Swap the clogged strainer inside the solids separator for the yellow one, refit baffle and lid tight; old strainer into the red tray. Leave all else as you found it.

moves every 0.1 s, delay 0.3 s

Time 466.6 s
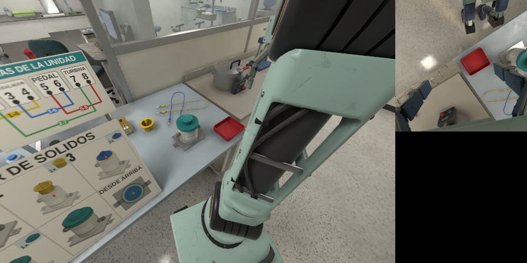C547 R557558365500600500407500464138e523498284

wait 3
R500501500e500494499
Re500490499
Re500488499
Re499488499
Re499485499
Re500483499
Re500482499
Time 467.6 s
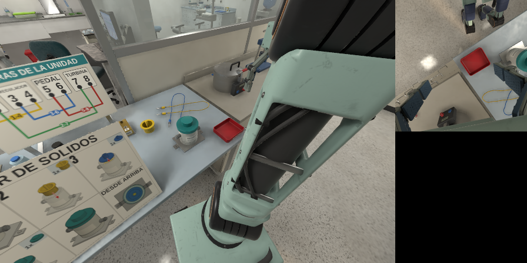C547 R557561365500600500407500464138e523498284

Re500481500
Re500480500
Re500479501
Re500479501
Re501479502
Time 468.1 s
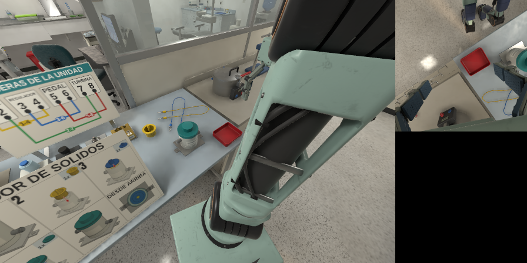C547 R557570365500600500407499464138e523498284

Re501480502
Re501480503
Re501480503
Re501480504
Re501480504
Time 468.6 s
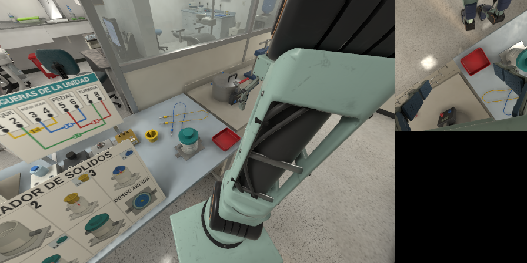C547 R557582365500600500407500464138e524498285

Re501482504
R500499500e500485504
Re500489503
Re501491502
hold
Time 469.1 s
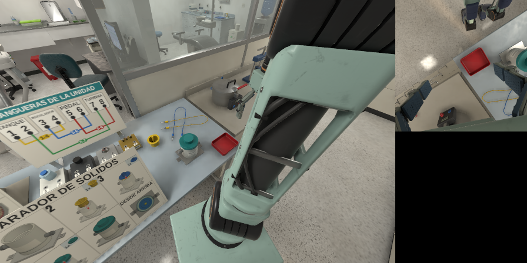C547 R557593364500600500407500464138e524499287

R500499500e500495501
hold
hold
hold
hold
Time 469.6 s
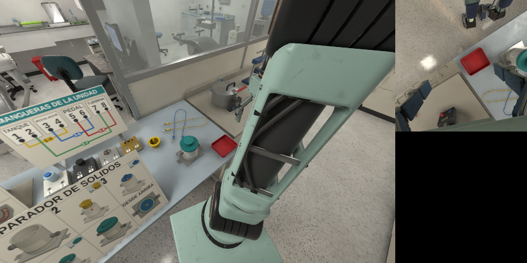C547 R557597365500600500407500464138e524499288

R491501499500509500460
R481502498500520500460
R469503497500532500460
R462505497501541500460
R457506496500546500460
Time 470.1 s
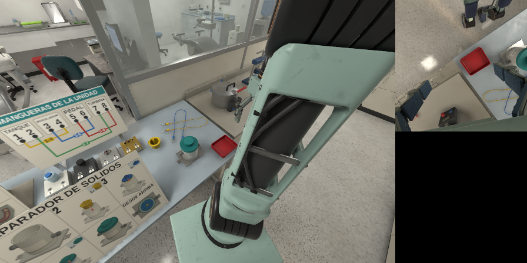C547 R555598364500600500405500469137e524499288

R456505496500547500471
R455505496500548501500
R455506496500548501500
R456506496500548501500
R456507496500548501500
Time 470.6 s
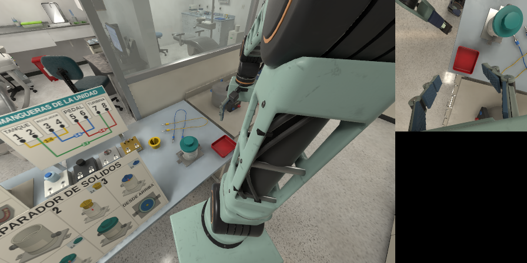C547 R535601362501600500409501542098e521498282

R456509495500547501500
R457511496501548501500
R458513496501548501500
R459516496500547501500
R463521497500547501500
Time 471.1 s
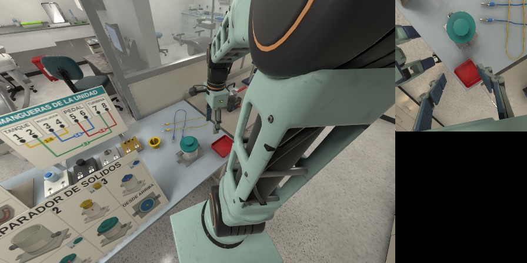C547 R511604360501600500477501597076e519498281

R468527497500546501500
R481525498500536501500
R491521499500526501500
R497511500501514501500
R499503500
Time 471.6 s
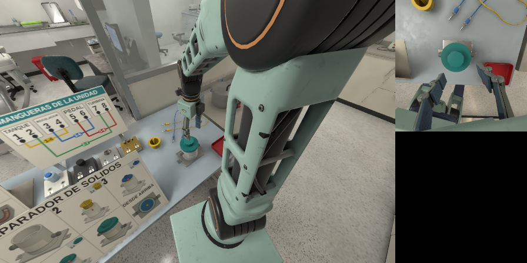C547 R490615358501600500561500579076e515499288

hold
R501500500500500500500
hold
R500501500
R498507501500499500500
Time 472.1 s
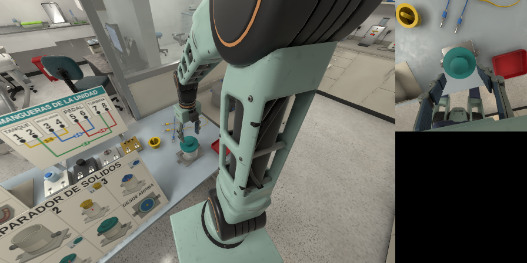C547 R487621357500600500578500562076e514499291

R496515502
R495521502500498500500
R496522501500498500490
R497520501
R499516501
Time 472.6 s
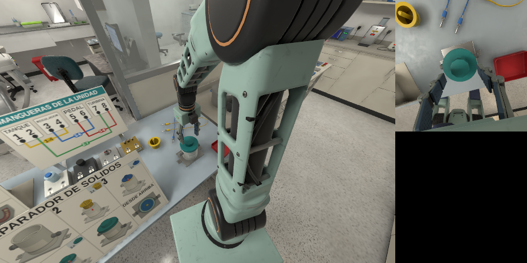C547 R487625358500600500578500563076e513500294

R500509500
hold
hold
R500500500500500500474
hold
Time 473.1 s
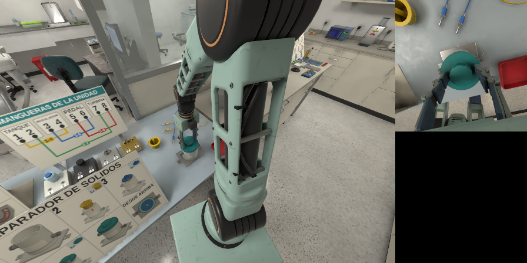C547 R486633358500600500577500564066e511502300

hold
hold
hold
hold
hold
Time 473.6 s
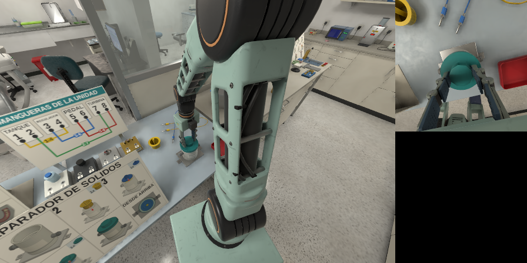C547 R486633358500600500577500564050e511502300

hold
R500499500500490500500
R500499500500479500500
R500499500500466500500
R500499500500456500500
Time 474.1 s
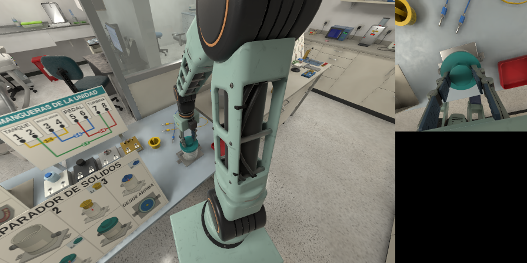C547 R486633358500600500576500565050e511502300

R500499500500450500500
R500499500500449500500
R500499500500448500500e508500503
R500499500500448500500
R500499500500449500500
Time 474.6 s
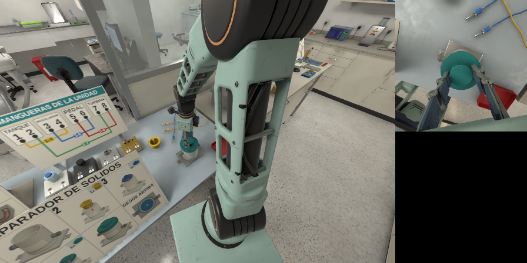C547 R486633358500600500513500599050e512502301

R500499500500449500500
R500499500500448500500
R500499500500448500500
R500499500500449500500
R500499500500449500500
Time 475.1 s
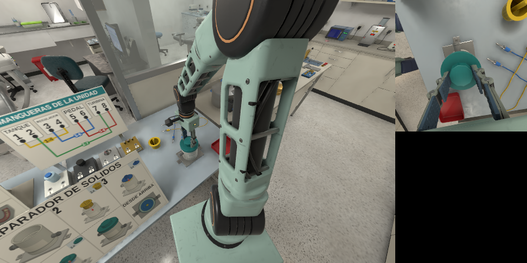C547 R486633358500600500425500566050e516502302

R500499500500449500500e509501503
R500499500500448500500
R500499500501448500500
R500499500501448500500
R500499500500448499500
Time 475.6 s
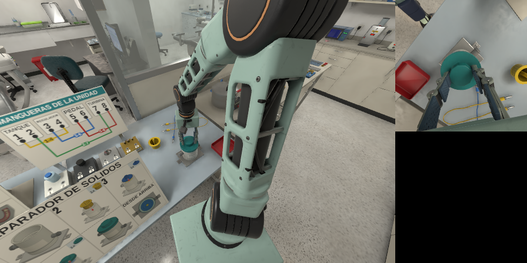C547 R486633358500600500403500475050e519503303

R499499500500448499500e511502505
R500499500501449500500
R500499500501448500500
R500499500501448500500
R500499500501448500500
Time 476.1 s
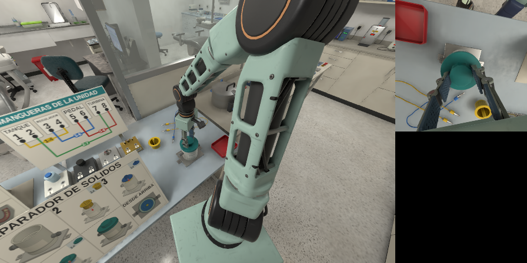C547 R486633358500600500467499406050e524504305

R500499500501449500500e515505507
R500499500501448500500
R500499500501448500500
R500500500500449500500
R500500500500448500500
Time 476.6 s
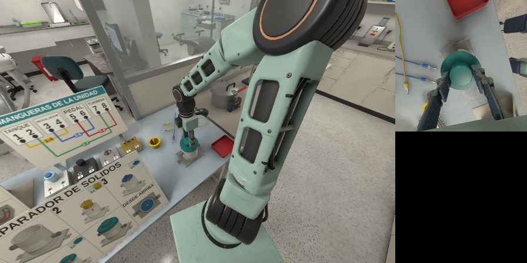C547 R486633358500600499560500420050e531506309

R500500500500449500500
R500500500500449500500e526515513
R500500500500448500500
R500500500500448500500
R500500500500452500500
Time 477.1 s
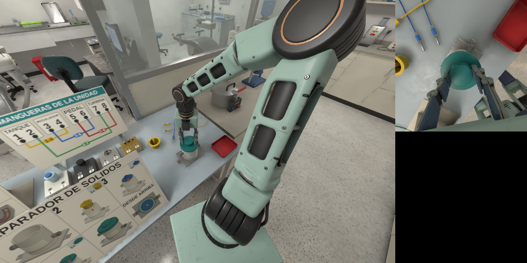C547 R486632358500600500600500505050e541510314

R500500500500470500500
hold
hold
R499500500500500500500
R499500500500500500514
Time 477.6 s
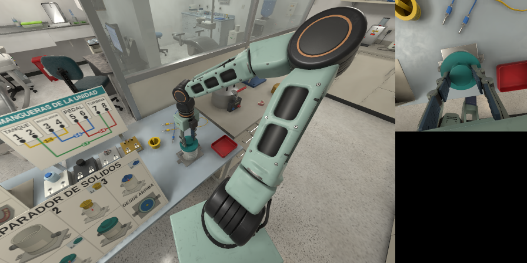C547 R486632358500600500570500572050e553519321

hold
hold
hold
R501500500500503500500
R501500500500522500500
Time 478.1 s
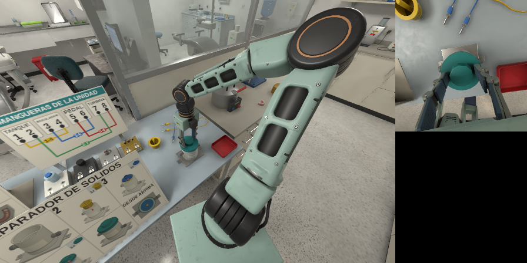C547 R485632358500600500570500572064e553519321

R500500500500542500500
R499500499500552500500
R500500500500552500500
R501499500500552500500
R500499500500553500500
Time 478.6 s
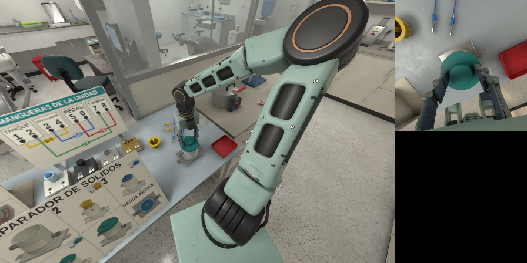C547 R486632358500600500593500537064e549515318

R500500500500553500500
R500500500500552501500
R500499500500553500500
R500499500500552500500
R500500500500553500500
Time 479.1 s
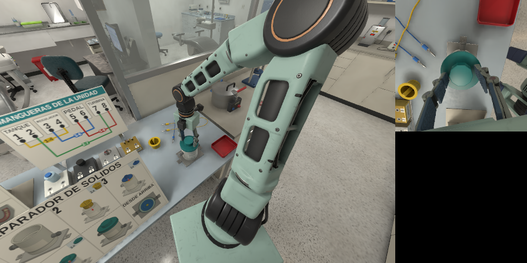C547 R486632358500600500581500442064e536507311

R500500500500552500500
R500500500500552500500
R500500500500553500500
R500500500500553500500e492498497
R500500500500553500500
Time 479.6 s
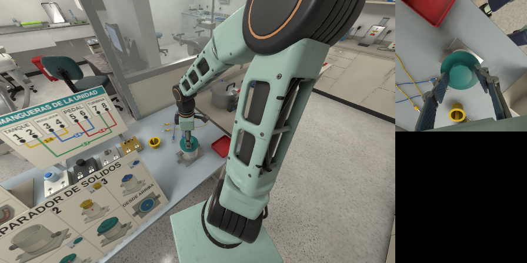C547 R486632358500600500496500400064e526504306

R500500500500553500500
R500500500500553500500
R500500500500553500500
R500500500500552500500
R500500500500553500500
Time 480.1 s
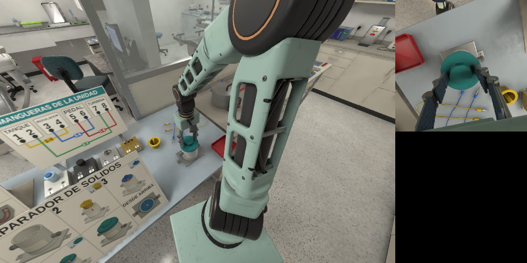C547 R486632358500600500413500451064e521503304

R500500500500553500500
R500500500500553500500
R500500500501552500500
R500500500501552500500
R500500500500553500500e498500499
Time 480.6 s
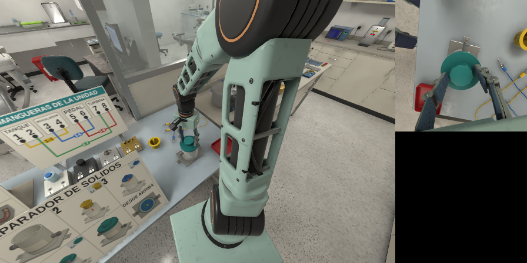C547 R486632358500600500411500546064e517502302

R500500500500552501500
R500500500500553501500
R500500499500553500500
R500500500500553500500
R500500500500552500500
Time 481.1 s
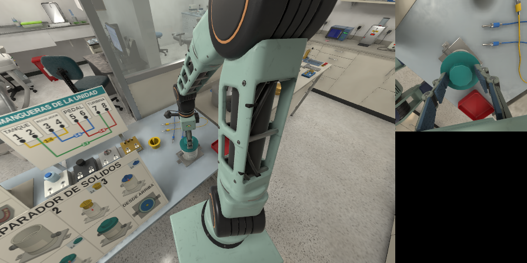C547 R486632358500600500490500600064e514502301

R500500500500549500500
R500500500500531500500
hold
hold
R500500500500500500476
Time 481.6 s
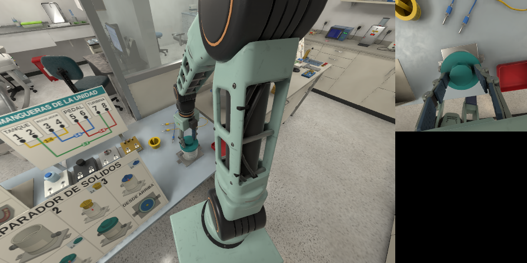C547 R486632358500600500575500567064e511502300

hold
hold
hold
hold
hold
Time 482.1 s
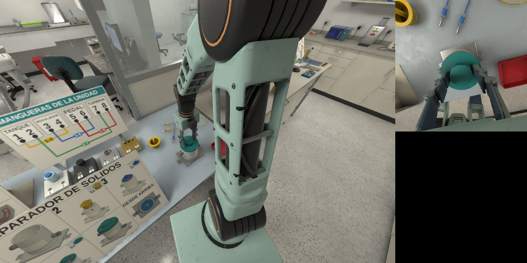C547 R486632358500600500577500564053e511502300

hold
hold
R500500500500477500500
R500499500500455500500
R500499500500448500500
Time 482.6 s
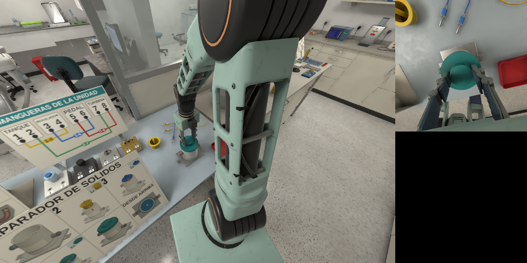C547 R486632358500600500577500564049e511502300

R500499500500448500500
R500499500500447500500e507500503
R500499500500447499500
R500499500500448499500
R500499500500447500500
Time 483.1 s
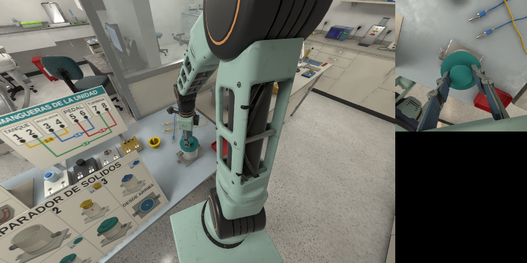C547 R486632358500600500505500600049e513502300

R500499500500447500500
R500499500500448500500
R500499500500447500500
R500499500500447500500e508501503
R500499500500446500500
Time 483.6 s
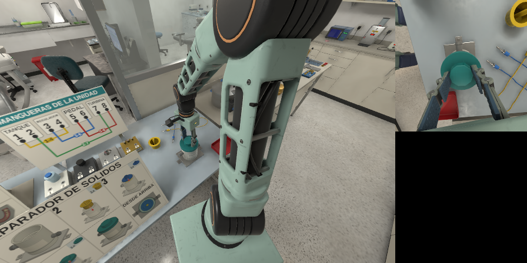C547 R486632358500600500419500558049e516502301

R500499500500447500500
R500499500500448500500
R500500500500446500500
R500500500500447500500e510501504
R500500500501448500500
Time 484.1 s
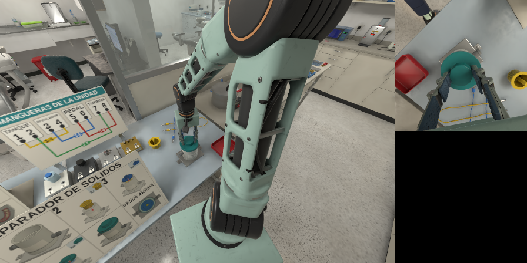C547 R486632358500600500407500464049e519503303

R500500500501447500500
R500500500500447500500
R500500500501448500500e512503505
R500500500501448500500
R500499500501447500500
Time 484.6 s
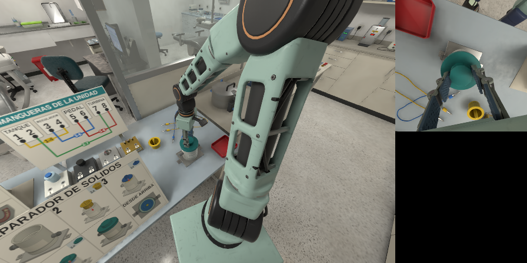C547 R486632358500600500481500402049e524503305

R500499500501447500500
R500498500500447500500
R500498500500447500500e520508508
R500498500500447500500
R500497500500448500500
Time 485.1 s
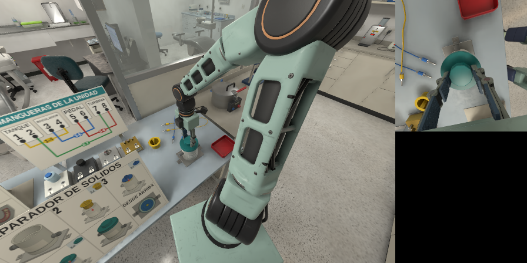C547 R486632358500600500572500430049e531505308

R500497500500447500500
R500497500500447500500
R500496500500447500500
R500496500500451500500
R500496500500469500500
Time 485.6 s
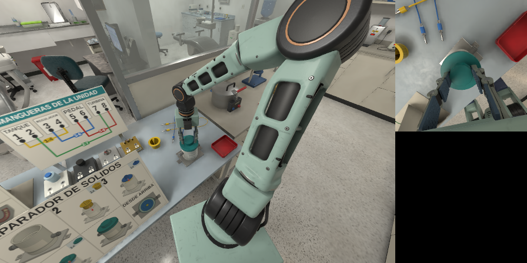C547 R486631358500600500597500523049e542510313

hold
R499501499500499500500
hold
hold
hold
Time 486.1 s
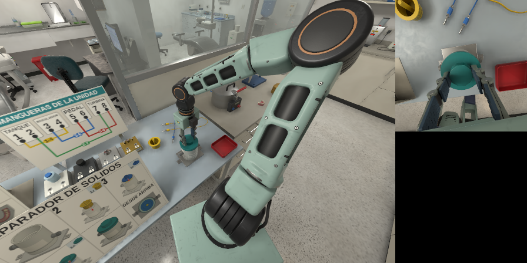C547 R486630358500600500570500572049e551516318

R500493500e509505502
R502485502e516508502
R511482516500505500500e514507500
R519484532500511500500e509505501
R525490543499514500500e507508506
R528497547500514500500
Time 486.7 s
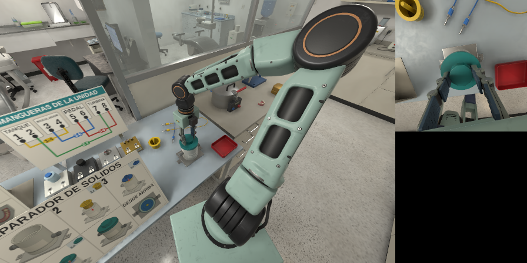C547 R486627359500600500570500572049e554518319

R528502547501513500500
R527507546501514499500
R523522539501514499500
R517538529501513499500
R511549518501514500500
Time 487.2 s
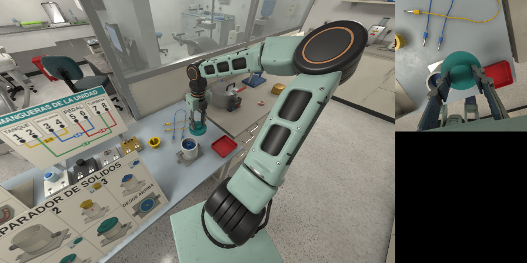C547 R499623381499600499585501553049e559524323

R505552509501514500500
R501550503502512500500e498519517
R499543500502510500500e498517515
R499530498501507500500
R499518499
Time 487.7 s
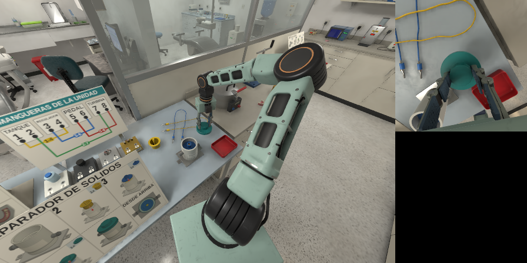C547 R507643395500600499596501529049e558535335

R500509499
hold
hold
R499501500500500500514
hold
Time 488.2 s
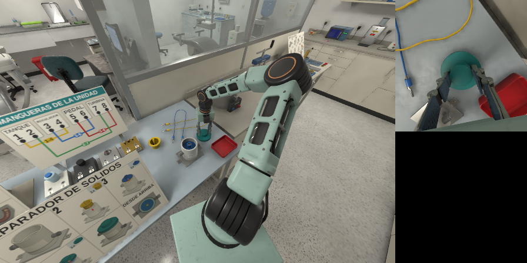C547 R507658395500600500598500519049e558541340

hold
R500500499
R500495499
R500485500
R500472500
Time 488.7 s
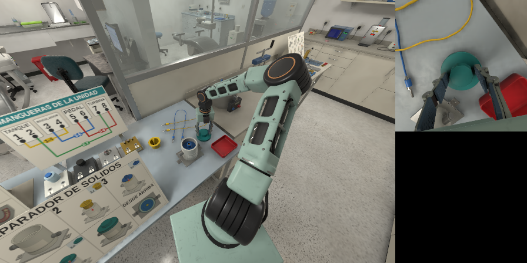C547 R507658395500600500598500519064e557541340

R500459499
R497452494
R493450488e499476478
R487458478499500500476
R481470467
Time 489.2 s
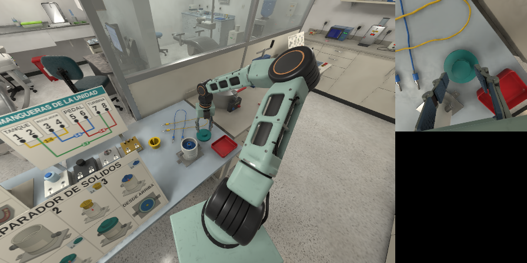C547 R507647394500600500598500519064e557535335

R475483459
R473494455
R473500454
R474503456
R477506462
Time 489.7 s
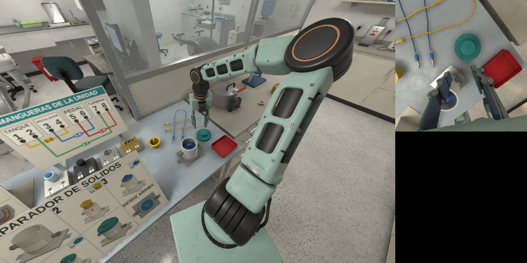C547 R499627381500600501598500519042e554521323

R484511474
R491511486
R497506495
hold
hold
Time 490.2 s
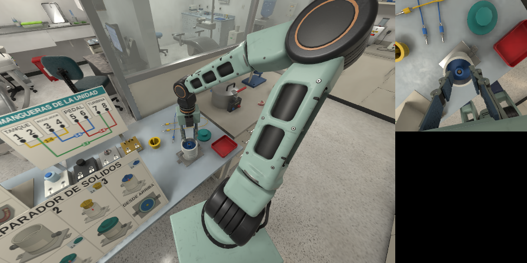C547 R486630360501600501598499519040e547513316

hold
R500506500500500500495
R500511500
R500515500
R500515501
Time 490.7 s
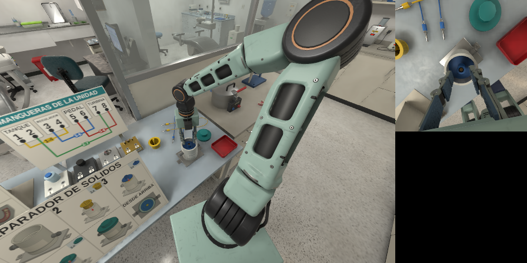C547 R486631358500600500598500519040e547514316

R500514501
R500511500
R500506499
R500502500
hold
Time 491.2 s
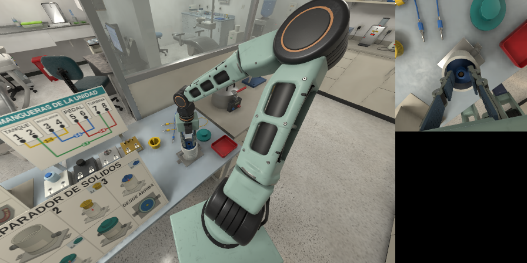C547 R486639358500600500598500519035e546516321

R500500500500500500480
hold
hold
hold
hold
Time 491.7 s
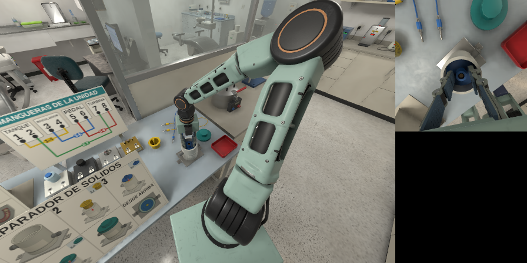C547 R486640358500600500598500519033e545517322

hold
R500498500500500500492
R500492500
R500484500
R500479500
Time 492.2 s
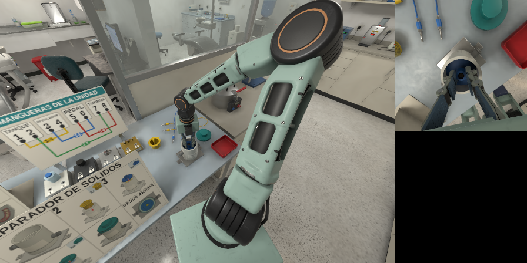C547 R486640358500600500598500519021e545517322

R500478500
R500486500
hold
hold
hold
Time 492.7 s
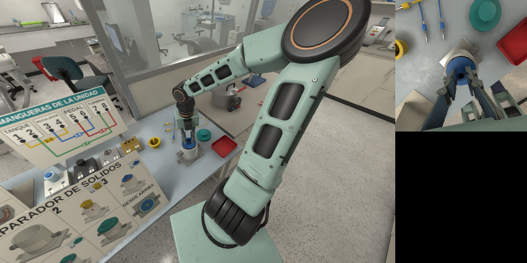C547 R486631358500600500598500519021e546513317

R493494500
R483488499
R468490496
R455496495
R448502495
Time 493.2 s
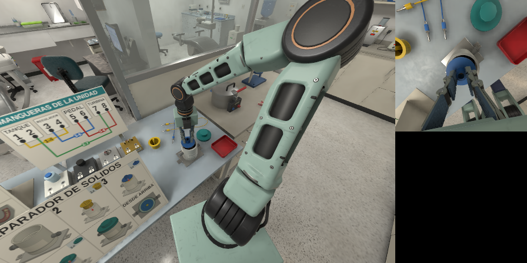C547 R483629358500600500598500519021e546513316

R450508495
R458522495e471516528
R468536496e474520529
R481546498e478522527
R491550499e482522524
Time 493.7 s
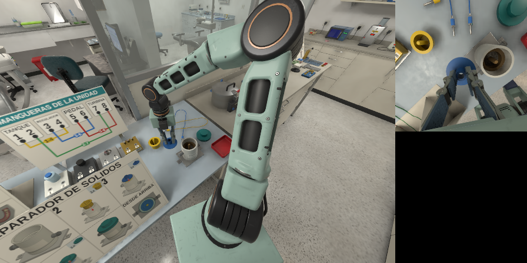C547 R459630355501600499598499519021e531515326

R497546499
R500540500
R501528500
R501518499
R501508500
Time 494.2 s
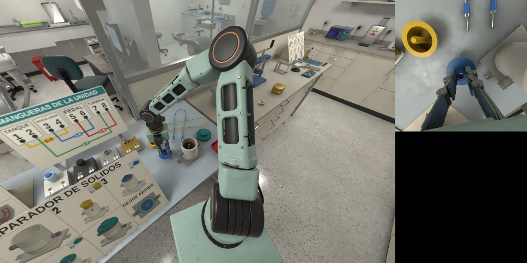C547 R452654354501600499598499519021e519527340

hold
hold
R501501500500500500513
hold
hold
hold
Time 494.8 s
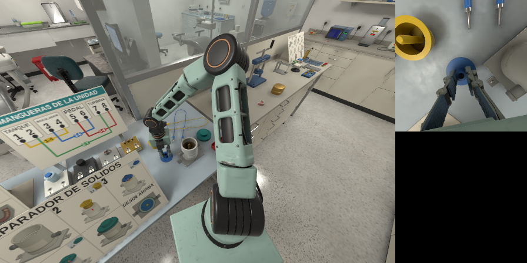C547 R452660354500600500598500519021e516531343

hold
hold
R500496500
R500488500
R500476500
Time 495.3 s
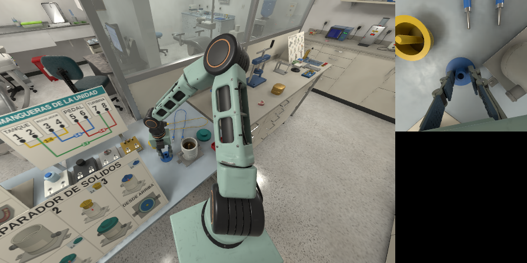C547 R452661354500600500598500519035e516531343

R500464501
R501456501
R503453500
R510454501e522481478
R518457502
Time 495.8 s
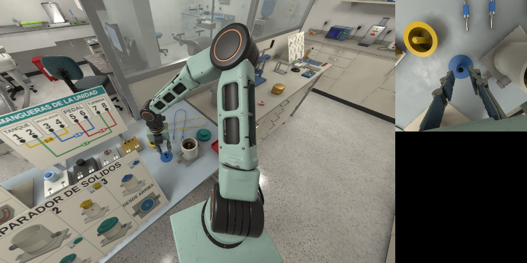C547 R452648354500600500598500519035e519526339

R529467503499500500492
R540481504
R547492506
R549498506
R544506505
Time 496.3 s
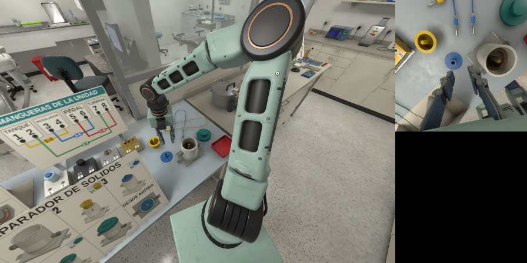C547 R462627355500600500598500519033e531515326

R535515503
R523523503
R511527501
R502527500
R499523500
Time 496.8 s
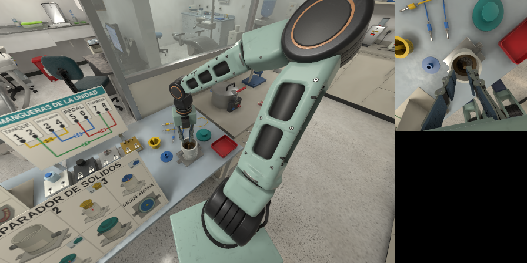C547 R484630358499600500598501519027e546513316

R500515500
R500506500
hold
hold
R500500500500500500473
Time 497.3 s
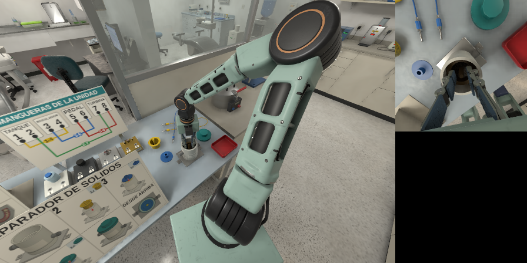C547 R486641358500600499598500519027e545517323

hold
hold
hold
hold
hold
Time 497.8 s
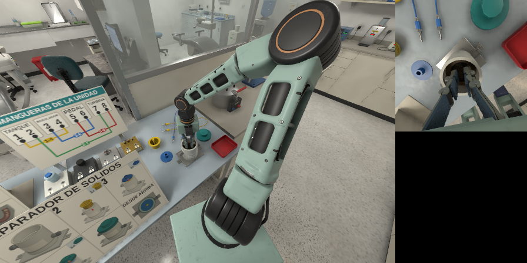C547 R486641358500600499598500519012e545517323

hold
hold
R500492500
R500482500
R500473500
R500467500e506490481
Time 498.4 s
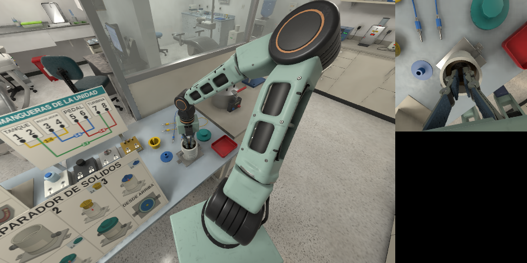C547 R486641358500600499598500519011e545517323

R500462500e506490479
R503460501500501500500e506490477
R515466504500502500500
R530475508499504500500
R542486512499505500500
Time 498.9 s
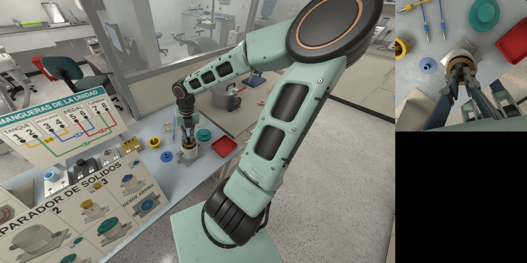C547 R486626358500600500598500519013e547512313

R547496514499505500500
R548501514500505499500
R549502514500505499500
R548505513500505499500
R547510513500505499500
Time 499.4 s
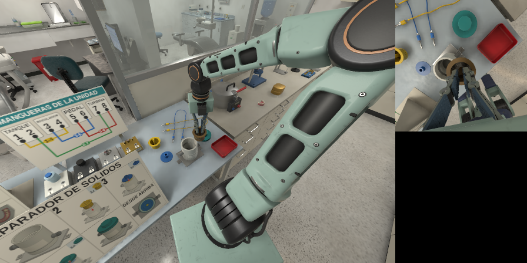C547 R502615363499600500599501512011e556511302

R545519513501505499500
R539526511501505499500
R529534509500505499500
R519538506500504499500
R509532503501503500500
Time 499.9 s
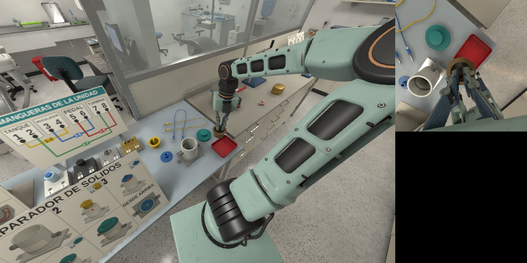C547 R528620371499600500600501503011e567516299

R503522500501502500500
R500511499
R499503500
R500500500
R500500500
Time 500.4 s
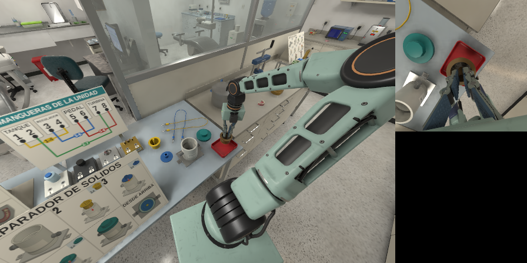C547 R537637373499600499600501496011e572522306

R500501500
R500508498
R500516497
R500523498
R500525499
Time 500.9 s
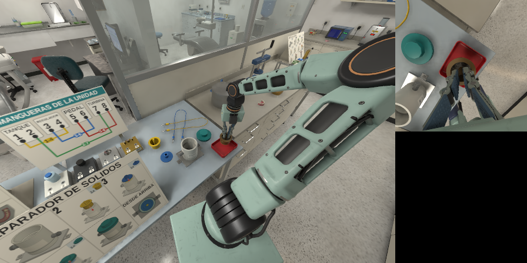C547 R537638373500600500600500496011e572522306

R500520499
R500512499
R500506500
hold
hold
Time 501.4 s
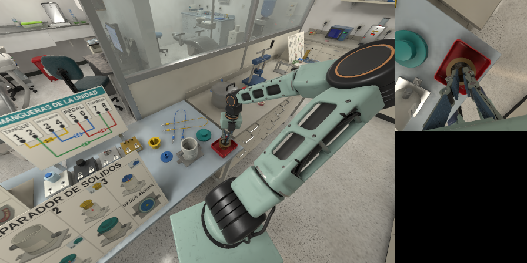C547 R537649372500600499600500496011e573526311

R500500500501500500516
hold
hold
hold
hold
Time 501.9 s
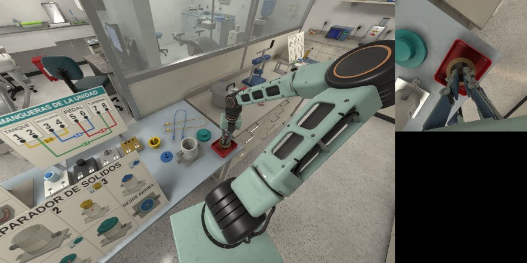C547 R537650372500600500600500496013e574527312

hold
R500495500
R500486500
R500473500
R498460500e495486481
R491454501e491484481
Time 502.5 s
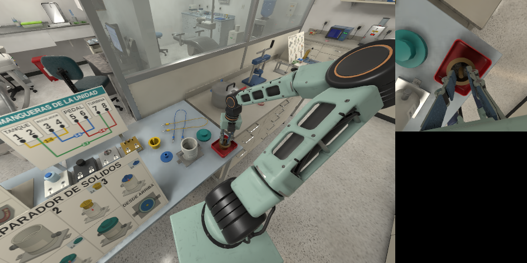C547 R537649372500600500600500496027e573526311

R480455500e486484487
R467466501499498500513
R455481502499497500500
R448493502499497500500
R446498502500497500500
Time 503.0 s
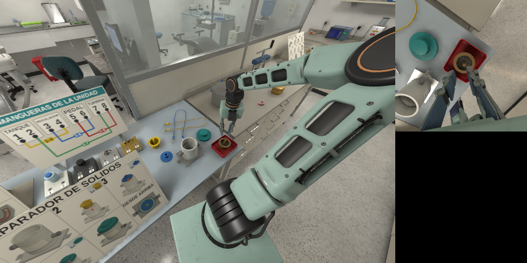C547 R533629373500600501600500496027e569518302

R446500501500497500500
R447500501500497501500
R447500502500497501500
R447500501500497501500
R447500501500497501500
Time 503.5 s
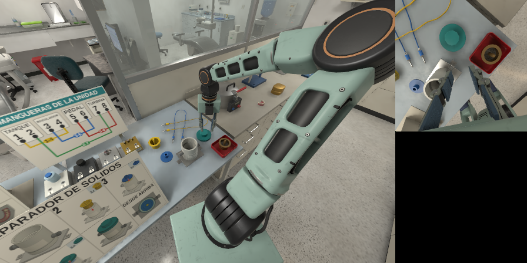C547 R506624373501600500600499501040e557516312

R447500502500497501500
R447500502501496501500
R446500502501496500500
R447500501500497500500e469514524
R447500501500497501500
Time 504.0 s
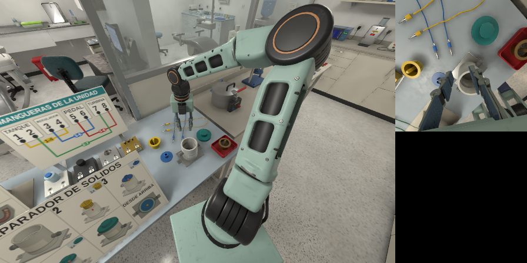C547 R477624374500600499600500507040e543519326

R449502502501497501500
R448504501501497501500
R453515501500497501500
R466530502500497501500
R479536501501497501500
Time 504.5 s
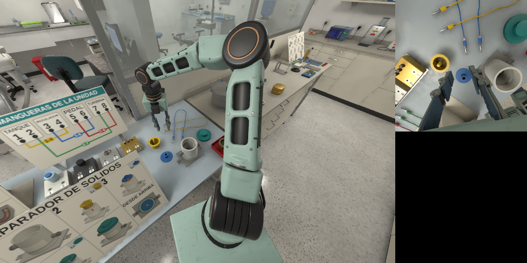C547 R448624374501600500599499513040e524526339

R491532500
R498520500501499501500
R500509500
hold
R501500500
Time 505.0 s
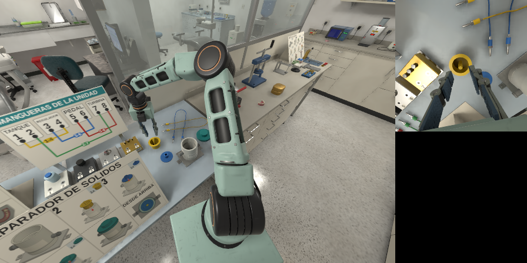C547 R432638374501600500598499518040e509536347

hold
R500503500
R499511500
R498517499e498511507
R498520499e497512507
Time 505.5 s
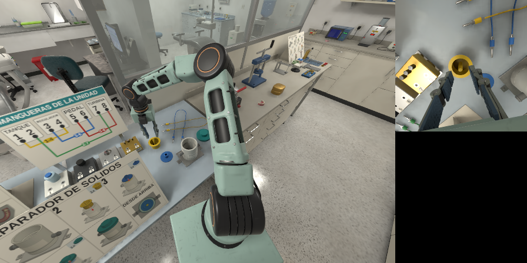C547 R432640375500600500598500519040e509537347

R499519499500500500487
R500515499
R500509500
hold
hold
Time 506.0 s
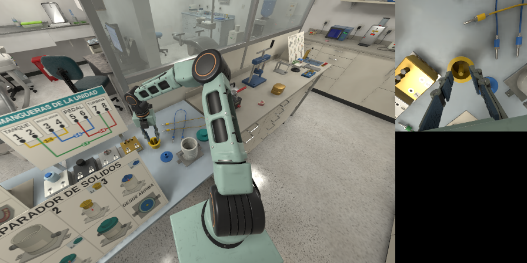C547 R431648374500600500598500519039e508541350

R500500500500500500472
hold
hold
hold
hold
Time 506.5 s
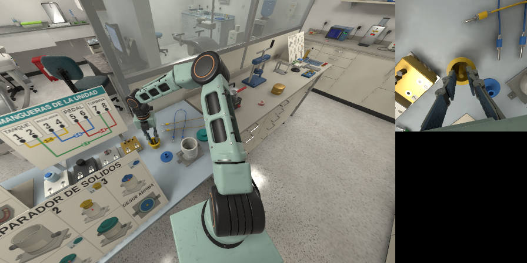C547 R431651374500600500598500519021e507542350

hold
hold
hold
R500491500
R500480500
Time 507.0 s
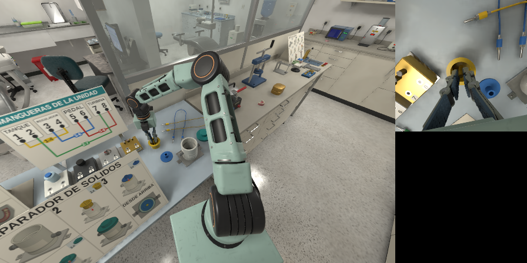C547 R431651374500600500598500519011e507542350

R501467500
R502457500
R507453498
R514453496
R525460492e525477483
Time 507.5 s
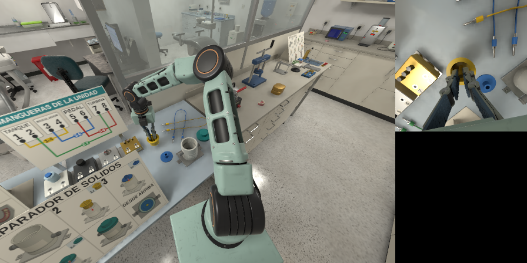C547 R432640374500600500598500519011e509538348

R535467490
R543477487
R546485486
R548491485
R549496485
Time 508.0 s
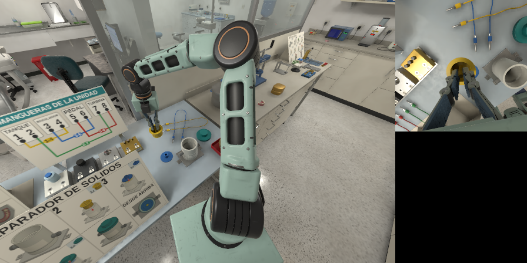C547 R444619371499600501598501519011e520525338

R549499485e534488472
R549500486
R546504486
R542509487
R528513492
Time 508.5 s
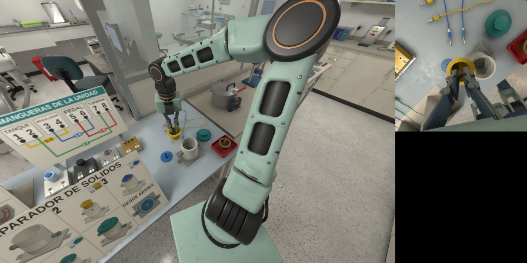C547 R470615363499600501598501519011e540514321

R512514497
R503510499
hold
hold
hold
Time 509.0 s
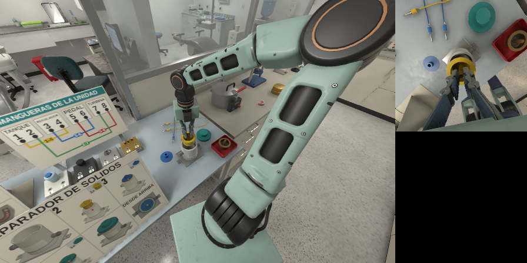C547 R486621358500600500598500519011e550512312

R500509501
R501519500
R500525500
R500525500
R500521500
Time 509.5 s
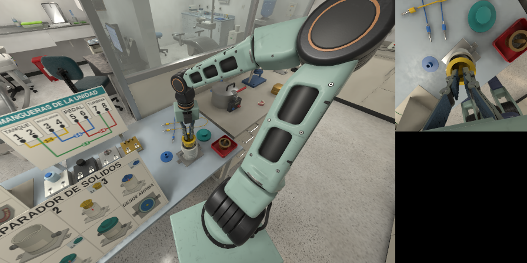C547 R486624359500600500598500519011e550513313

R500517500
R500516500
R500516500
R500514500
R500513500
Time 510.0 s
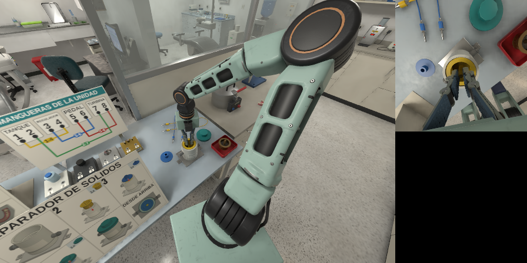C547 R486635358500600500598500519011e549516320

R500508500
hold
hold
R500501500500500500516
hold
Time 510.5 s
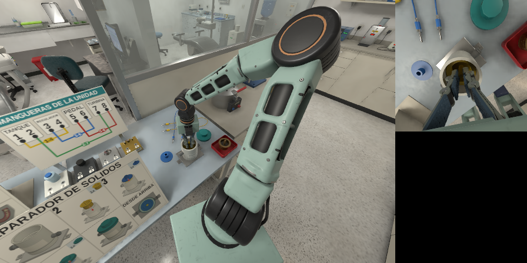C547 R486642358500600500598500519011e547519324

R500500500
hold
R500498500
R500491500
R499482500
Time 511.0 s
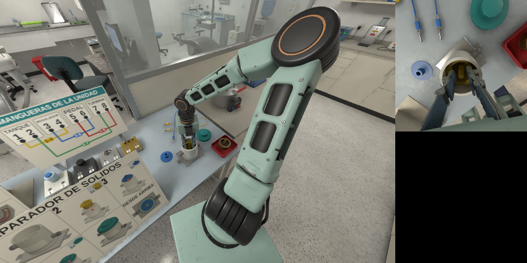C547 R486642358500600500598500519027e547519324

R494472499
R486467499500500500520
R471476497
R457489495
R450498494
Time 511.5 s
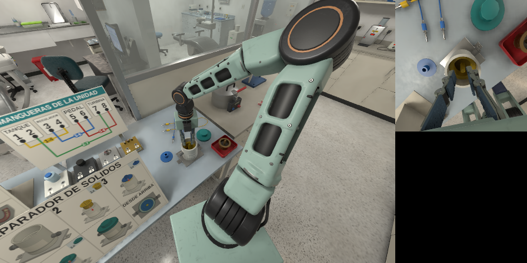C547 R484632358500600500598500519027e548516320

R451503494
R456514495
R464527496
R476537498
R488540499e484520523
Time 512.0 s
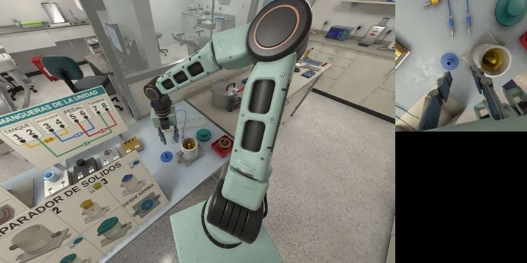C547 R461629355501600500598499519047e534516326

R496534500
R500524500
R501511499
R500504499
R500500500
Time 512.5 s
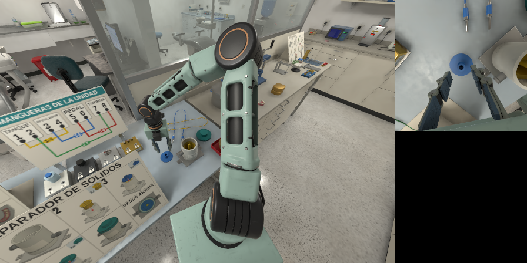C547 R452647354501600499598499519047e522526338

hold
R500501500
R500507500
R500515500
R500520501
R500521500500500500488
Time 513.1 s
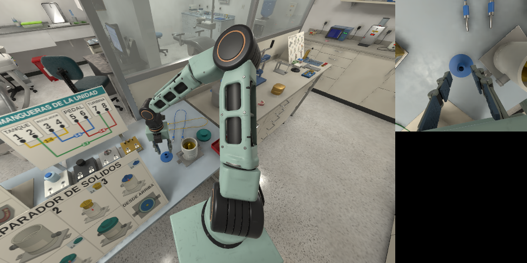C547 R452650354500600500598500519047e521527340

R500517500
R500512500
R500507500
hold
hold
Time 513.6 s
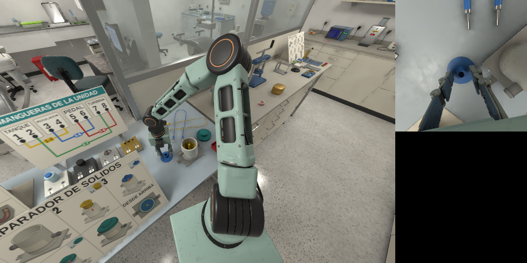C547 R452659354500600500598500519035e518531344

R501500500500500500480
hold
hold
hold
hold
hold
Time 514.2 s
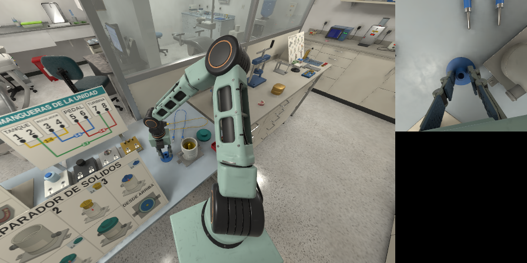C547 R452661354500600500598500519028e517532344

R500500500500500500492
hold
hold
hold
hold
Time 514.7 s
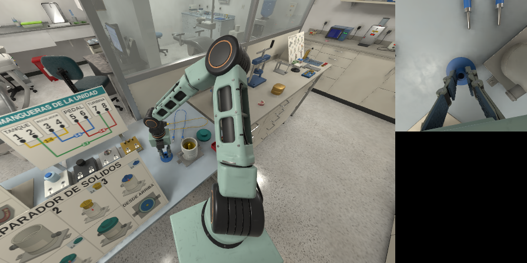C547 R452661354500600500598500519021e517532344

R500490500
R500478500
R500464500
R501454500
R504449500e519479479
R509448501e522480476
R521455503e526481474
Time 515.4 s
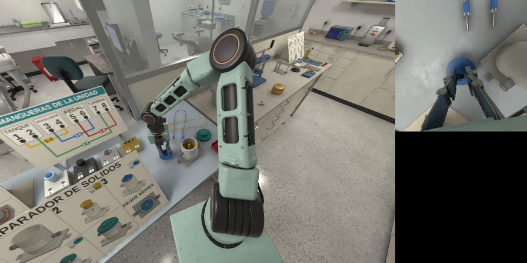C547 R452651354500600500598500519021e520527340

R533465504e530483472
R544480505e534487473
R551494505e534492477
R552503506e533496480
R547508505
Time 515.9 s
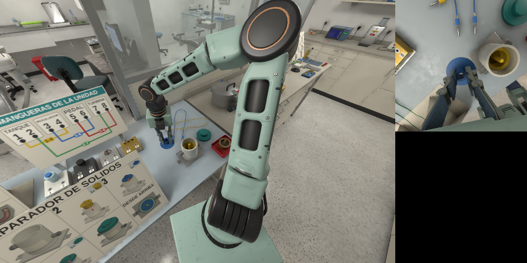C547 R461627355500600500598500519021e533516326

R532513503
R515515502
R505511501
hold
hold
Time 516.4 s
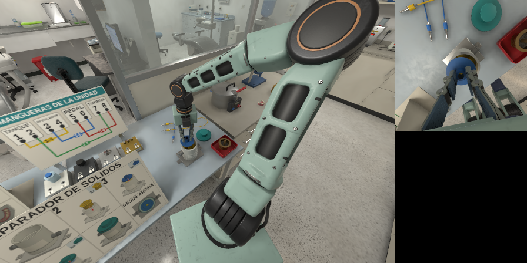C547 R484628358499600500598501519021e548514316

hold
R499504500
R499508500
R500511500
R500512500
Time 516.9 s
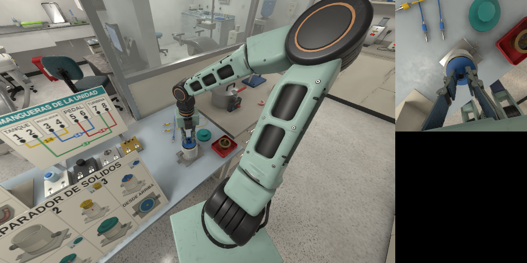C547 R486631358500600500598500519021e549515317

R500512500
R500512500
R501512500
R500510500
R500506500
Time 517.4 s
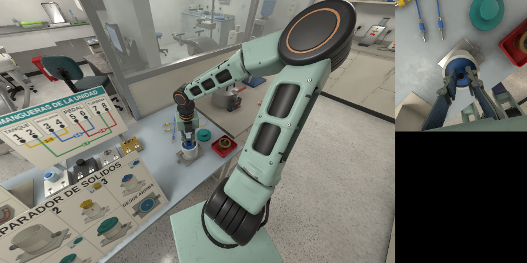C547 R486636358500600499598500519021e548517321

hold
hold
R500502500500500500513
hold
hold
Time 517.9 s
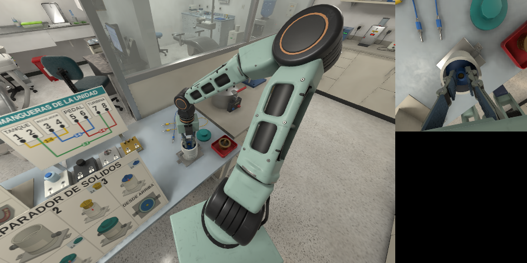C547 R486640359500600500598500519021e547518323

hold
hold
hold
R500494500
R500485500
R503476505
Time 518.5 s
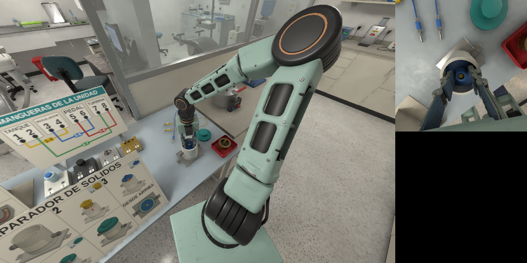C547 R486641358500600500598500519035e547518324

R508470514
R515474525500500500540
R522486536500500500540
R526496544500500500540
R527500547
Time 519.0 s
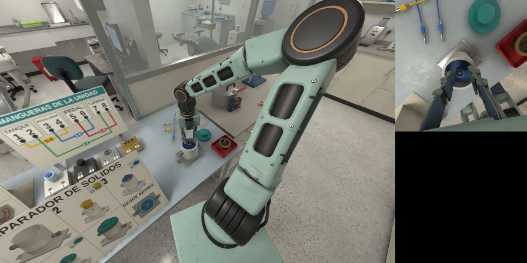C547 R487631361500600500598500519035e549515318

R526505545
R525512542
R520524534
R514537523e506526523
R507539512
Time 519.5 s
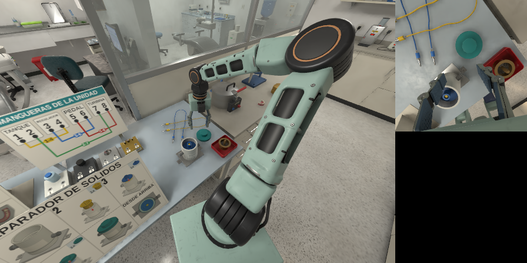C547 R500628384500600500598501519076e556523325

R502531505
R500519501
R500508499
hold
hold
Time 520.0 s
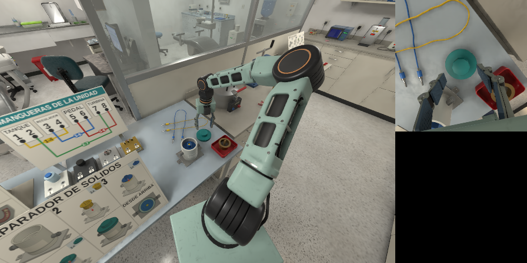C547 R507644395500600499598500519076e559535335

hold
R500508500
R500516500
R500521500
R499521500500500500488
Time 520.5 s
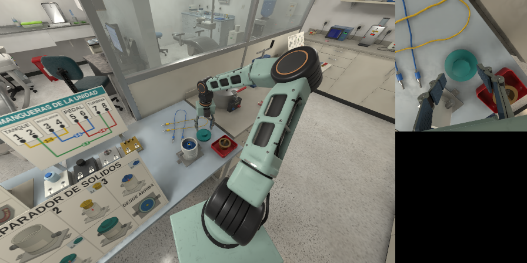C547 R507647395500600500598500519076e559536336

R499517499
R500513500
R501507500
R500502500
hold
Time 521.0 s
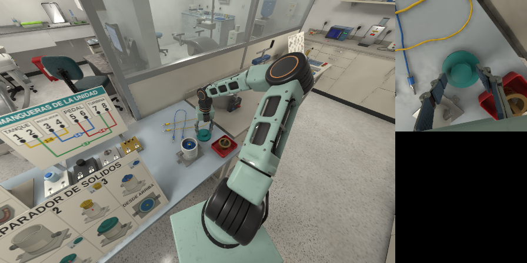C547 R507656395500600500598500519066e558540339

R500500500500500500476
R500500500
hold
hold
hold
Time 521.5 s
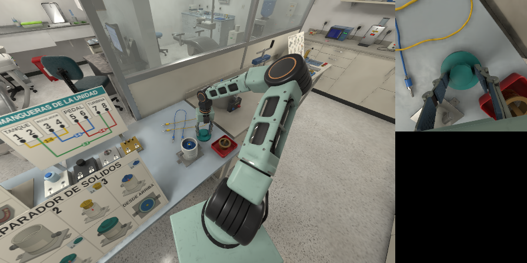C547 R507658395500600500598500519061e558541340

hold
hold
hold
R500491500500498500500
R500480500500496500500
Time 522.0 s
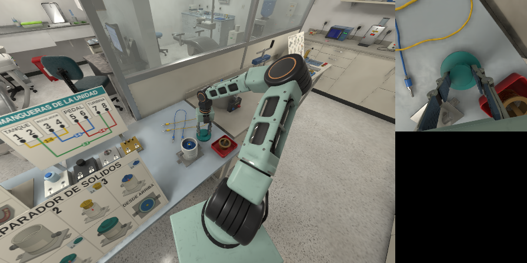C547 R507658395500600500598500519049e558541340

R500467500500493500500e505489488
R500457500500491500500
R499452497499490500500
R496451493499489500500
R491455485499489500500
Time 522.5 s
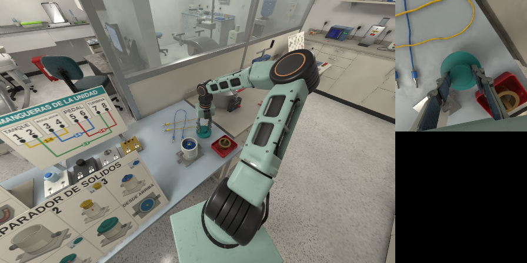C547 R507647395500600501596500527049e559538337

R486462477500489500500
R480476467500489500500e499483482
R476489460499489500500
R475497457499489500500
R474500456499489500500
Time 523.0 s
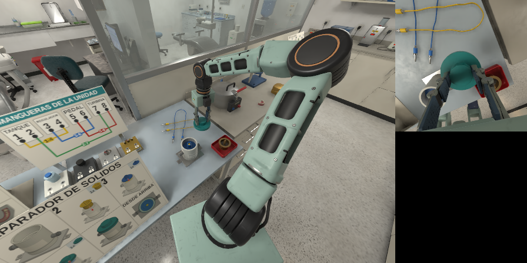C547 R502624387500600501589500546049e559526326

R475504458499489500500
R477508462499490500500
R485512476499493501500
R493514488499495501500
R498509496
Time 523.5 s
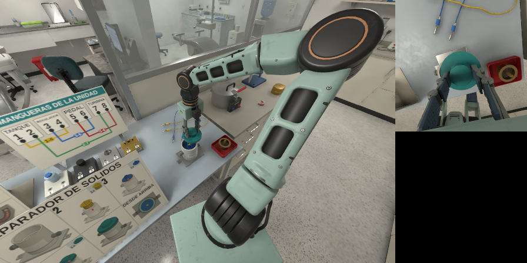C547 R489624363501600501577499564049e556519318

R499503499
hold
hold
R500503501500496500500
R500507501500492500500
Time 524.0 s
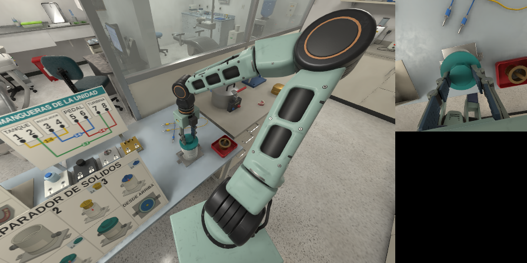C547 R486628358500600500573500568049e555519320

R500508500500492500500
R500507500500495500500
R501504500
hold
R500500501
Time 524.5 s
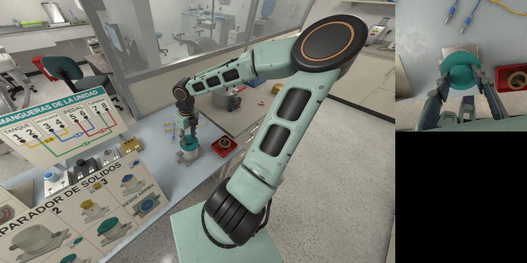C547 R486631358500600500566500575049e556521322

hold
R500500501500502500500
R500500501500513500500
R500500501500527500500
R500500501500541500500
R500500501500550500500
R500500501500554500500
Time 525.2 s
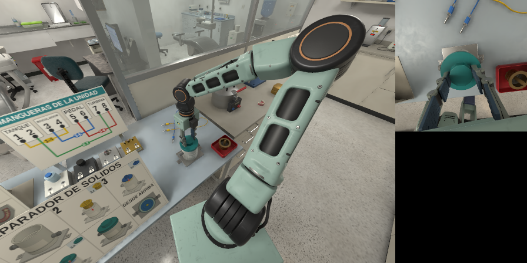C547 R486632358500600500571500570049e555520322

R500500501500555500500
R500500501500555500500
R500500501500554500500
R500500501501555500500
R500500501501555500500
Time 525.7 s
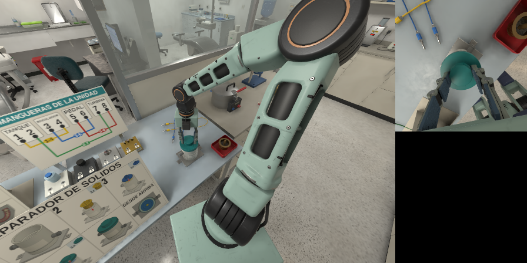C547 R486632358500600500599500487049e543511315

R501500501500554500500
R501500501500555500500e485495492
R501500501501555500500
R501500501500555500500
R500500501500553500500
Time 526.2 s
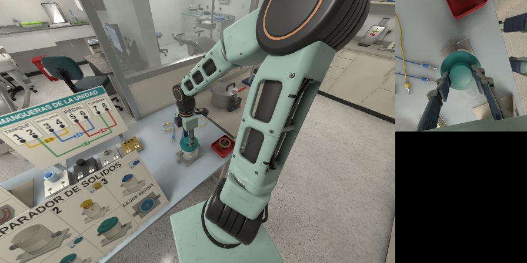C547 R486632358500600500541500409049e531505308

R500500501500553500500
R501500501500554500500
R501500501500555500500
R501500501500554500500
R500500501500555500500
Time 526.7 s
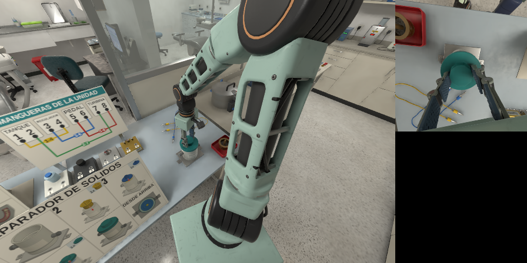C547 R486632358500600500443500418049e524503305

R500500501500554500500e495499499
R500500501500554500500
R500500501500554500500
R500500501500554500500
R500500501500554500500
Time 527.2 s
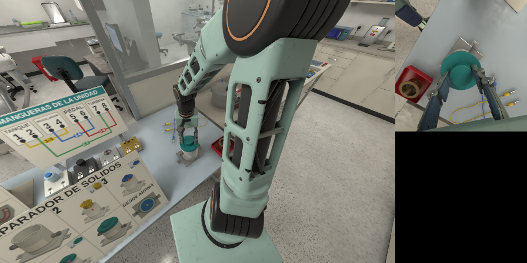C547 R486632358500600500400500506049e519503303

R500500501500554500500
R500500501500555500500
R500500501500554501500
R500500501500553501500
R500500501500554500500
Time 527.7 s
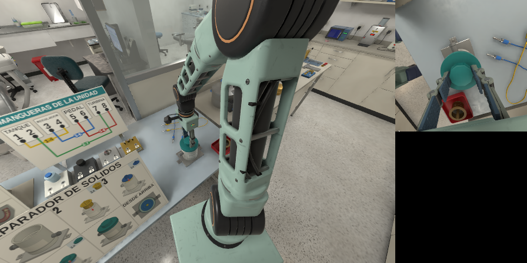C547 R486632358500600500453500588049e515502302

R500500501500554500500e498500499
R500500501500551500500
R500500501500532500500
hold
R500500501500502500500
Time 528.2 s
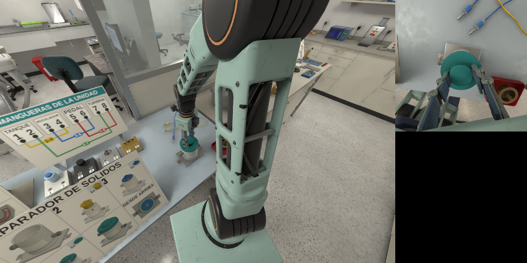C547 R486633358500600500551500586049e513502301

hold
hold
R500500501500499500514
hold
hold
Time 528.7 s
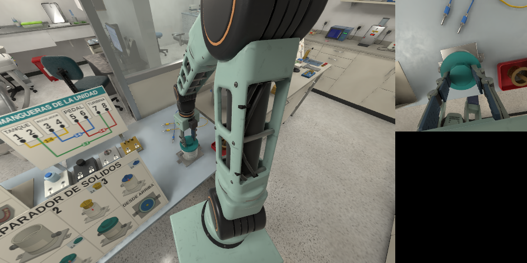C547 R486633358500600500574500568049e512502301

hold
R500500499500496500500
R500500499500478500500
R500500500500458500500
R501500500500449500500
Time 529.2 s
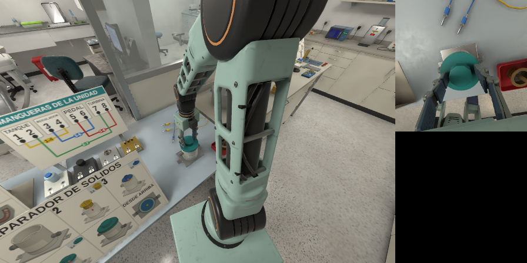C547 R486633359500600500573500568064e512502301

R500500500500447500500
R500500500500447500500
R500500500500447500500
R500500500500447500500
R500501500500447500500e508501503
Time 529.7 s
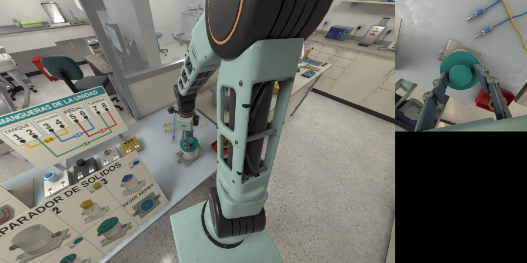C547 R486633359500600500510500600064e514502301

R500501500500446500500
R501500500500448500500
R500499500500448500500
R500500500500447499500
R500500500500447500500e509501504
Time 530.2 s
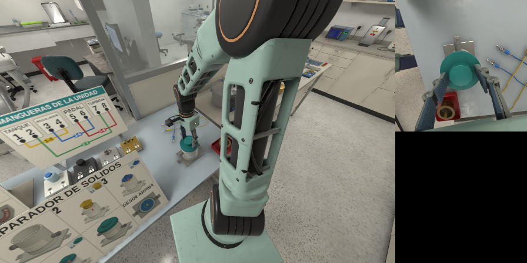C547 R486633359500600500421500561064e517502302

R500500500500447500500
R500500500500447500500
R499500500500447500500
R500500500500447500500
R501500500500448500500e512503506
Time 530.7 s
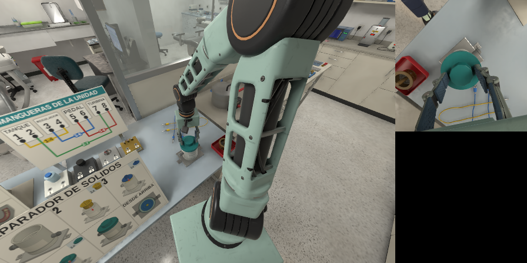C547 R486632359500600500405500468064e521503304

R500500500500447500500
R500500500500448500500
R500500500500448500500
R500501500500448500500e517506509
R500501500500447500500
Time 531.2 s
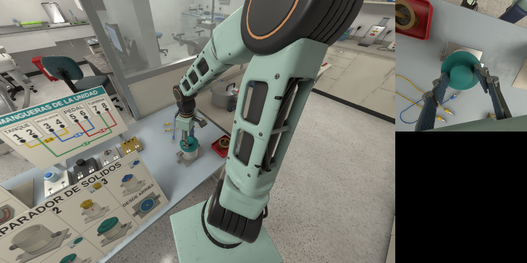C547 R486633359500600500476500403064e526504306

R500500500500447500500
R500500500500447500500
R500500500500447500500
R500500500500447500500e524513513
R500500500500447500500
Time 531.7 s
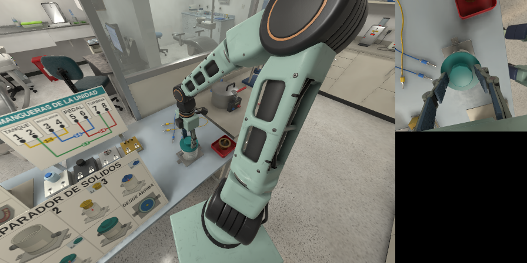C547 R486633358500600500569500427064e535507311

R500501500500448500500
R500501500500447500500
R500500500500448500500
R500500500500451500500
R500500500500470500500
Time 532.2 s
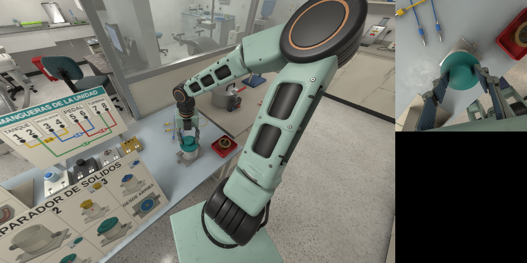C547 R486633359500600500598500519064e547514318

R500500500500490500500
hold
R500500500500500500476
hold
hold
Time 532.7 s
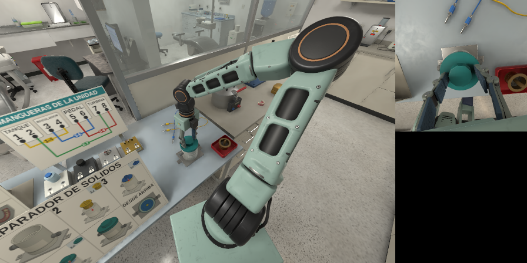C547 R486632359500600500565500576064e555522323

hold
hold
hold
hold
hold
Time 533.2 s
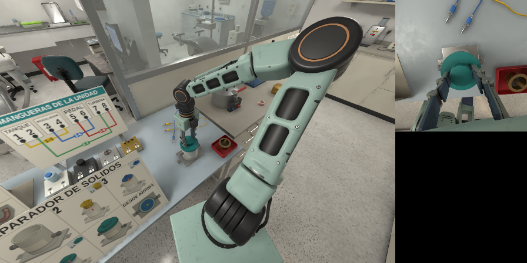C547 R486632359500600500565500576050e556522323

R500501500500522500500
R500501500500544500500
R500501500500552500500
R501501500500552500500
R500501500500552500500
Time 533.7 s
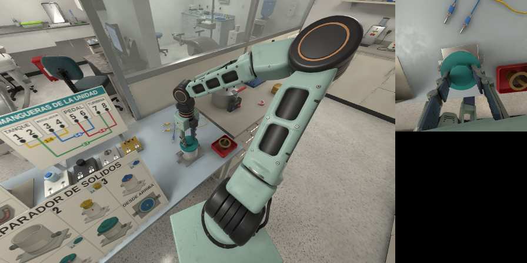C547 R486632358500600500574500567050e554520322

R500501500500552500500
R500501500500552500500e480488489
R500501500500551500500
R500501501500551500500
R500501501500552500500
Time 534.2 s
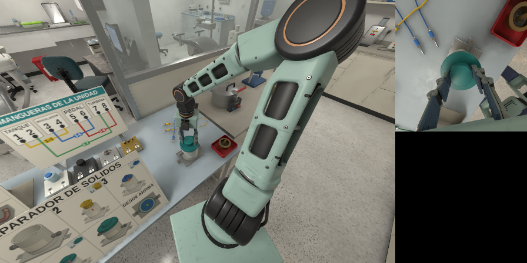C547 R486633358500600500597500475050e541510314

R500501501500551500500
R500501501500551500500
R500501501500552500500
R500501501500552500500
R500501501500552500500
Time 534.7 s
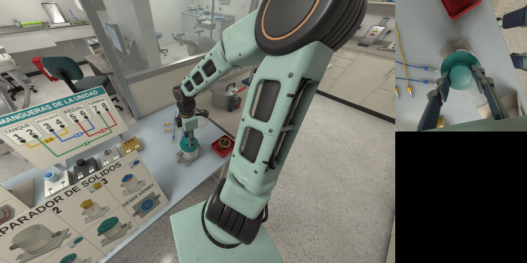C547 R486633359500600500535500406050e531506309

R500501501500552500500e491498496
R500501501500552500500
R500501501500551500500
R500501501500551500500
R500501501500551500500
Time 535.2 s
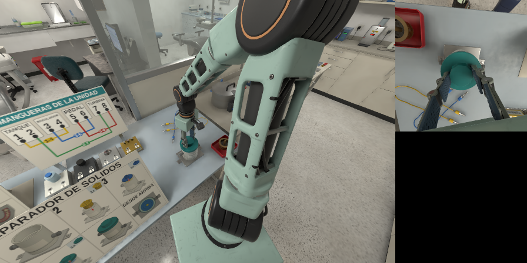C547 R486633358500600500441500419050e524504306

R500501501500551500500
R500501501500552500500
R500501501500553500500
R501501501500551500500
R501501501500551500500e497500499
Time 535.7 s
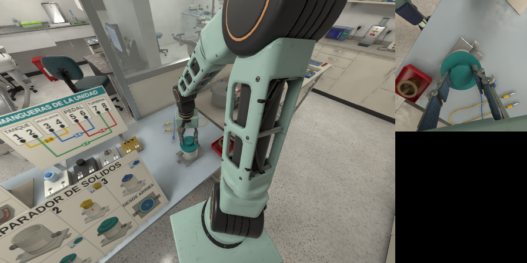C547 R486633358500600500400500503050e519503304

R501501501500551500500
R501501501500552500500
R501501501500552500500
R501501501501551500500
R501500501501552500500
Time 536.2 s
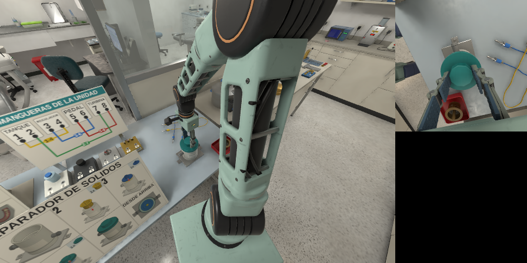C547 R486633358500600500447500584050e515502303

R501500501500549500500
R501500501501545500500
R501500501501537500500
R501500501500529500500
R500500501500518500500
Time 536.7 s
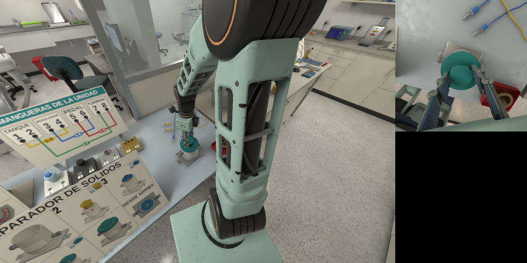C547 R486633358500600499538501592050e512502301

hold
hold
R501501501501505500514
hold
hold
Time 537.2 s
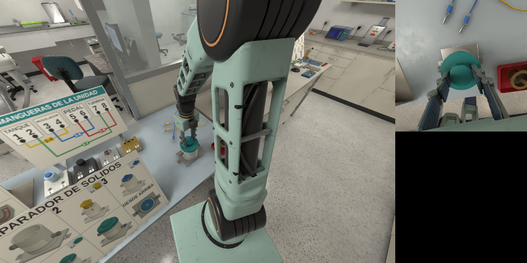C547 R486633358500600499570500571049e511502301

hold
R499498499500500500540
R499491499500497500540
R500482500500493500540
R501470500500488500500
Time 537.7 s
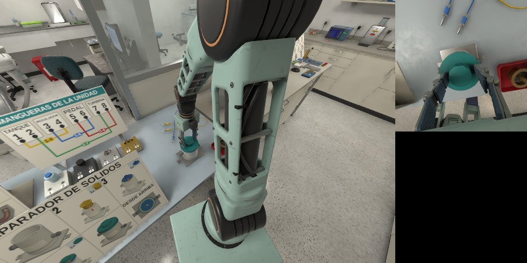C547 R486634359500600500573500568064e511502301

R500461500500484500500
R500457500499483500500
R500460499499484499500
R500468500500487499500
R500477500500490500500
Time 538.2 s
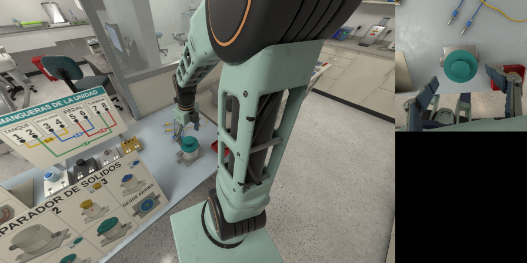C547 R486621359500600501560500580109e513500292

R500488500499495500500
hold
hold
R500501500500500500500
hold
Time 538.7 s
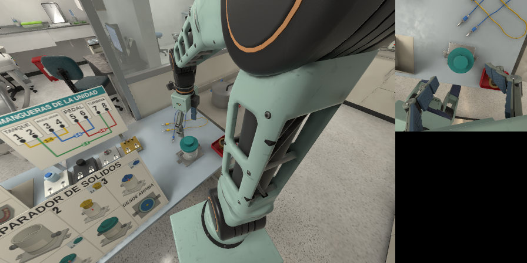C547 R486606358500600500542500591109e515498285

hold
hold
hold
hold
hold
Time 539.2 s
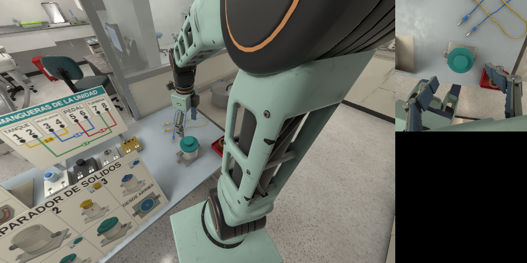C547 R486606358500600500542500591109e515498285

hold
hold
hold
hold
hold
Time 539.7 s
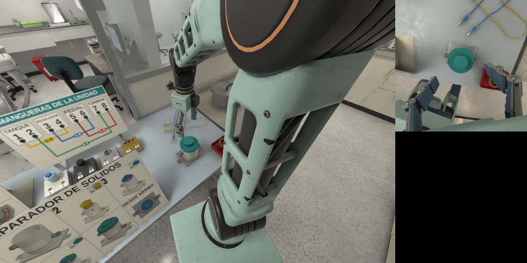C547 R486606358500600500542500591109e515498285

done
